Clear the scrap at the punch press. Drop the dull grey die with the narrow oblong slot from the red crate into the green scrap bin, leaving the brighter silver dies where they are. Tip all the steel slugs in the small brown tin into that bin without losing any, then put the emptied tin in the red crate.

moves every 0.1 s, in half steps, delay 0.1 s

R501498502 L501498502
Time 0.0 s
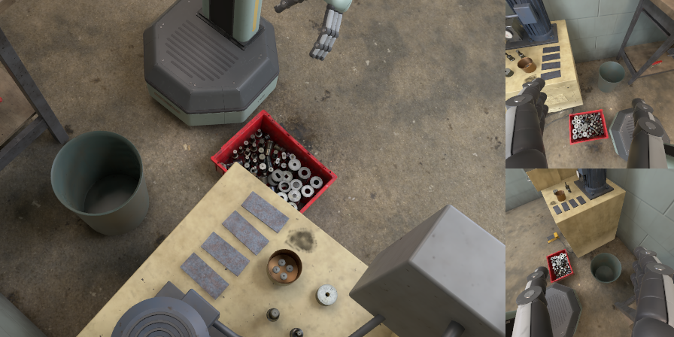C570 R400757463537566434410506456126t500425645i523574647m500574647r477574647e364705588 L548758433440567456444505583126t500576645i523426647m500426647r477426647e533668482

L501510498502496501500t500496500i500504500m500504500r500504500e501502496
L504528491508492500500t500492500i500508500m500508500r500508500e506504484
L505552482515488500500t500490500i500510500m500510500r500510500e506512461
L509572473519482501500t500490500i500510500m500510500r500510500
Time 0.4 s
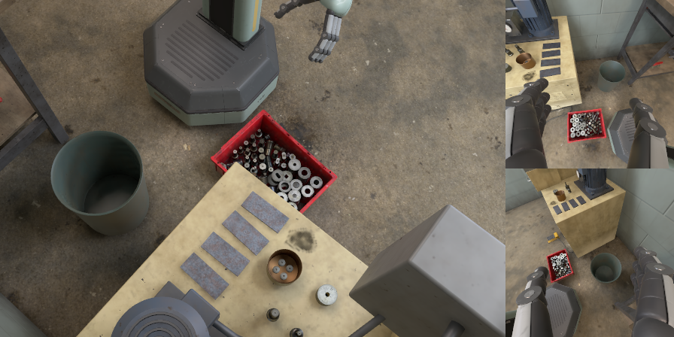C570 R400757463537566434410506456126t500425645i523574647m500574647r477574647e364705588 L549760432441568456442503581124t500572645i523430647m500430647r477430647e534668481

L509588466521476500500t500491500i500510500m500510500r500510500
L507594465522474498500t500492500i500510500m500510500r500510500
L505596467522472496500t500494500i500511500m500511500r500511500
L504596468519472495500t500494500i500511500m500511500r500511500e495538431
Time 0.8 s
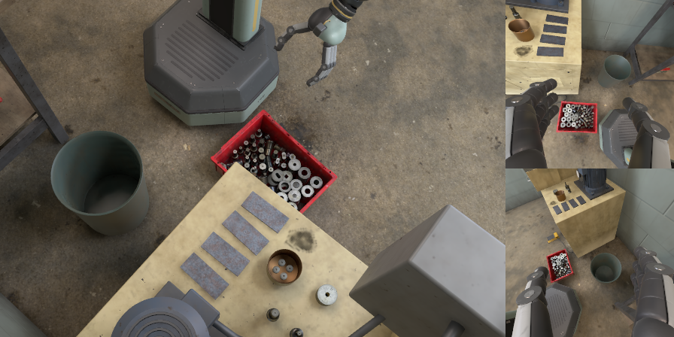C570 R400757463537566434410506457126t500425645i523574647m500574647r477574647e364705588 L550782423449575458428489568097t500560646i523445647m500445647r477445647e535674465

L504596470519472493500t500493500i500511500m500511500r500511500e494540435
L505596472518470491500t500492499i500511500m500511500r500511500e488544435
L503596474516468491500t500491499i500505500m500505500r500505500e486548435
L502600477514468490500t500491500i500505500m500505500r500505500e485552438
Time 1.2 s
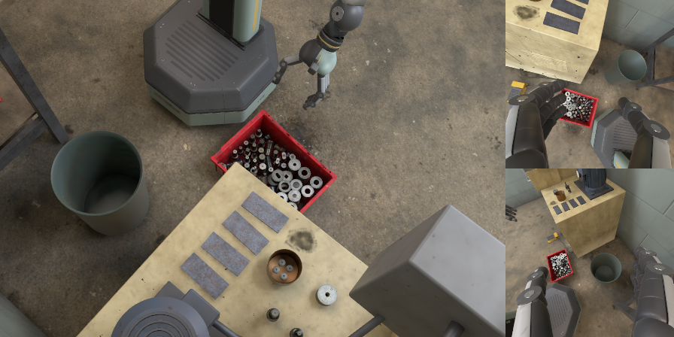C570 R400757463537566434410506457126t500425645i523574647m500574647r477574647e364705588 L551803416462583460414485549077t500552645i523458647m500458647r477458647e535683450

L503602481511468489500t500490500i500504500m500504500r500504500e485556440
L506598484511468489500t500490500e484560442
L507598488510468491500t500493499i500505499m500505499r500505499e484564444
L504602491508468492500t500501500i500501500m500501500r500501500e487570447
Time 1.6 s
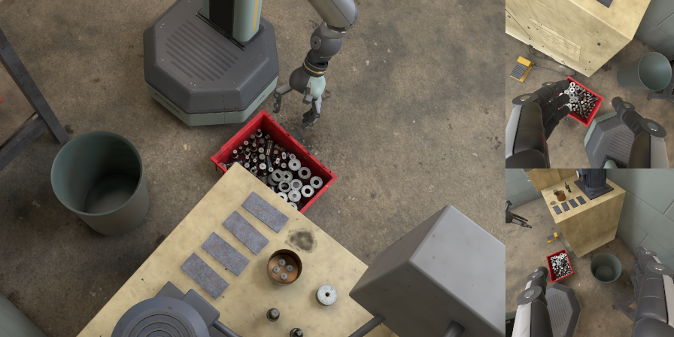C570 R400757463537566434410506457126t500425645i523574647m500574647r477574647e364705588 L552826411478589461404488525063t500542645i523462647m500462647r477462647e532696437

L505602495506468492500t500499500e493574452
L506600498504468493500t500498500e496576455
L507602504503468495500e503582458
L507602509503470497500t500498500e508586462
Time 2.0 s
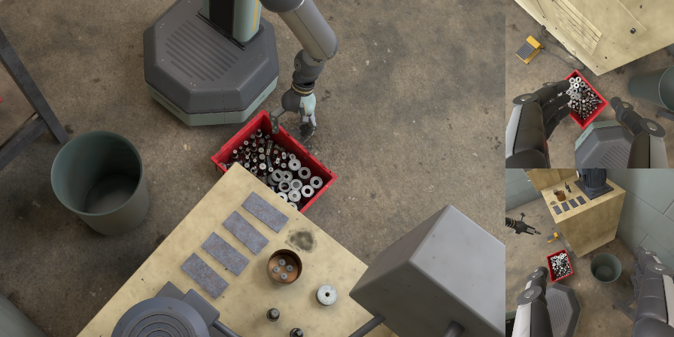C570 R400757463537566434410506457126t500425645i523574647m500574647r477574647e364705588 L553849409492592461400492501060t500541645i523462647m500462647r477462647e532712426

L508602512504472499500e514586469
L508600514502474501500e522588475
L506586515502478501500e522578483
L508568512502482501500e468580482
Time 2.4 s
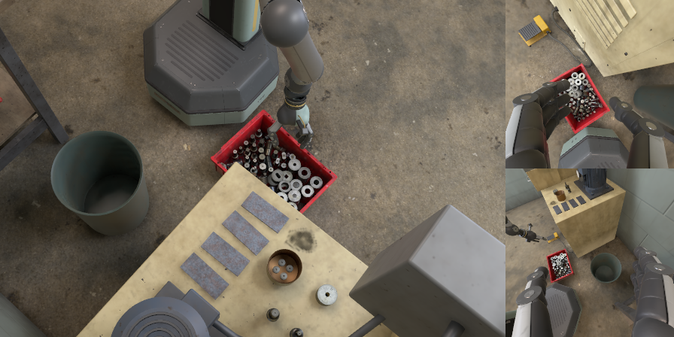C570 R400757463537566434410506457126t500425645i523574647m500574647r477574647e364705588 L555872412499593462402491480059t500539645i523462647m500462647r477462647e536731419

L507554510503486503500e412590483
L506554513505488503500e393600490
L507570517505484503500e394622509
L510588522505480505500e401640524
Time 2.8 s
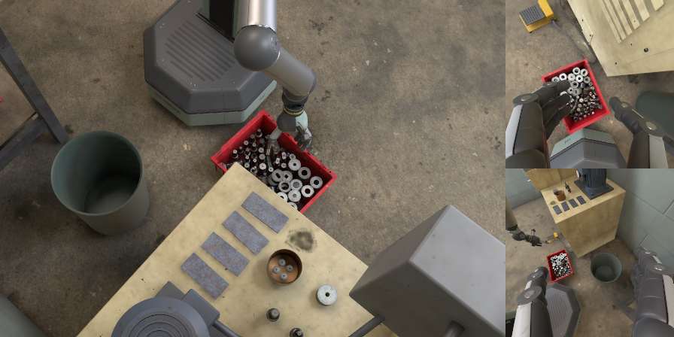C570 R400757463537566434410506457126t500425645i523574647m500574647r477574647e364705588 L556886414501594465405490469059t500539645i523462647m500462647r477462647e523751416

L511600526510478506500e421642538
L511600526512478507500e446628546
L511598526512480505500e466612549
L510600528511480503500e480604553
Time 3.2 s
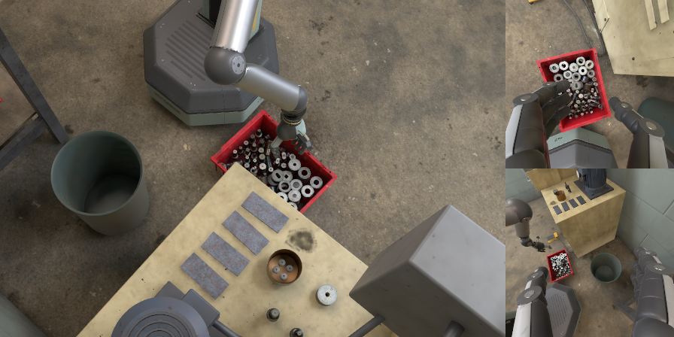C570 R400757463537566434410506457126t500425645i523574647m500574647r477574647e364705588 L558908420501596473412488454059t500539645i523462647m500462647r477462647e506780423

L509600526511478501500e488594555
L509598525512478499500e499584554
L509596525512478497500e507576554
L509590525509480495500e510572557
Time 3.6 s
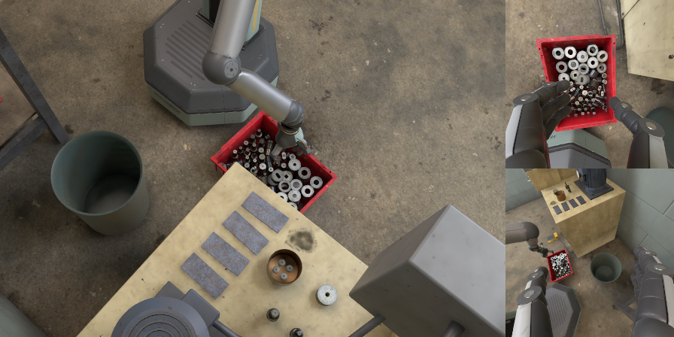C570 R400757463537566434410506457126t500425645i523574647m500574647r477574647e364705588 L560928425503598482419492442059t500539645i523462647m500462647r477462647e504802435

L508576521507482496500e509564556
L503562518507484496500e510554551
L504544513505490496500e509540541
L503530510504494499500e509528531
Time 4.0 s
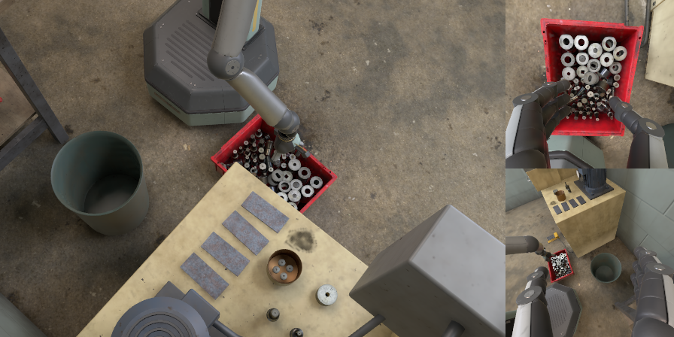C570 R400757463537566434410506457126t500425645i523574647m500574647r477574647e364705588 L561947430508599490428499430059t500539645i523462647m500462647r477462647e507816447

L502516506502496499500
hold
hold
hold
hold
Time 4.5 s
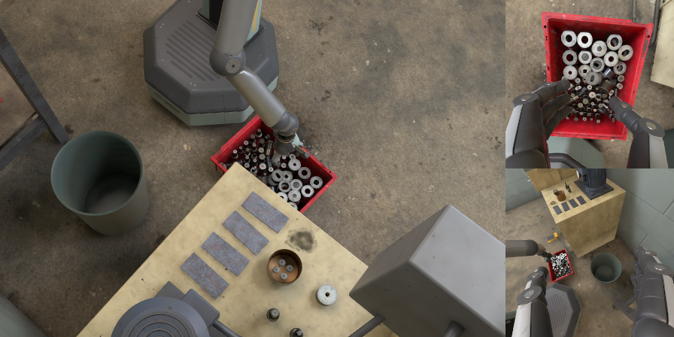C570 R400757463537566434410506457126t500425645i523574647m500574647r477574647e364705588 L561950431509599492430500428059t500539645i523462647m500462647r477462647e508820451

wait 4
L500502500
Re502506499 L500508500e498510501
Re504512499 L501514502e498518501
R502496501e504516501 L501520502e498522499
Re506518500 L500524500e500526500
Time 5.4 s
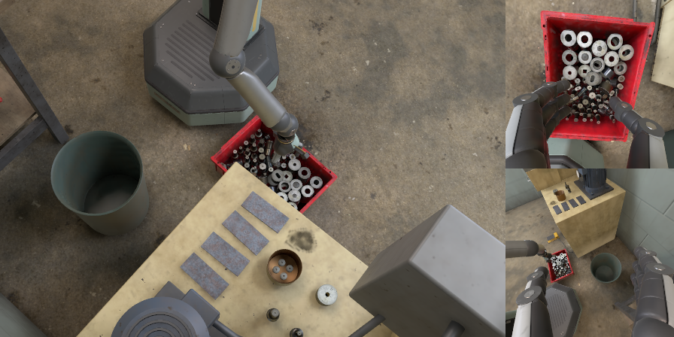C570 R400757463537566434410506457126t500425645i523574647m500574647r477574647e365706589 L561952432509599492430500428059t500539645i523462647m500462647r477462647e508822451

Re506520500 L500528500e500530500
Re506522500 L500530500e500532500
Re508526500 L502534499e500536500
Re511528501 L502538501e500540500
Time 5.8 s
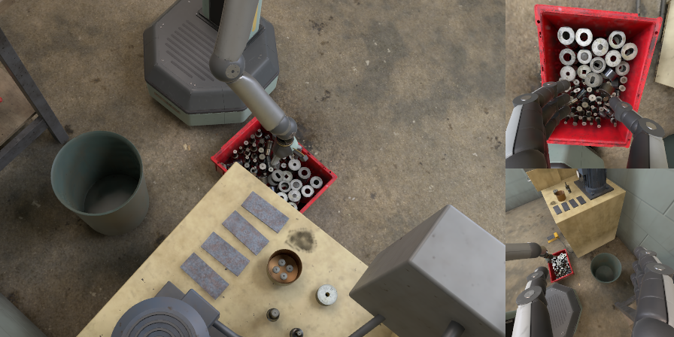C570 R400757463537566434410506457126t500425645i523574647m500574647r477574647e366711589 L561958431509599492430500429059t500539645i523462647m500462647r477462647e508828451

Re510528499 L501540502e500542500
Re510528499 L500540500e500540500
R501496502e510528499 L500542500e500542500
Re510528499 L500540500e500542500
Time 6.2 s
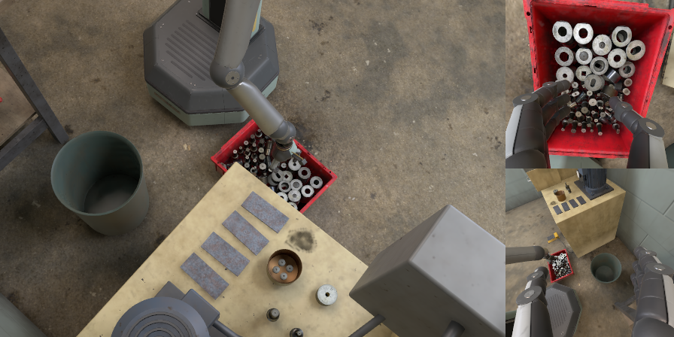C570 R400757463537566434410506457126t500425645i523574647m500574647r477574647e368717589 L561967432509599492430500429059t500539645i523462647m500462647r477462647e508837451

Re510528497 L500540500e500540500
Re510528497 L500538500e500540500
Re510528497 L500536500e498540499
Re510526497 L498534501e496536499
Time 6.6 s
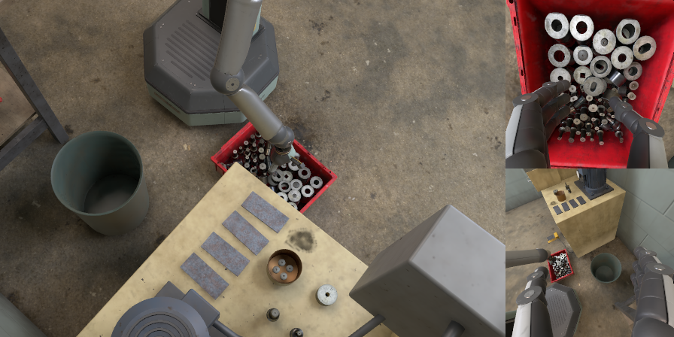C570 R400757463537566434410506457126t500425645i523574647m500574647r477574647e371723589 L561977431509599492430500428059t500539645i523462647m500462647r477462647e508846451

Re508522498 L500530500e498532499
R501500502e507518496 L501526502e500526500
Re505514496 L501520502e500522500
L500516500e500516500
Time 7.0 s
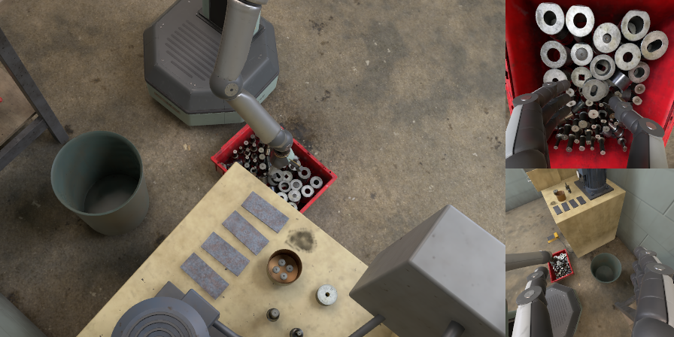C570 R400757463537566434410506457126t500425645i523574647m500574647r477574647e373728589 L561984432509599492430500429059t500539645i523462647m500462647r477462647e508853451

R501500504 L500510500e500512500
L500504500
hold
hold
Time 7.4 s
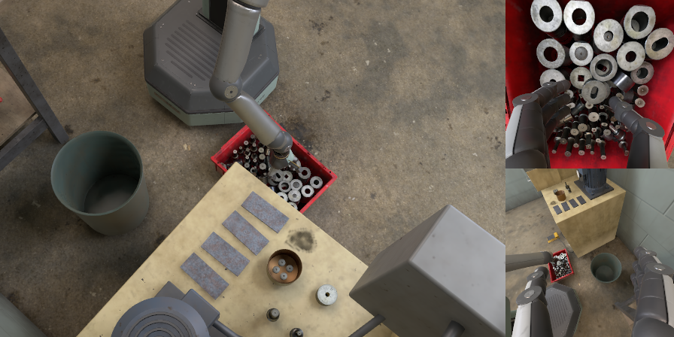C570 R400757463537566434410506457126t500425645i523574647m500574647r477574647e373730589 L561986432509599492430500429059t500539645i523462647m500462647r477462647e508856451

L502502499
L499514496e508512512
L496526493e513522523
L496530495498498501500e518524528
L499530496e522522527
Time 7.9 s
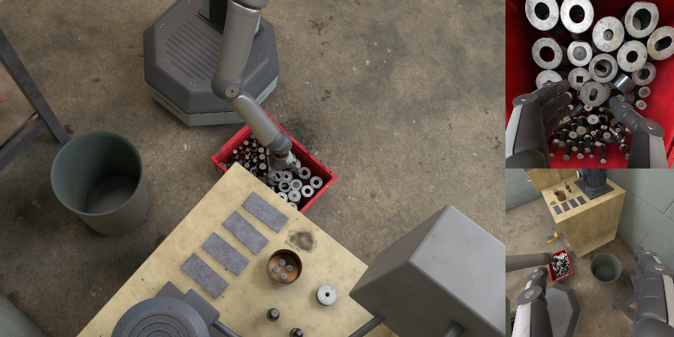C570 R400757463537566434410506457126t500425645i523574647m500574647r477574647e373730589 L561989431509599492430501428059t500539645i523462647m500462647r477462647e509858454

L497528497e525520524
L499524498e524516518
L500520500e523514514
L502516499e518512514
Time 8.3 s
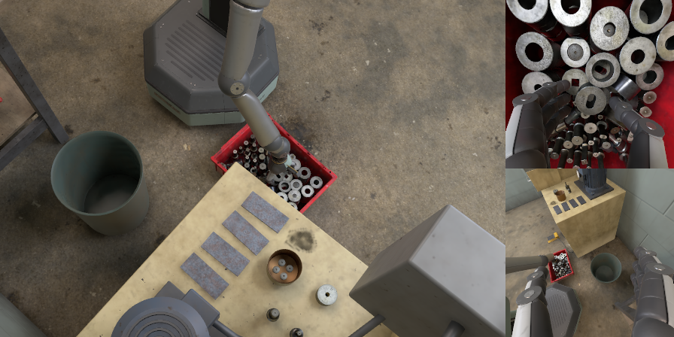C570 R400757463537566434410506457126t500425645i523574647m500574647r477574647e373730589 L560996430509599492431500428059t500539645i523462647m500462647r477462647e514862459

L500508500
hold
hold
Lt500498500i500502500m500502500r500502500
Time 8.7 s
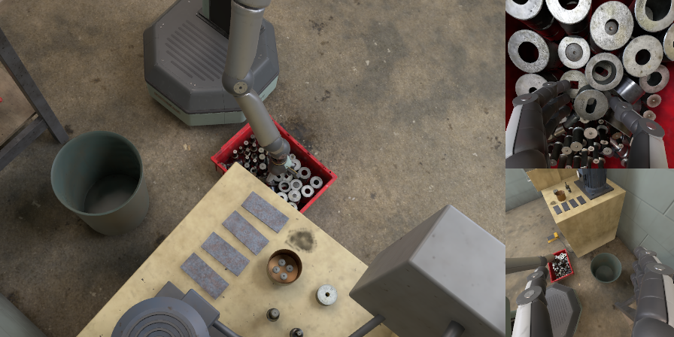C570 R400757463537566434410506457126t500425645i523574647m500574647r477574647e373730589 L560998430509599491431500428059t500539645i523462647m500462647r477462647e517864461

Lt500495500i500505500m500505500r500505500
Li500505500m500505500r500505500
Lt500495500i500505500m500505500r500505500
Lt500495500i500505500m500505500r500505500
Lt500500499i500505500m500505500r500505500
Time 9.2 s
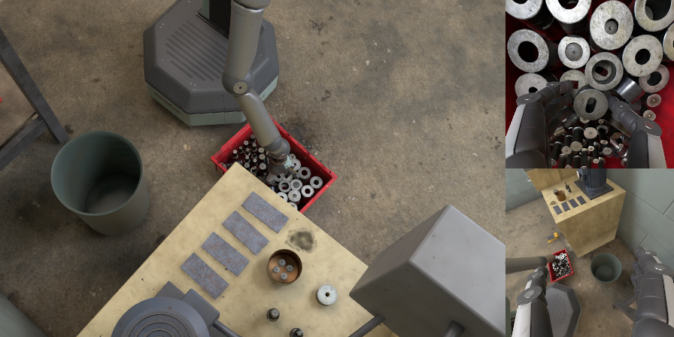C570 R400757463537566434410506457126t500425645i523574647m500574647r477574647e373730589 L560998430509599491431500428051t500536645i523467647m500467647r477467647e517864461

Lt500501500i500506500m500506500r500506500
Li500506500m500501500r500506500
Li500506500r500506500
Li500506500r500506500
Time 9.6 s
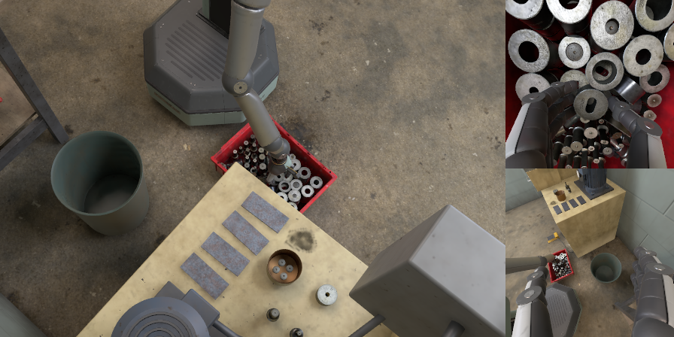C570 R400757463537566434410506457126t500425645i523574647m500574647r477574647e373730589 L560998430509599491431500428048t500536645i523474647m500470647r477474647e517864461

L500500500i500506500r500506500
Li500506500r500501500
Li500506500
Li500506500
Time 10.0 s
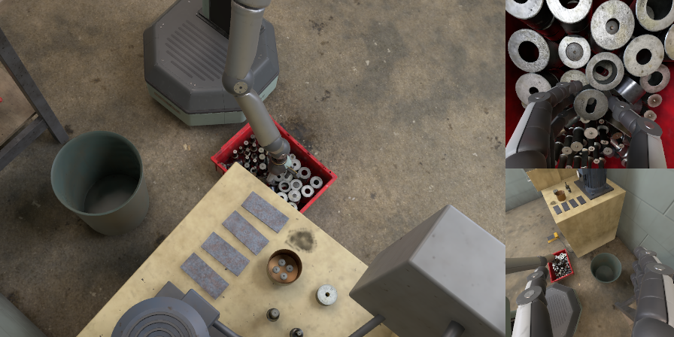C570 R400757463537566434410506457126t500425645i523574647m500574647r477574647e373730589 L560998430509599492431500428049t500536645i523480647m500470647r477478647e517864461

Li500506500
Lt500494499i500503499m500504499r500504499
Lt500481495i500508496m500510497r500511496
Lt500469490i500514494m500516496r500517495
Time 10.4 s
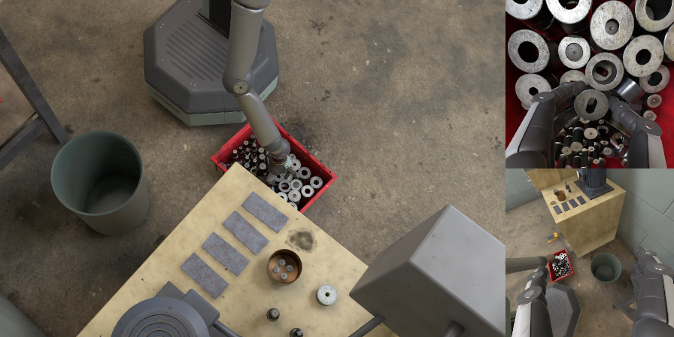C570 R400757463537566434410506457126t500425645i523574647m500574647r477574647e373730589 L560998430509599491431500428046t500535645i523485647m500471647r477478647e517864461

Lt500467488i500516493m500517495r500518494
Lt500472491i500512495m500516496r500516495
Lt500477494i500509497m500514497r500514496
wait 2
L500484500
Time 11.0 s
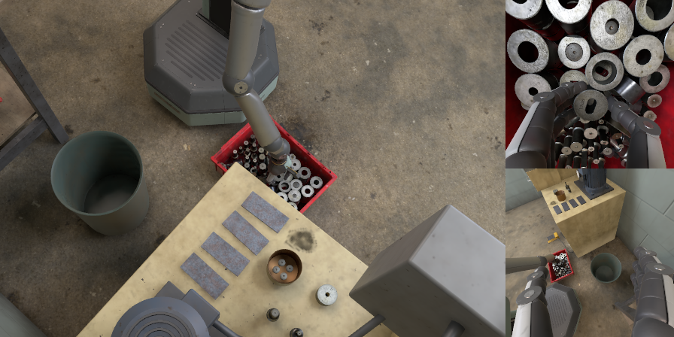C570 R400757463537566434410506457126t500425645i523574647m500574647r477574647e373730589 L560998430509599492431500428044t500533645i523487646m500472646r477479647e517864461

L500466500
R501498502 L499446498t500475492i500510496m500515496r500515495e442484493
L500428500499502498500
L500410494498504499500t500472490i500512495m500517495r500517494
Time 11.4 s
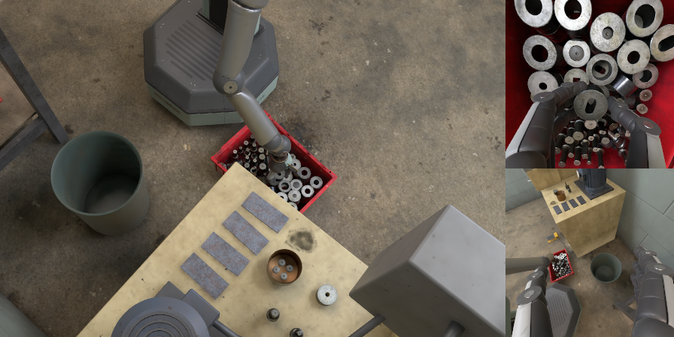C570 R400757463536566434410506457126t500425645i523574647m500574647r477574647e373730589 L560990430509599491431500428043t500533645i523487646m500472647r477479647e510862460

L501396487493506498500t500469489i500513495m500518495r500519494
L499392475487514497500t500468488i500514494m500519495r500520493
L501396465481520497500
L501402458477524500500
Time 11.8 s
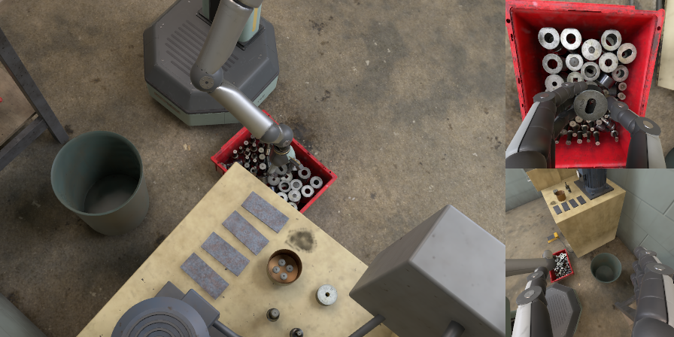C570 R400757463537566434410506457126t500425645i523574647m500574647r477574647e373730589 L560969426509598483425496434043t500532644i523487646m500472647r477479647e493855459

L496402457474526505500
L493406460478526510500e485490500
L489406461481528514500
L483404461482530517500
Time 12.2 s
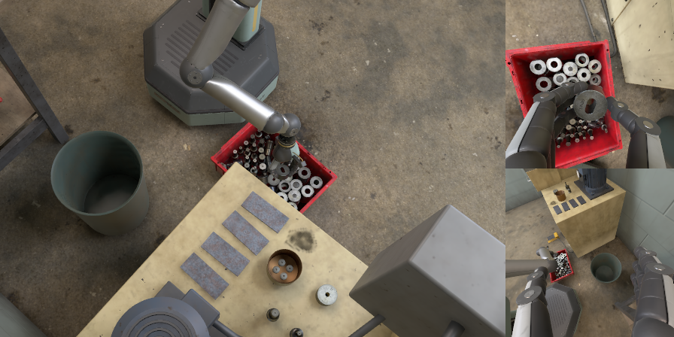C570 R400757463537566434410506457126t500425645i523574647m500574647r477574647e373730589 L559948416499594465414482452043t500532644i523487646m500472647r477479647e486852459

L478404465485530521500
L468402467489530520500
L455404473492528517500
L440412486495526512500
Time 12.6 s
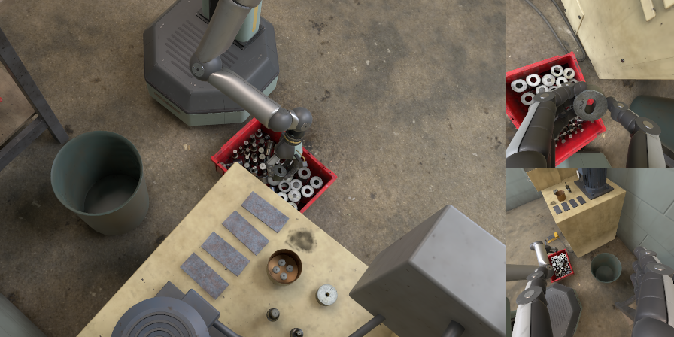C570 R400757463537566434410506457126t500425645i523574647m500574647r477574647e373730589 L552927409479589459410466474043t500532644i523487646m500472647r477479647e492861471

L430418495496526507500
L418426504498522499500e539530587
L414436512498518492500e551524586
L407444518497516488500e560520583
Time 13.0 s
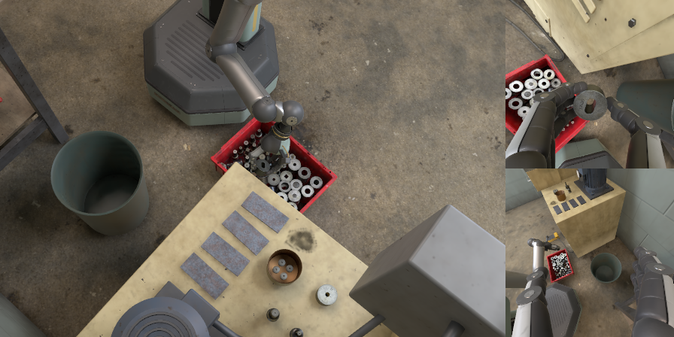C570 R400757463537566434410506457126t500425645i523574647m500574647r477574647e373730589 L536910408471588462407465490043t500532644i523487646m500472647r477478647e504872492

L404452521497514488500e562514574
L401456517497514488500e566510556
L398460514495516489500e577506537
L396464512495518491500e580504513
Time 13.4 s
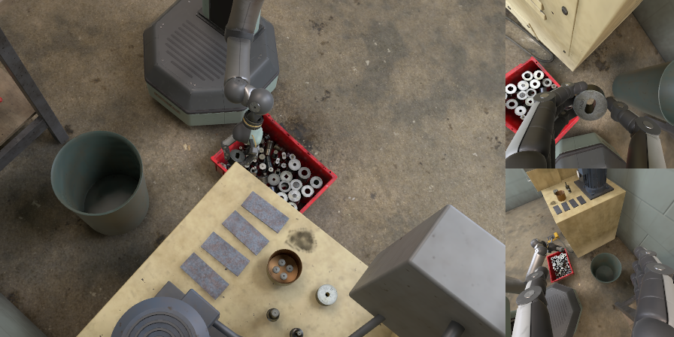C570 R400757463537566434410506457126t500425645i523574647m500574647r477574647e373730589 L515900412476590463403475502043t500532644i523487646m500472647r477478647e518875509

L395468511496518493500e583500485
L394474509494516493500i500513495m500520494r500520492e574498459
L391478505495518495500e559496438
L395482502495518495500e528496428
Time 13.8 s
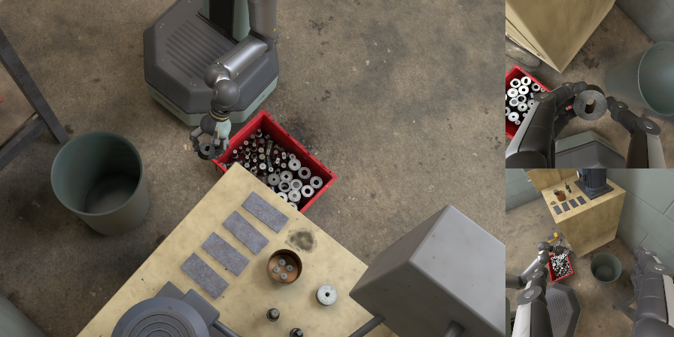C570 R400757463537566434410506457126t500425645i523574647m500574647r477574647e373730589 L491894414477590463403482515043t500532644i523487646m500472647r477479647e538875506

L396486498493518496500e503494429
L393490497491518498500e476496436
L393492495491520498500e454500448
L392500493491520498500e436502466
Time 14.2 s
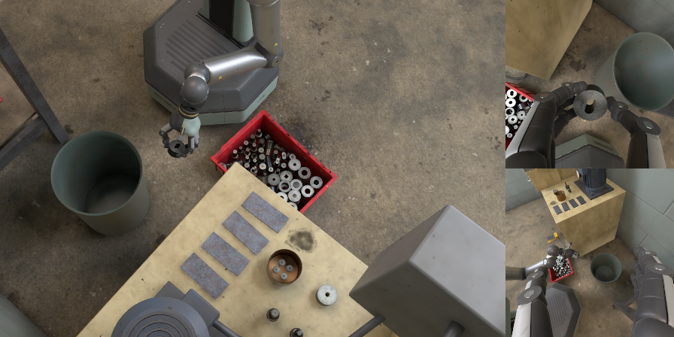C570 R400757463537566434410506457126t500425645i523574647m500574647r477574647e373730589 L468893415475589462405486529043t500532644i523487646m500472647r477479647e541874491

L392506491491520498500e424504482
L393516490491520498500e414504503
L397524489491520498500e409504517
L401536488489520499500
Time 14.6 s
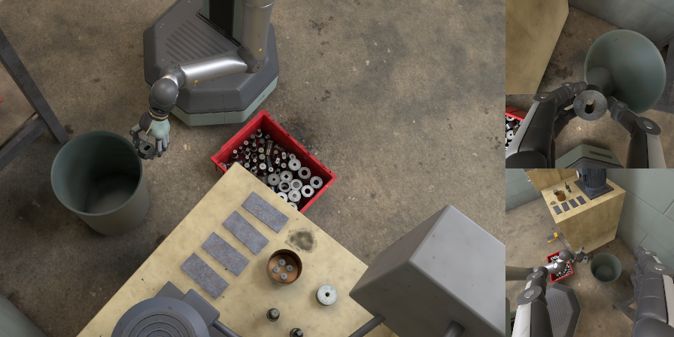C570 R400757463537566434410506457126t500425645i523574647m500574647r477574647e373730589 L444896414471587461411490544043t500532644i523487646m500472647r477479647e527874486

L405546487489522499500
L413554487489522499500
L418562488489520499500
L426570489489520499500e454488505
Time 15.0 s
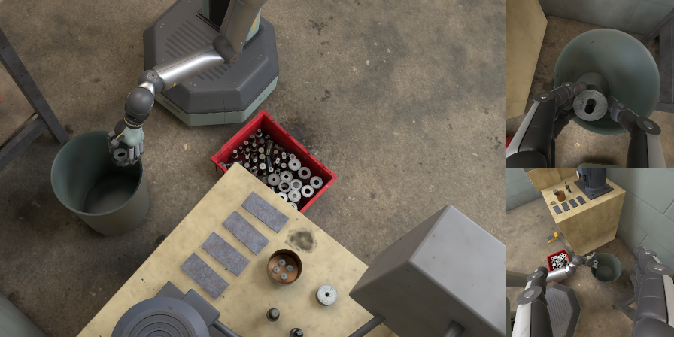C570 R400757463537566434410506457126t500425645i523574647m500574647r477574647e373730589 L424908412466585461419495559043t500532644i523487646m500472647r477479647e508873494

L431572490489520499500e470490483
L443570489491518498500e478490475
L456558490494514500500e477490477
L469544492494510502500e481490483
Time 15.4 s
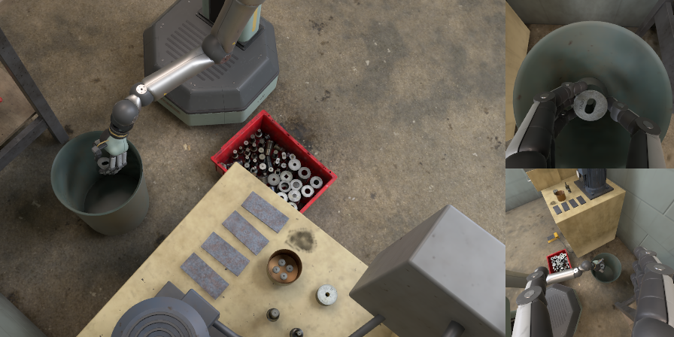C570 R400757463537566434410506457126t500425645i523574647m500574647r477574647e373730589 L409924411462584460428500570043t500532644i523487646m500472647r477479647e501871492

L481526493496506501500e491494484
L492512494498504501500i500512496r500521492e496496485
hold
hold
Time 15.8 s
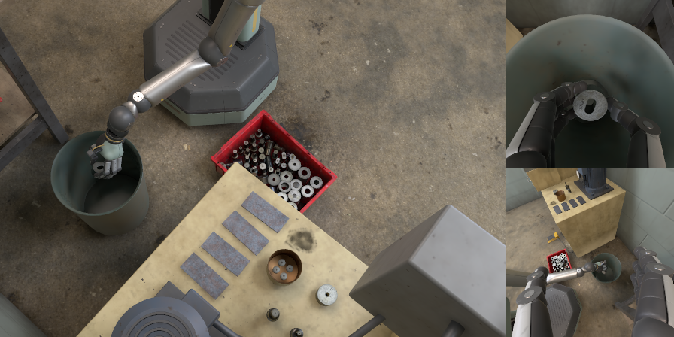C570 R400757463537566434410506457126t500425645i523574647m500574647r477574647e373730589 L405930410460583460431502573043t500532644i523487646m500472647r477479647e498870489

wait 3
Lt500484496i500506498m500510498r500511497
Lt500501500i500501500m500501500r500501500
Li500499500m500499500r500499500
hold
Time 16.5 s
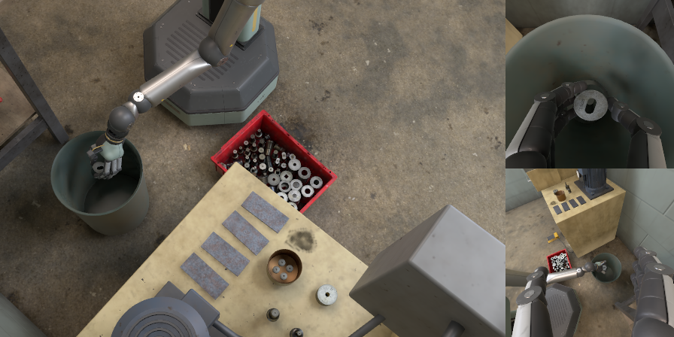C570 R400757463537566434410506457126t500425645i523574647m500574647r477574647e373730589 L405929410460583460431502573046t500534645i523487647m500471647r477478647e498869489

Lt500499500i500498500m500499500r500500499
Lt500502500i500494500m500497500r500496500
Lt500507500i500488500m500493500r500489500
Lt500510500i500482500m500491500r500487500
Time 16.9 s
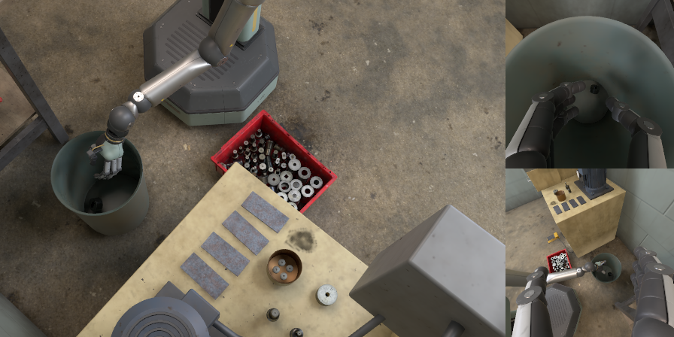C570 R400757463537566434410506457126t500425645i523574647m500574647r477574647e373730589 L405929410460583460431502573046t500534644i523485647m500470647r477476647e498869489

Lt500507501i500482500m500494500
Li500487500
Lt500500501m500500499
Lt500498500m500501500
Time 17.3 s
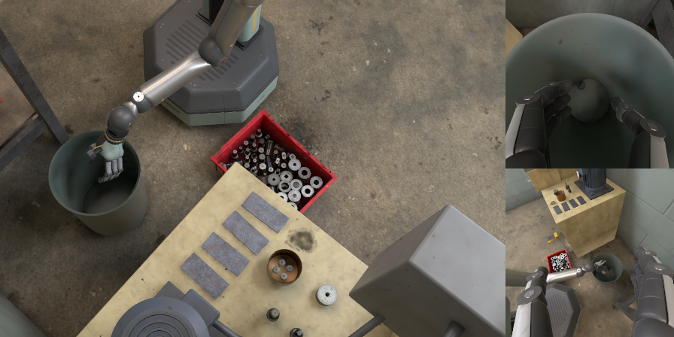C570 R400757463537566434410506457126t500425645i523574647m500574647r477574647e373730589 L405929410460583460431502573062t500542645i523465647m500463647r477464647e498869489

Lt500497500
hold
Lt500498500
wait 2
L504478499498498501500t500503500i500496500m500496500r500496500
L509456495499496502500t500506500i500492500m500492500r500492500
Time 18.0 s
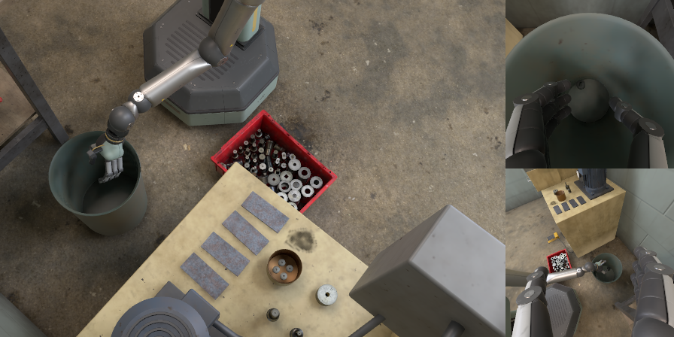C570 R400757463537566434410506457126t500425645i523574647m500574647r477574647e373730589 L405929410460583460431502573058t500540645i523463647m500464647r477463647e498869489

L515430494499494502500t500510500i500490500m500489500r500489500
L518412491497492503500t500512500i500489500m500488500r500488500
L519398484497492503500t500512500i500488500m500488500r500488500
L523398479497492503500t500512500i500488500m500488500r500489500e516500469
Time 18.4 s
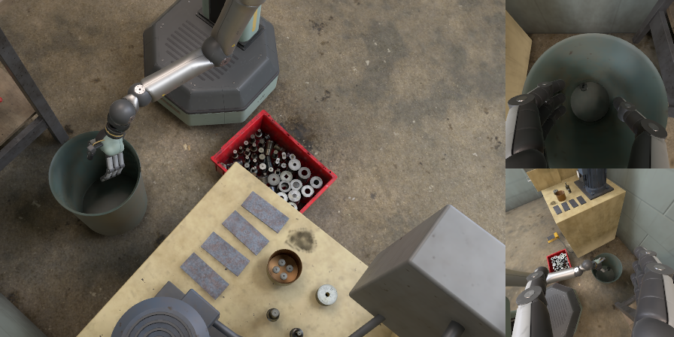C570 R400757463537566434410506457126t500425645i523574647m500574647r477574647e373730589 L408915408460581457428502570077t500548645i523454647m500453647r477453647e501870489

L525396472497492503500t500513500i500488500m500489500r500489500
L528400465497492503500t500512499i500490499m500490499r500490499
L530404458497492503500
L531404454495492504500
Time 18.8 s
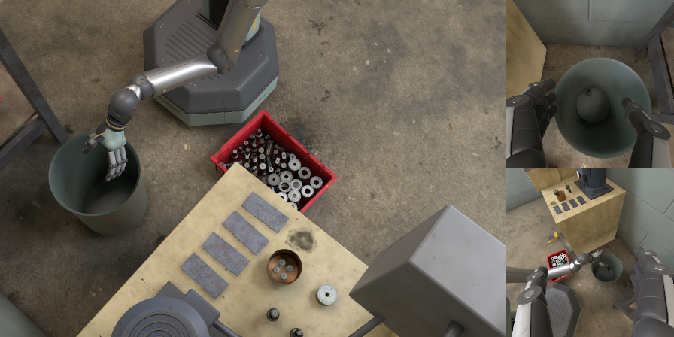C570 R400757463537566434410506457126t500425645i523574647m500574647r477574647e373730589 L413893402461579453424502565104t500561646i523439647m500439647r477440647e504870481

L534408449495490504500t500502500
L535410447497490503500i500499500m500499500
L537414446497492503500
L541414445497492503500
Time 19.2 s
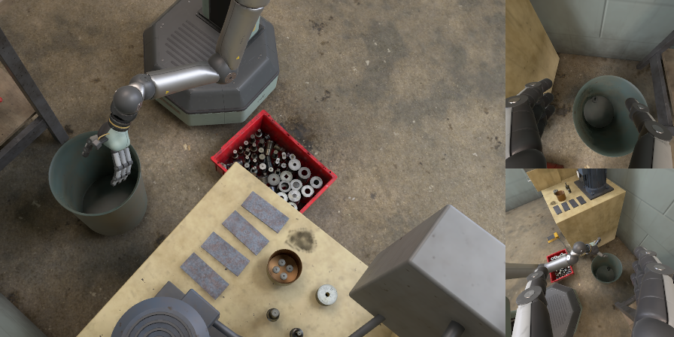C570 R400757463537566434410506457126t500425645i523574647m500574647r477574647e373730589 L420873391463577448420502560112t500565645i523436646m500436646r477436646e505866470

L543414446496490501500
L545414446496490501500
L547418445497490503500
L550418447497490503500
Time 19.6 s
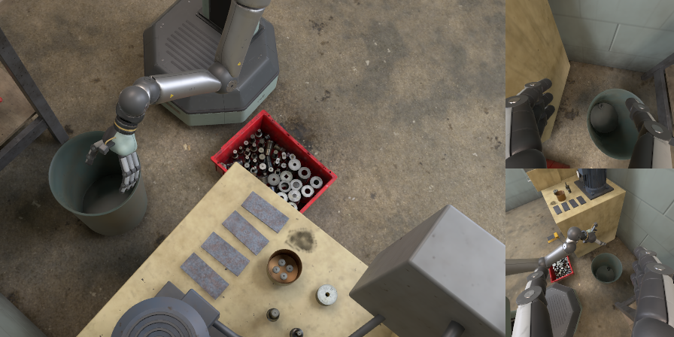C570 R400757463537566434410506457126t500425645i523574647m500574647r477574647e373730589 L429855379465575443416502554113t500566645i523436646m500436646r477436646e505860459

L552422448496488501500
L558422447496488501500
L562424447498488501500
L563428449498488501500
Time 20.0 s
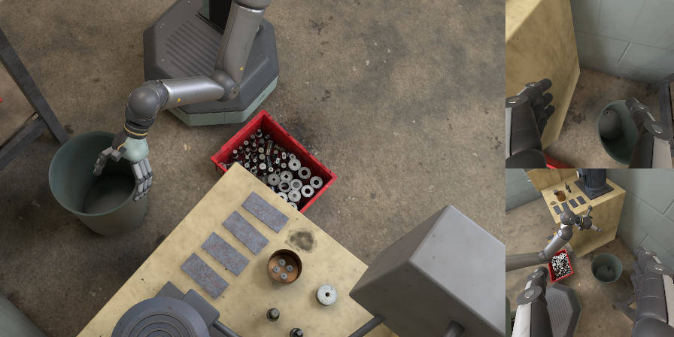C570 R400757463537566434410506457126t500425645i523574647m500574647r477574647e373730589 L440837366469573439411502547113t500566645i523436646m500436646r477436646e506853448

L568432448499486502500
L571438451499486502500
L578438451498486501500
L580444453498486501500
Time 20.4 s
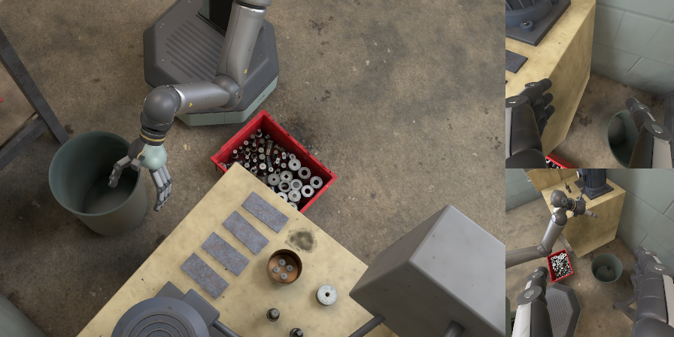C570 R400757463537566434410506457126t500425645i523574647m500574647r477574647e373730589 L455823355474572435407501538113t500566645i523436646m500436646r477436646e508845439

L585450456498486501500
L590454458500484500500
L595460459500484500500
L596466463500484500500
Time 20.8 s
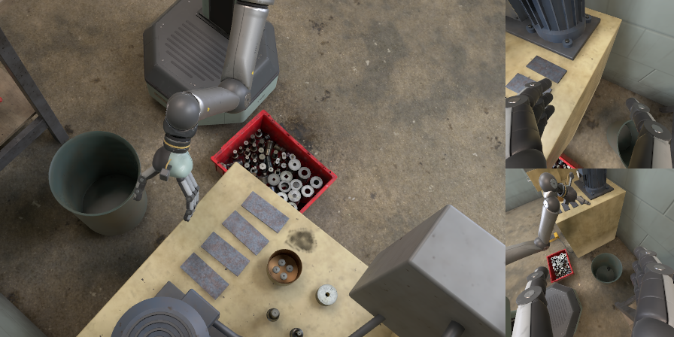C570 R400757463537566434410506457126t500425645i523574647m500574647r477574647e373730589 L474812344481571433404501527113t500566645i523436646m500436646r477436646e514838432

L599476466502484499500
L604482469502484499500
L603490473502484499500
L603494475502484499500
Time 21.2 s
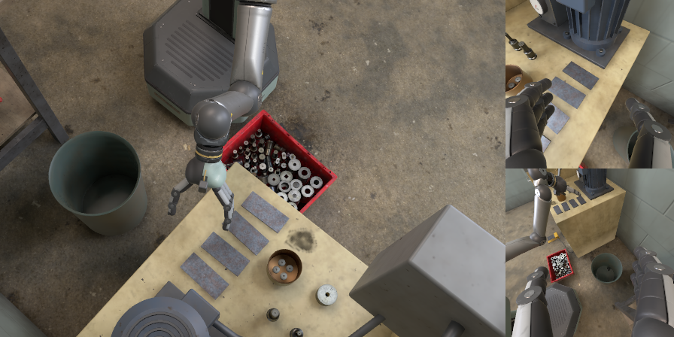C570 R400757463537566434410506457126t500425645i523574647m500574647r477574647e373730589 L495807336489572432401500516113t500566645i523436646m500436646r477436646e521833428

L604502479504484499500
L603508484504484499500
L604512486504484499500
L601516489504484499500
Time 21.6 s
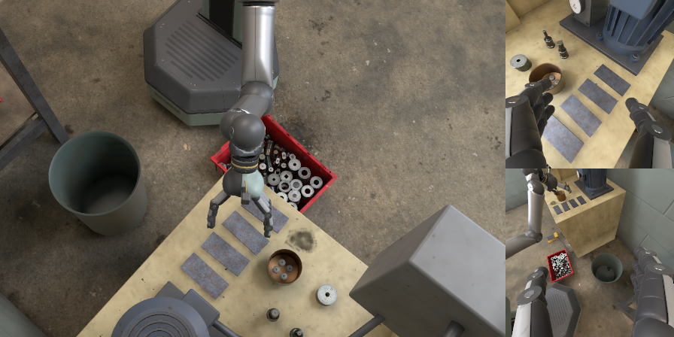C570 R400757463537566434410506457126t500425645i523574647m500574647r477574647e373730589 L519807331497574433400500504113t500566645i523436646m500436646r477436646e530831427

L589518492504486499500
L571516495502488499500
L553510498502492499500
L537506498502494499500
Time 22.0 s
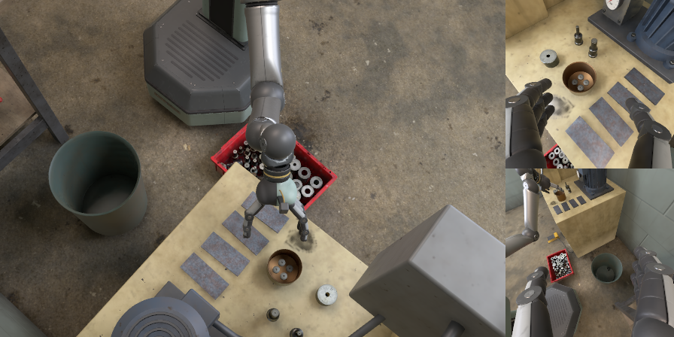C570 R400757463537566434410506457126t500425645i523574647m500574647r477574647e373730589 L538811328504576435400500494113t500566645i523436646m500436646r477436646e537831427

L516502500
L505500503
hold
hold
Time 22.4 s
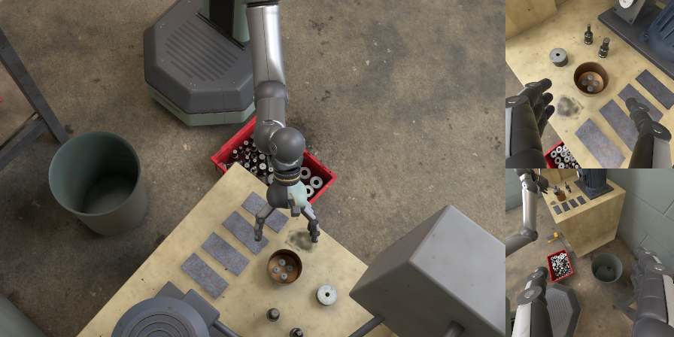C570 R400757463537566434410506457126t500425645i523574647m500574647r477574647e373730589 L543813328506577436400500491113t500566645i523436646m500436646r477436646e538831427

hold
hold
L499496502
L499494504
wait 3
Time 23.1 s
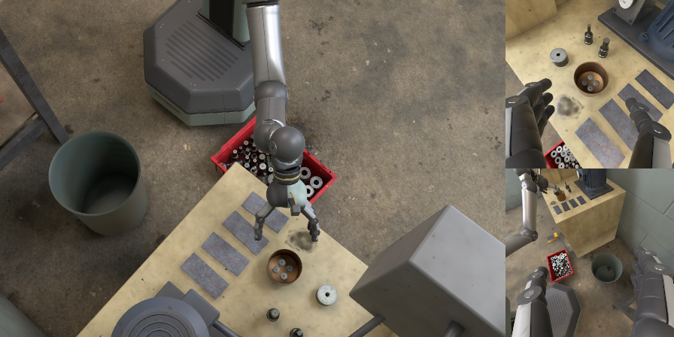C570 R400757463537566434410506457126t500425645i523574647m500574647r477574647e373730589 L543812328506577436400500491113t500566645i523436646m500436646r477436646e539830427

L501514489t500496499i500504500m500504500r500504500
L503532474t500495501i500503501m500504501r500503501
L506548461t500499500i500502500m500502500r500502500
L506558453t500500501i500502500m500502500r500502500
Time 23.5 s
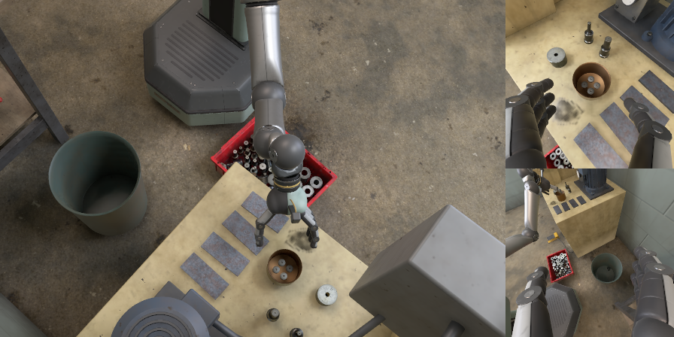C570 R400757463536566434410506457126t500425645i523574647m500574647r477574647e373730589 L544817324506577436400500491106t500562645i523438647m500439647r477439647e537831427

L506556455t500493502i500505501m500505501r500505501
L504544463t500500499i500501500m500501500r500501500
L503532472t500499499i500501500m500501500r500501500
L501522481i500499500m500499500r500498500
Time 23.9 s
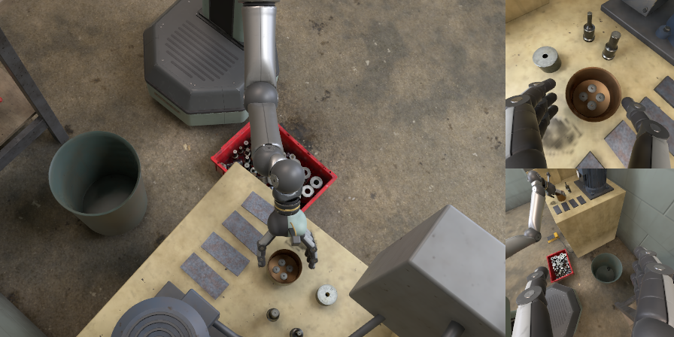C570 R400757463536566434410506457126t500425645i523574647m500574647r477574647e373730589 L545829315506577436400500491102t500560646i523441647m500441647r477442647e531831427

L502508491i500499500m500499500
hold
hold
Lt500498500i500501500m500501500r500501500
L499498502t500495500i500505500m500505500r500504500
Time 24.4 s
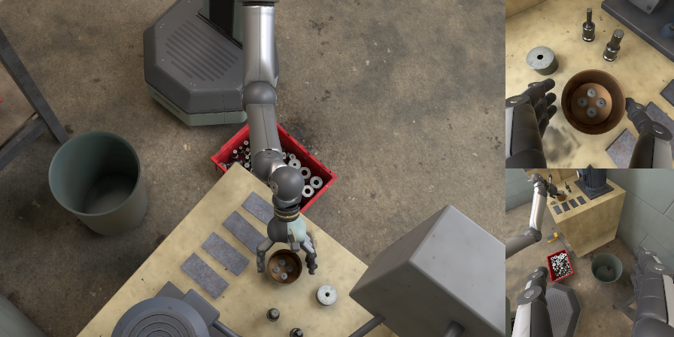C570 R400757463536566434410506457126t500425645i523574647m500574647r477574647e373730589 L545832313506577436400501491103t500561645i523440647m500440647r477440647e530830426

Lt500491500i500508500m500508500r500508500
Lt500489500i500510500m500510500r500510500
Li500511500m500511500r500511500
Lt500494500i500511500m500511500r500511500
Lt500495500i500505500m500505500r500504500
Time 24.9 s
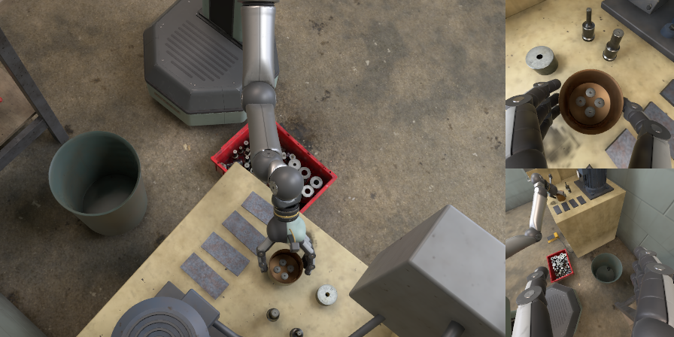C570 R400757463537566434410506457126t500425645i523574647m500574647r477574647e373730589 L545832313506577436400501491083t500551645i523451647m500451647r477450647e530830426

Lt500507500i500505500m500499500r500504500
Lt500501500i500501500m500502500r500501500
Lt500492501i500504500m500505500r500505500
Lt500481499i500510499m500511499r500510499
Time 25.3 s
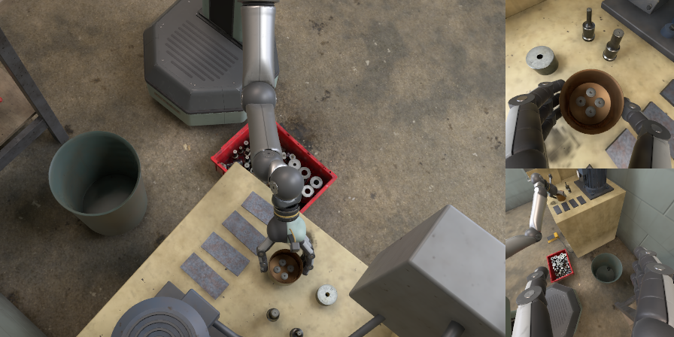C570 R400757463537566434410506457126t500425645i523574647m500574647r477574647e373730589 L545832313506577436400500491084t500554645i523456647m500453647r477456647e530830427

Lt500480499i500512499m500512499r500510499
Lt500481498i500513499m500513499r500511499
Lt500481498m500513499
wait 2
L499480504
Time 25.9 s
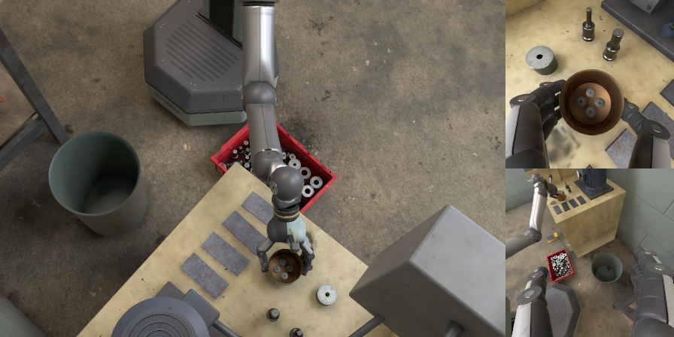C570 R400757463537566434410506457126t500425645i523574647m500574647r477574647e373730589 L545832313506577436400501491078t500551645i523458647m500455646r477459647e530830426

L495462505
L490442509
L478430512500504500500
L455424519498510501500
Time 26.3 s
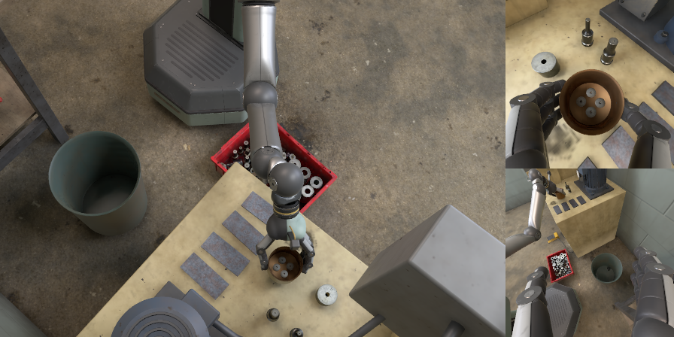C570 R400757463536566434410506457126t500425645i523574647m500574647r477574647e373730589 L544825313506577436400501491078t500551645i523458647m500455646r477459647e531827425

L433432527498516501500
L414452532500520500500
L404468535500524500500
L402478536498526501500
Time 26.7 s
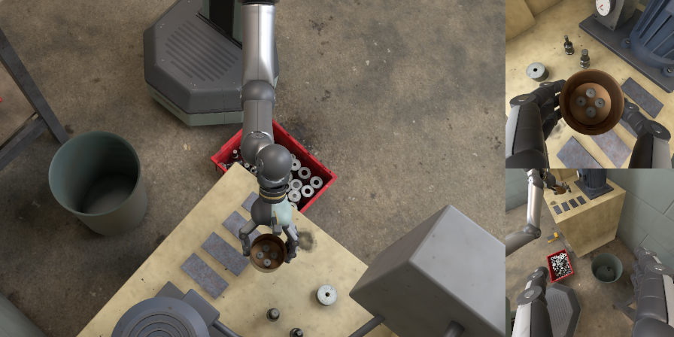C570 R400757463536566434410506457126t500425645i523574647m500574647r477574647e373730589 L530812318499576435400500502078t500551645i523458647m500455646r477459647e528824423

L404482535498526499500
L401488538499526498500
L401490538499526498500
L403494539497528497500
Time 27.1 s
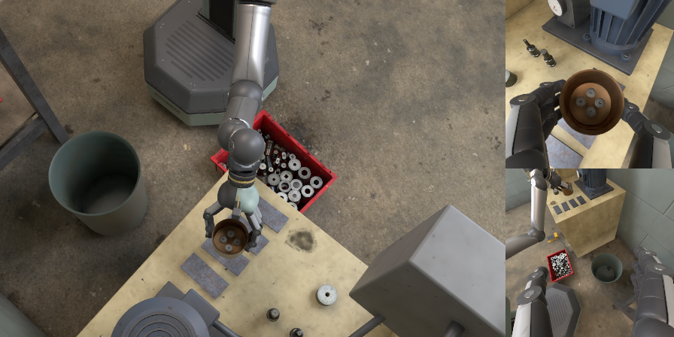C570 R400757463537566434410506457126t500425645i523574647m500574647r477574647e373730589 L508808326487576436402502521078t500551645i523458647m500455646r477459647e519827425

L405498541496530495500
L406504543496530495500e446522523
L404510543496530495500
L407516545496530493500
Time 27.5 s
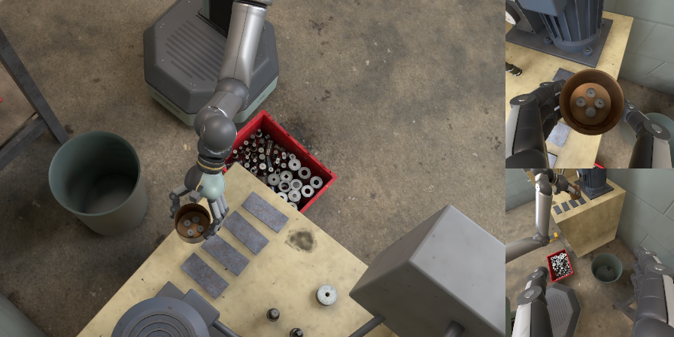C570 R400757463537566434410506457126t500425645i523574647m500574647r477574647e374730589 L489808333478575438408505539078t500551645i523458647m500455646r477459647e509831429

L407520547495532491500
L410524548493534491500
L411530547492534492500
L416536548491532490500
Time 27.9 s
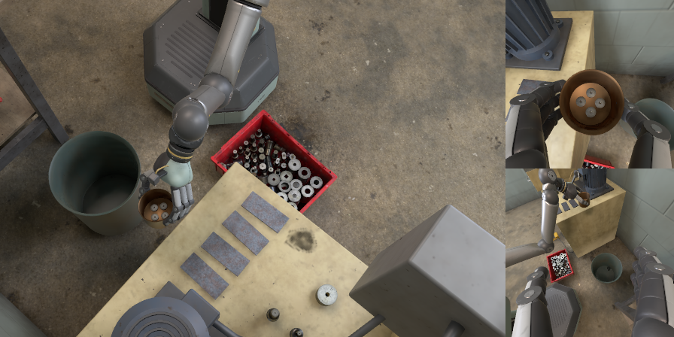C570 R400757463537566434410506457126t500425645i523574647m500574647r477574647e374730589 L466813345466574442423513562078t500551645i523458647m500455646r477459647e499837436

L420540547490532488500
L422546549490532488500
L425550550490534488500
L427556551489534489500
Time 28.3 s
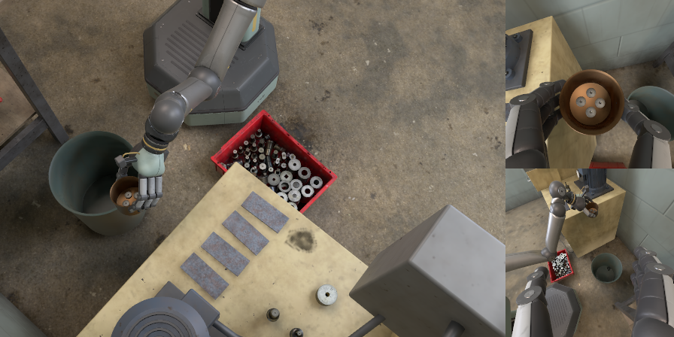C570 R400757463537566434410506457126t500425645i523574647m500574647r477574647e374730589 L447822355459573446441524577078t500551645i523458647m500455646r477459647e491844446

L433558550487532489500
L437562549486532487500
L443564547486530487500
L443570549486530487500
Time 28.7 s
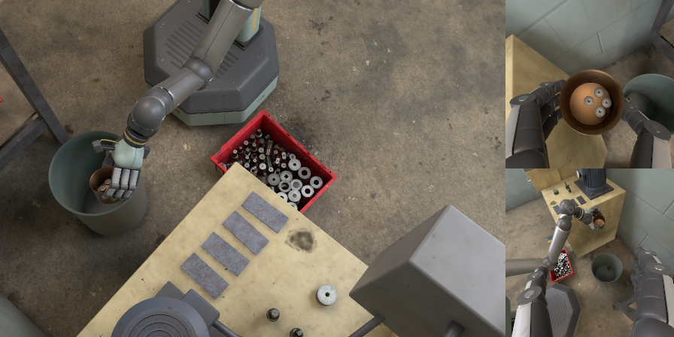C570 R400757463537566434410506457126t500425645i523574647m500574647r477574647e374730589 L432835366452573450465536586078t500551645i523458647m500455646r477459647e486851458

L447572548484532488500
L451574547484530488500
L453578548484530486500
L457578547484530486500
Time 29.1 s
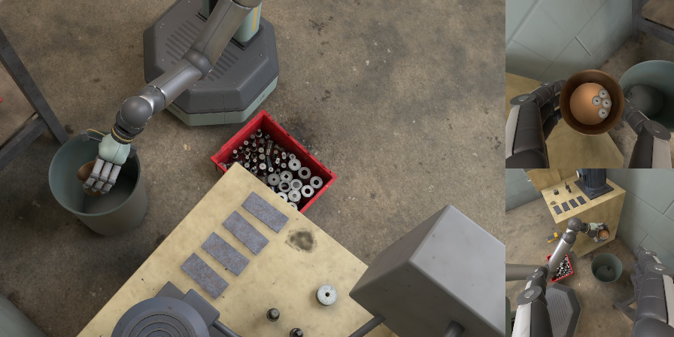C570 R400757463537566434410506457126t500425645i523574647m500574647r477574647e374730589 L421850375449572453487547587078t500551645i523458647m500455646r477459647e486858471

L457584547482530486500
L459586547482528486500
L463586548482528486500e541524520
L467586546482528486500
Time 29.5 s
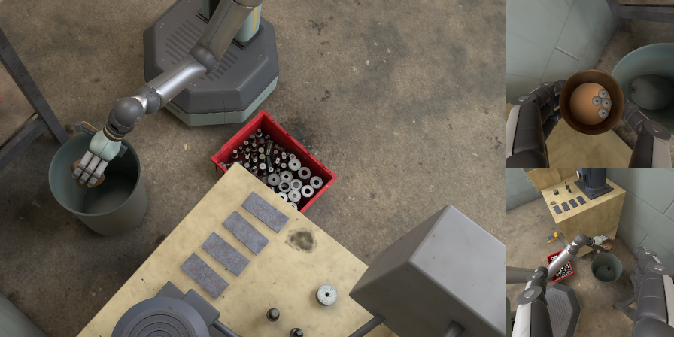C570 R400757463537566434410506457126t500425645i523574647m500574647r477574647e374730589 L410870387446572456514560579078t500551645i523458647m500455646r477459647e492864479

L471584543482528488500
L475576538483524490500
L480562533485520492500
L486544523490514494500
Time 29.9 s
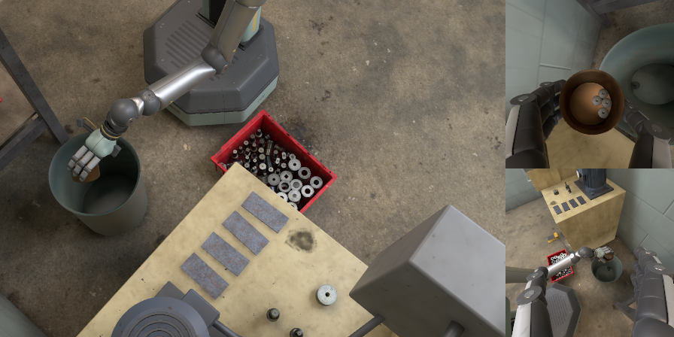C570 R400757463537566434410506457126t500425645i523574647m500574647r477574647e373730589 L403889397444571457535567565078t500551645i523459647m500455646r477459647e501869481

L490528515495510495500
L496514509
hold
hold
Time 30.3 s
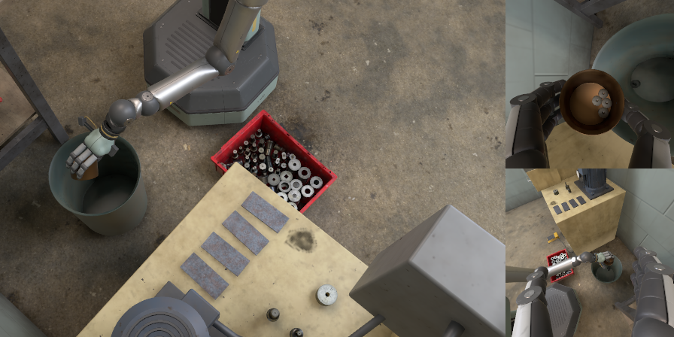C570 R400757463537566434410506457126t500425645i523574647m500574647r477574647e373730589 L401896400444571457542569559078t500551645i523459647m500455646r477459647e504869481

hold
hold
L502498499
L503498497
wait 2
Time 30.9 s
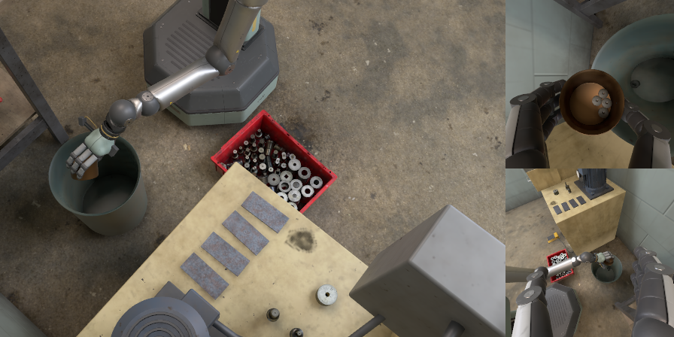C570 R400757463537566434410506457126t500425645i523574647m500574647r477574647e373730589 L401897400444571458542569559078t500551645i523459647m500455646r477459647e503869481

hold
L502498501493504498500
L502500501488510495500
L502502501482516495500
L501502502478522494500
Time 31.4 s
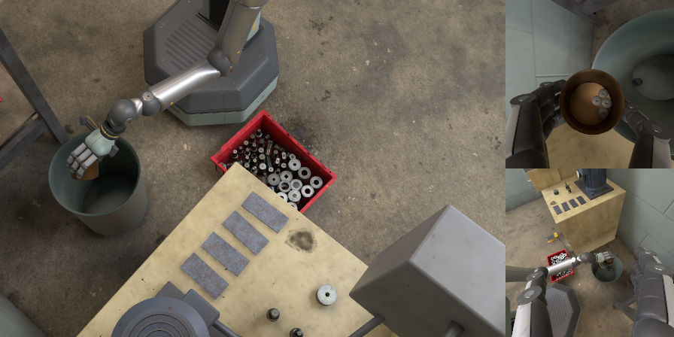C570 R400757463537566434410506457126t500425645i523574647m500574647r477574647e373730589 L401897400443570457544570556078t500551645i523459647m500455646r477459647e505870480

L502502501473524493500
L502502501471524493500
L502504501469524492500
L501502502469522494500
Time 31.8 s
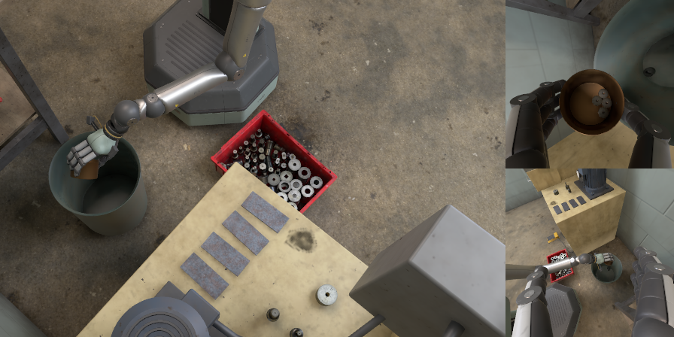C570 R400757463537566434410506457126t500425645i523574647m500574647r477574647e373730589 L401898400439564454557576531078t500551645i523459647m500455646r477459647e512870476

L501502502469520494500
L502504501467520495500
L502504501468518496500
L502504501468518498500
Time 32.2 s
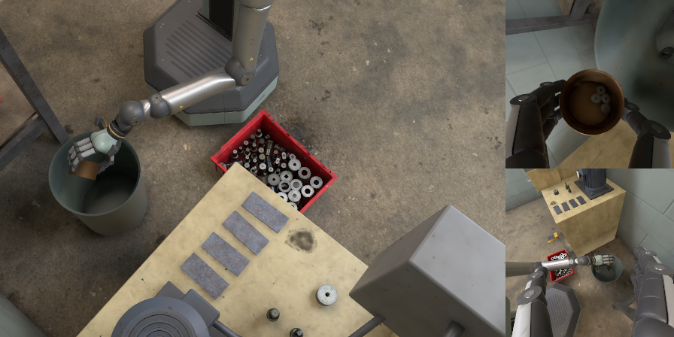C570 R400757463537566434410506457126t500425645i523574647m500574647r477574647e373730589 L401899400434556449563577502078t500551645i523459647m500455646r477459647e520869471

L501502502466516499500
L503504503463514500500
L503504503463512502500
L502504501463510502500
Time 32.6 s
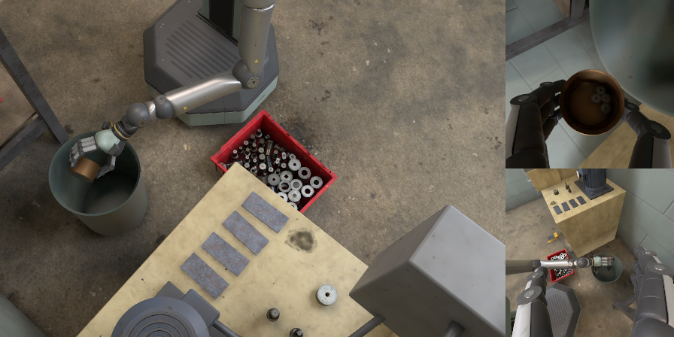C570 R400757463537566434410506457126t500425645i523574647m500574647r477574647e373730589 L401899400429545446563574479078t500551645i523459647m500455646r477459647e526869469

L501502502464510504500
L501504502462508504500
L502504501462506506500
L501504502462504506500
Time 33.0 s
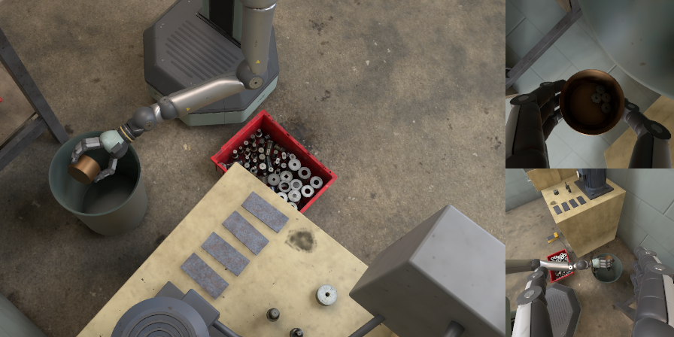C570 R400757463537566434410506457126t500425645i523574647m500574647r477574647e373730589 L401900400423525441559564451078t500551645i523459647m500455646r477459647e528869468

L500504500462502506500
L500504500463502508500
L502504499469500507500
L501504502473500508500
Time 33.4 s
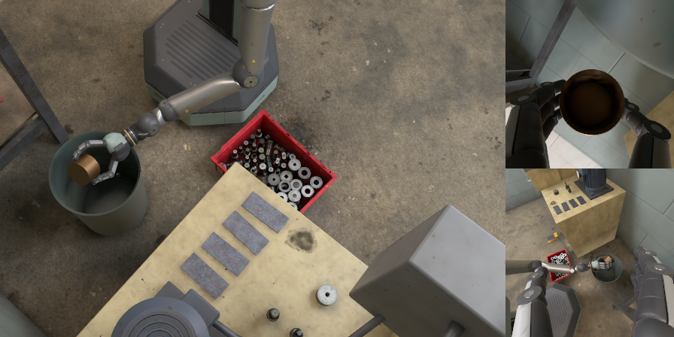C570 R400757463537566434410506457126t500425645i523574647m500574647r477574647e373730589 L401901400421507439555552435078t500551645i523459647m500455646r477459647e524869470

L501502502481500505500
L501500502487500504500
hold
L502498499498498501500
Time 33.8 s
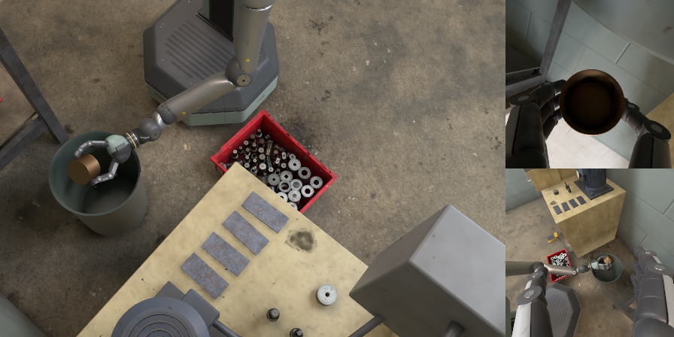C570 R400757463537566434410506457126t500425645i523574647m500574647r477574647e373730589 L401902400421492440552542426078t500551645i523459647m500455646r477459647e519869471

hold
hold
hold
L501498502
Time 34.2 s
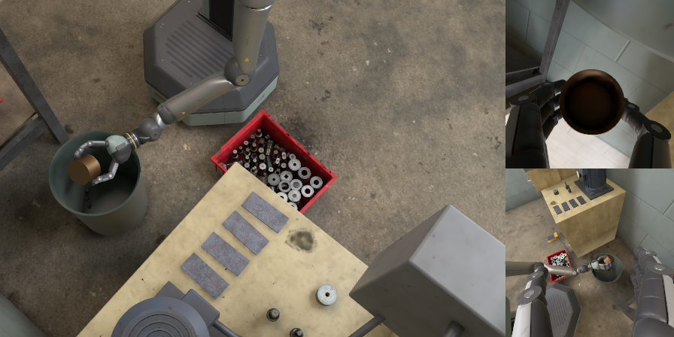C570 R400757463537566434410506457126t500425645i523574647m500574647r477574647e373730589 L401902400421491439553540425078t500551645i523459647m500455646r477459647e519869471

hold
L501500502
hold
L500498500
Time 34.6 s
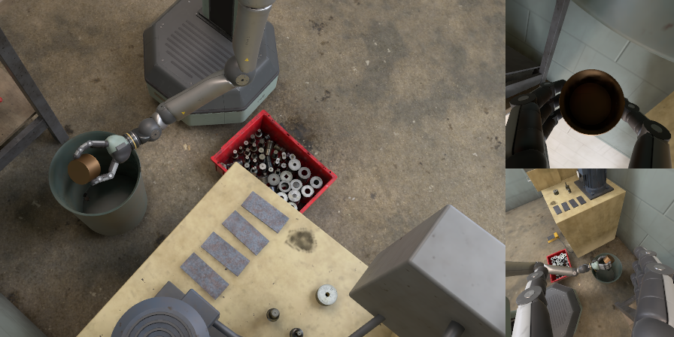C570 R400757463537566434410506457126t500425645i523574647m500574647r477574647e373730589 L401902400421491439553540425078t500551645i523459647m500455646r477459647e519869472

hold
hold
L514490504505498503500
L527480507512496507500
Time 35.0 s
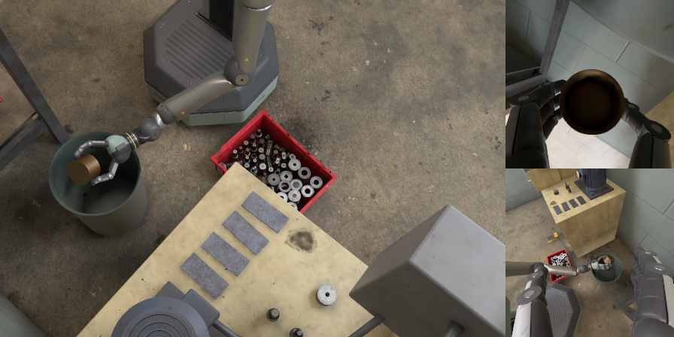C570 R400757463537566434410506457126t500425645i523574647m500574647r477574647e373730589 L401902400421491439553540425078t500551645i523459647m500455646r477459647e518869472

L543470511520492511500
L552462515525490516500
L561460518528488519500
L567460517531486521500
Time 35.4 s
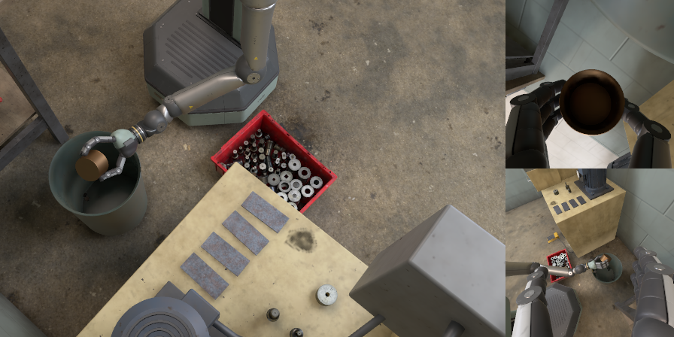C570 R400757463537566434410506457126t500425645i523574647m500574647r477574647e373730589 L409896402425494434553555435078t500551645i523459647m500455646r477459647e529871475

L569464516531486522500e555504534
L569468516529484523500
L569472516527484524500
L568476514527484522500
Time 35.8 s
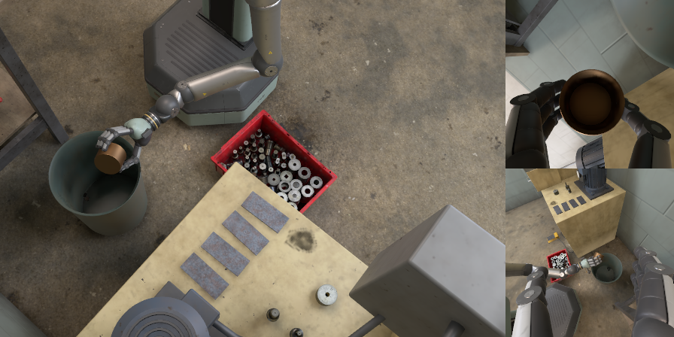C570 R400757463537566434410506457126t500425645i523574647m500574647r477574647e373730589 L424889406434499425548576456078t500551645i523459647m500455646r477459647e542872484

L572482513527484524500
L570486514527484524500
L570490514525484524500
L574494513526484526500
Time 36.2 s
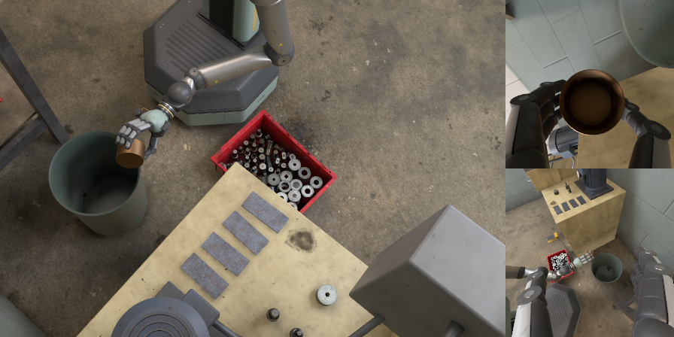C570 R400757463537566434410506457126t500425645i523574647m500574647r477574647e373730589 L440885409443506418538590479078t500551645i523459647m500455646r477459647e551872493

L574498511526482526500
L574502511525482524500
L574506511523482525500
L575510510524482527500
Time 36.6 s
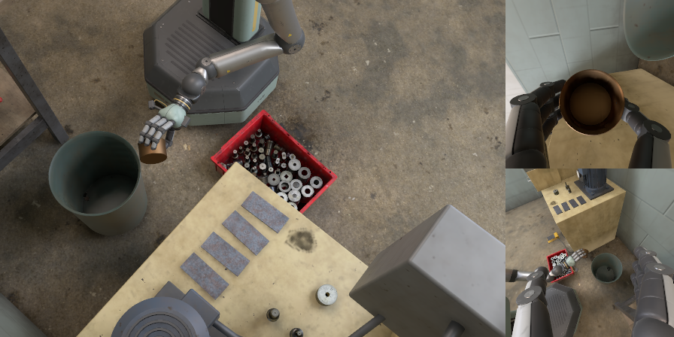C570 R400757463537566434410506457126t500425645i523574647m500574647r477574647e373730589 L456885411452513413521598503078t500551645i523459647m500455646r477459647e560870503

L577516510524482527500e536482533
L577518510523480525500e536480532
L575522508522480525500
L577526508522480527500
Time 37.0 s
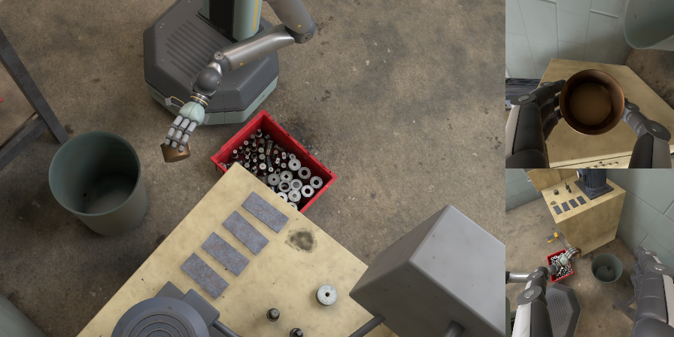C570 R400757463537566434410506457126t500425645i523574647m500574647r477574647e373730589 L473888413461521410501598522078t500551645i523459647m500455646r477459647e568866511

L579530507522480527500
L578534505522480525500
L580540505522478525500
L578540505520478526500
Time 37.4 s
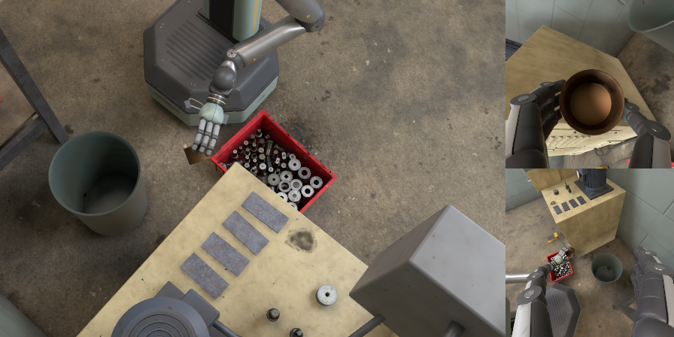C570 R400757463537566434410506457126t500425645i523574647m500574647r477574647e373730589 L491896414470529409477590537078t500551645i523459647m500455646r477459647e575860518

L580544505520478526500
L582550504520478526500
L582554504520476526500
L582556504520476526500
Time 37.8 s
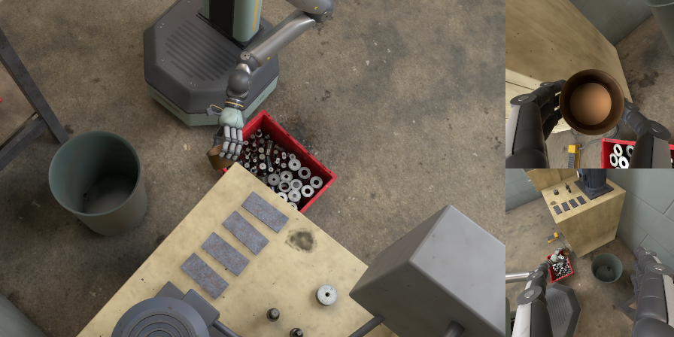C570 R400757463537566434410506457126t500425645i523574647m500574647r477574647e373730589 L509906415479538410453577543078t500551645i523459647m500455646r477459647e581855523

L582558502518476526500
L582562502517476524500
L580564503517478522500
L580566503517478522500e513488496
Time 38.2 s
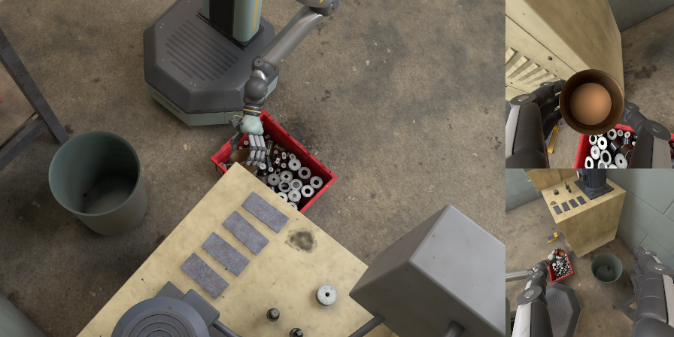C570 R400757463537566434410506457126t500425645i523574647m500574647r477574647e373730589 L527919416487547413432560542078t500551645i523459647m500455646r477459647e584851526

L577566501517478522500
L577568499517476522500
L576570497516476520500
L574570498516478520500
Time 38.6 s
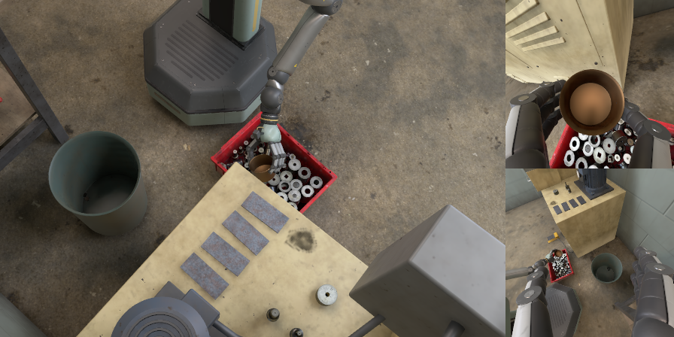C570 R400757463537566434410506457126t500425645i523574647m500574647r477574647e373730589 L542932416492555417418545537078t500551645i523459647m500455646r477459647e586849525

L570574497516476520500
L563580497514476521500
L554584493514474521500
L545588492516474520500e470534461
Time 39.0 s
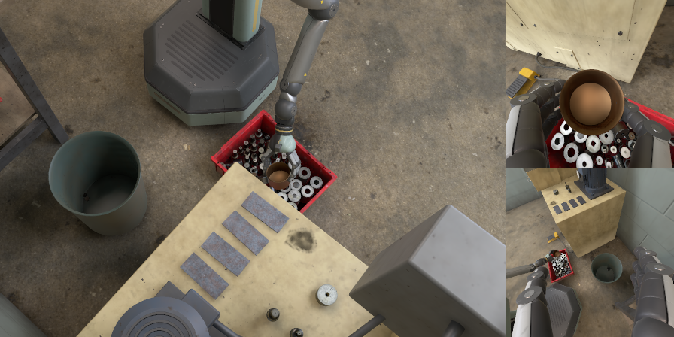C570 R400757463537566434410506457126t500425645i523574647m500574647r477574647e373730589 L560952416498564423406525523078t500551645i523459647m500455646r477459647e583853522

L535590490516472519500e462540452
L526590489514472519500
L514582490513476517500t500479499i500511498
L506568490510482514500
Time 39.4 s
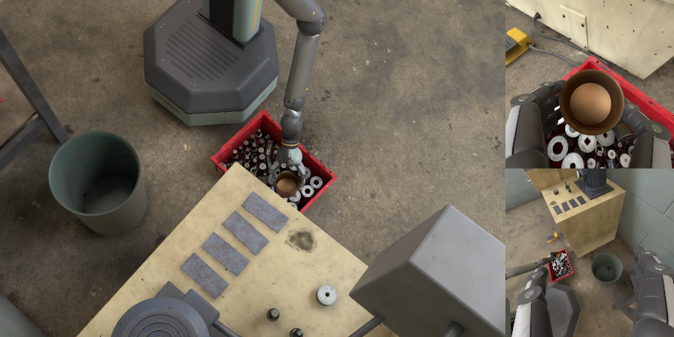C570 R400757463537566434410506457126t500425645i523574647m500574647r477574647e373730589 L568972414503572431400508505078t500551645i523459647m500455646r477459647e574862513

L502548493507486509500
L501532496505490505500
L501514498
L502502499500498500500
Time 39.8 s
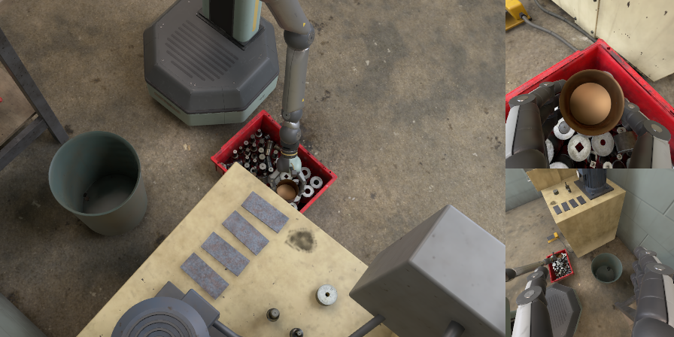C570 R400757463537566434410506457126t500425645i523574647m500574647r477574647e373730589 L569984412504576435400500494078t500551645i523459646m500455646r477459647e565867504

L500498500
hold
L500498500
L502502501
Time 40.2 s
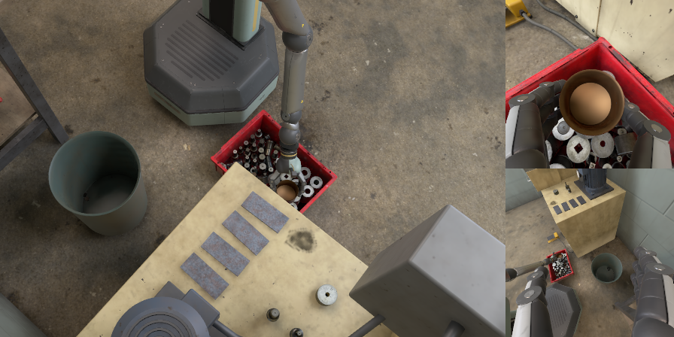C570 R400757463537566434410506457126t500425645i523574647m500574647r477574647e373730589 L569984412505576436400500493078t500551645i523459646m500455646r477459647e565868503

L505506503
L505508503
L505508503
L503510503
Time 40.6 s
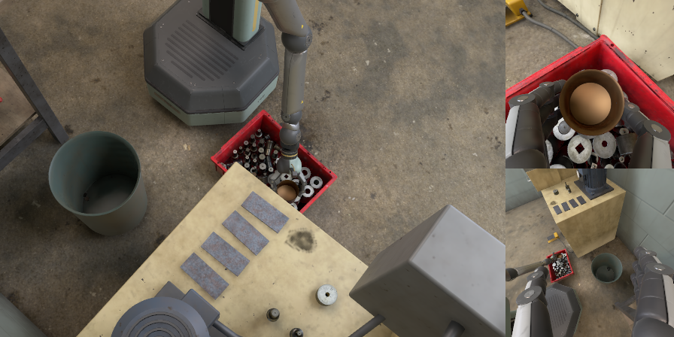C570 R400757463537566434410506457126t500425645i523574647m500574647r477574647e373730589 L570985412505576436400500493078t500551645i523459646m500455646r477459647e564868502

L502510501
L502508501
L500508500
L501508502
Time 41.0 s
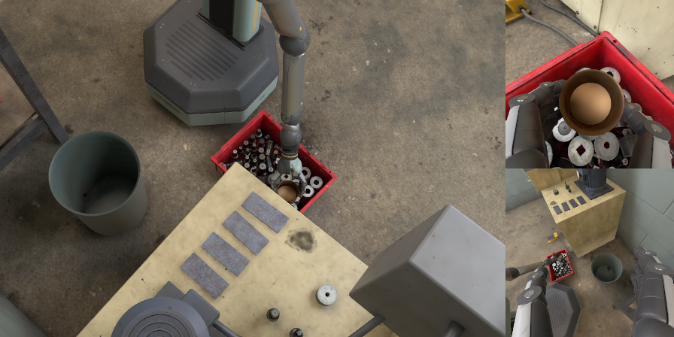C570 R400757463537566434410506457126t500425645i523574647m500574647r477574647e373730589 L570988413505576435400500493078t500551645i523459646m500455646r477459647e562869500

L500504500
L500498500
hold
hold
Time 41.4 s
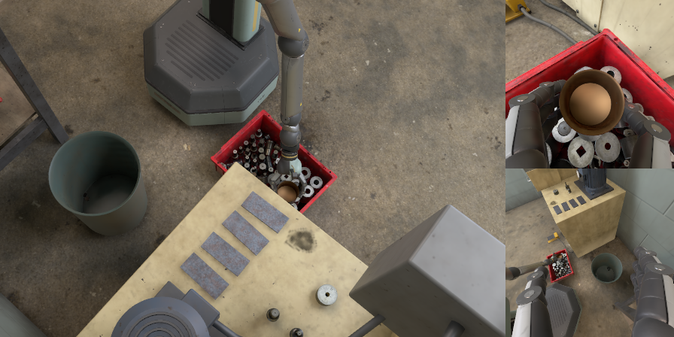C570 R400757463537566434410506457126t500425645i523574647m500574647r477574647e373730589 L570989413505576436400501493078t500551645i523459646m500455646r477459647e561869499

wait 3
Lt500483500i500509499m500509500r500508499
Lt500494500i500503500m500504500r500503500
Lt500501500i500499500m500499500r500499500
hold
Li500499500m500499500r500499500
Lt500501500i500499500m500499500r500499500
Lt500502500i500497500m500497500r500497500
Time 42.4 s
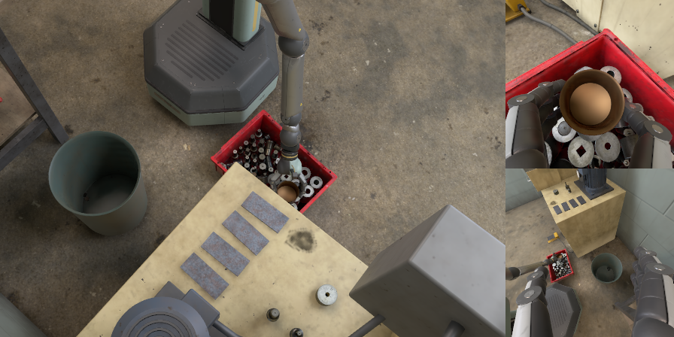C570 R400757463537566434410506457126t500425645i523574647m500574647r477574647e373730589 L570989413505576436400500493082t500553645i523457646m500454646r477457647e561869499

Lt500506500i500492500m500494500r500492500
Lt500507500i500489500m500492500r500488500
Lt500504500
Lt500501500i500495500
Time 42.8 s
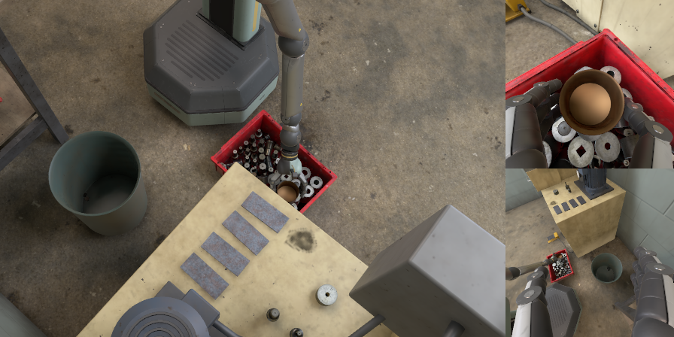C570 R400757463537566434410506457126t500425645i523574647m500574647r477574647e373730589 L570989413505576436400500493093t500558645i523448646m500447646r477448647e561869499

Lt500498500
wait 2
L501496502i500499500
L500484506t500504500i500496500m500496500r500496500
L499468513t500507500i500492500m500492500r500493500
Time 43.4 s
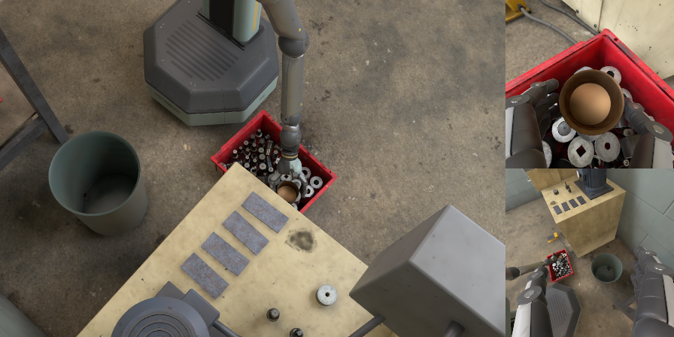C570 R400757463537566434410506457126t500425645i523574647m500574647r477574647e373730589 L570988413505576436400500493094t500557645i523445646m500445646r477445647e562869499

L499446519502500501500t500507500r500493500
L498426523t500505500
L499416527502500499500i500498500m500498500
L498410530504500501500e554454568
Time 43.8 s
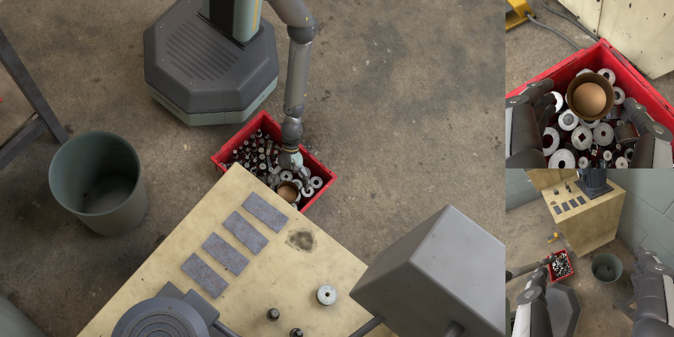C570 R400757463537566434410506457126t500425645i523574647m500574647r477574647e373730589 L570980416505577437400500493106t500563645i523438647m500438646r477439647e570864512

L495410528504502501500e552452558
L497412528504502501500e544452552
L497426526504500501500e533458543
L500436521504500501500
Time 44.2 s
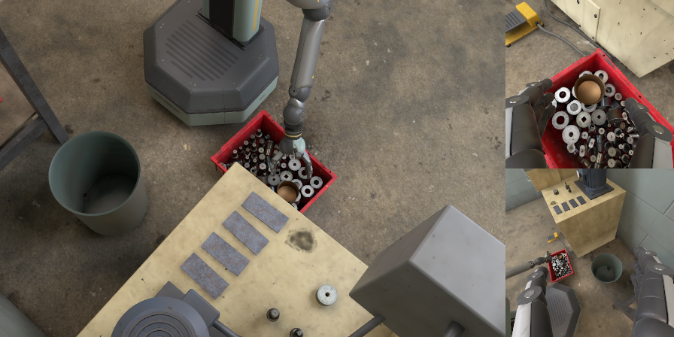C570 R400757463537566434410506457126t500425645i523574647m500574647r477574647e373730589 L570961422505579439400501493110t500564645i523437647m500437646r477438647e580854526

L498454515
L498468509
L499484504
hold
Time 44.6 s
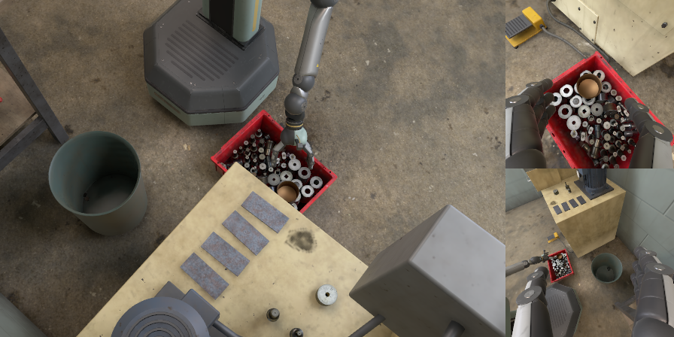C570 R400757463537566434410506457126t500425645i523574647m500574647r477574647e373730589 L569948426505581441400500493110t500565645i523437647m500437646r477438647e584848531

hold
hold
hold
hold
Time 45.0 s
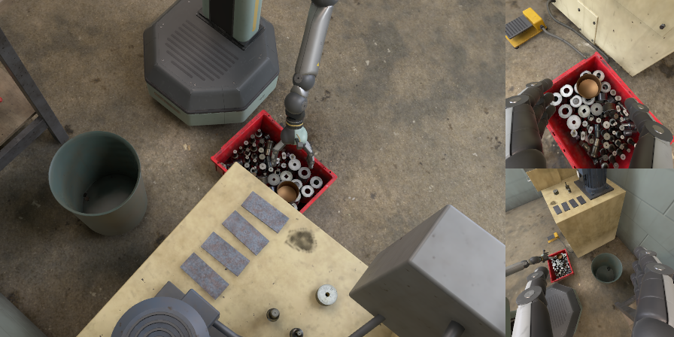C570 R400757463537566434410506457126t500425645i523574647m500574647r477574647e373730589 L569947426504581441400500493110t500565645i523437647m500437646r477438647e585848532

hold
hold
hold
hold
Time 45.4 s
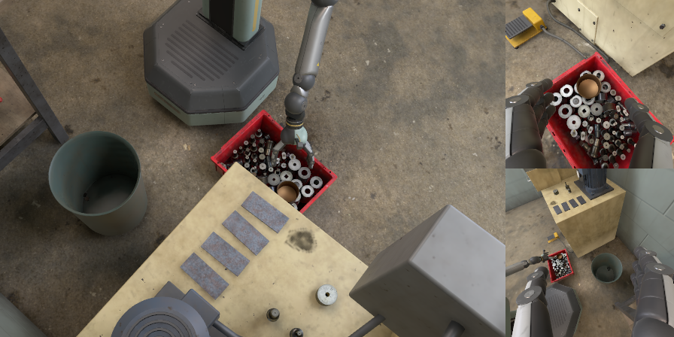C570 R400757463537566434410506457126t500425645i523574647m500574647r477574647e373730589 L569947426504581441400500493110t500565645i523437647m500437646r477438647e584848532

done
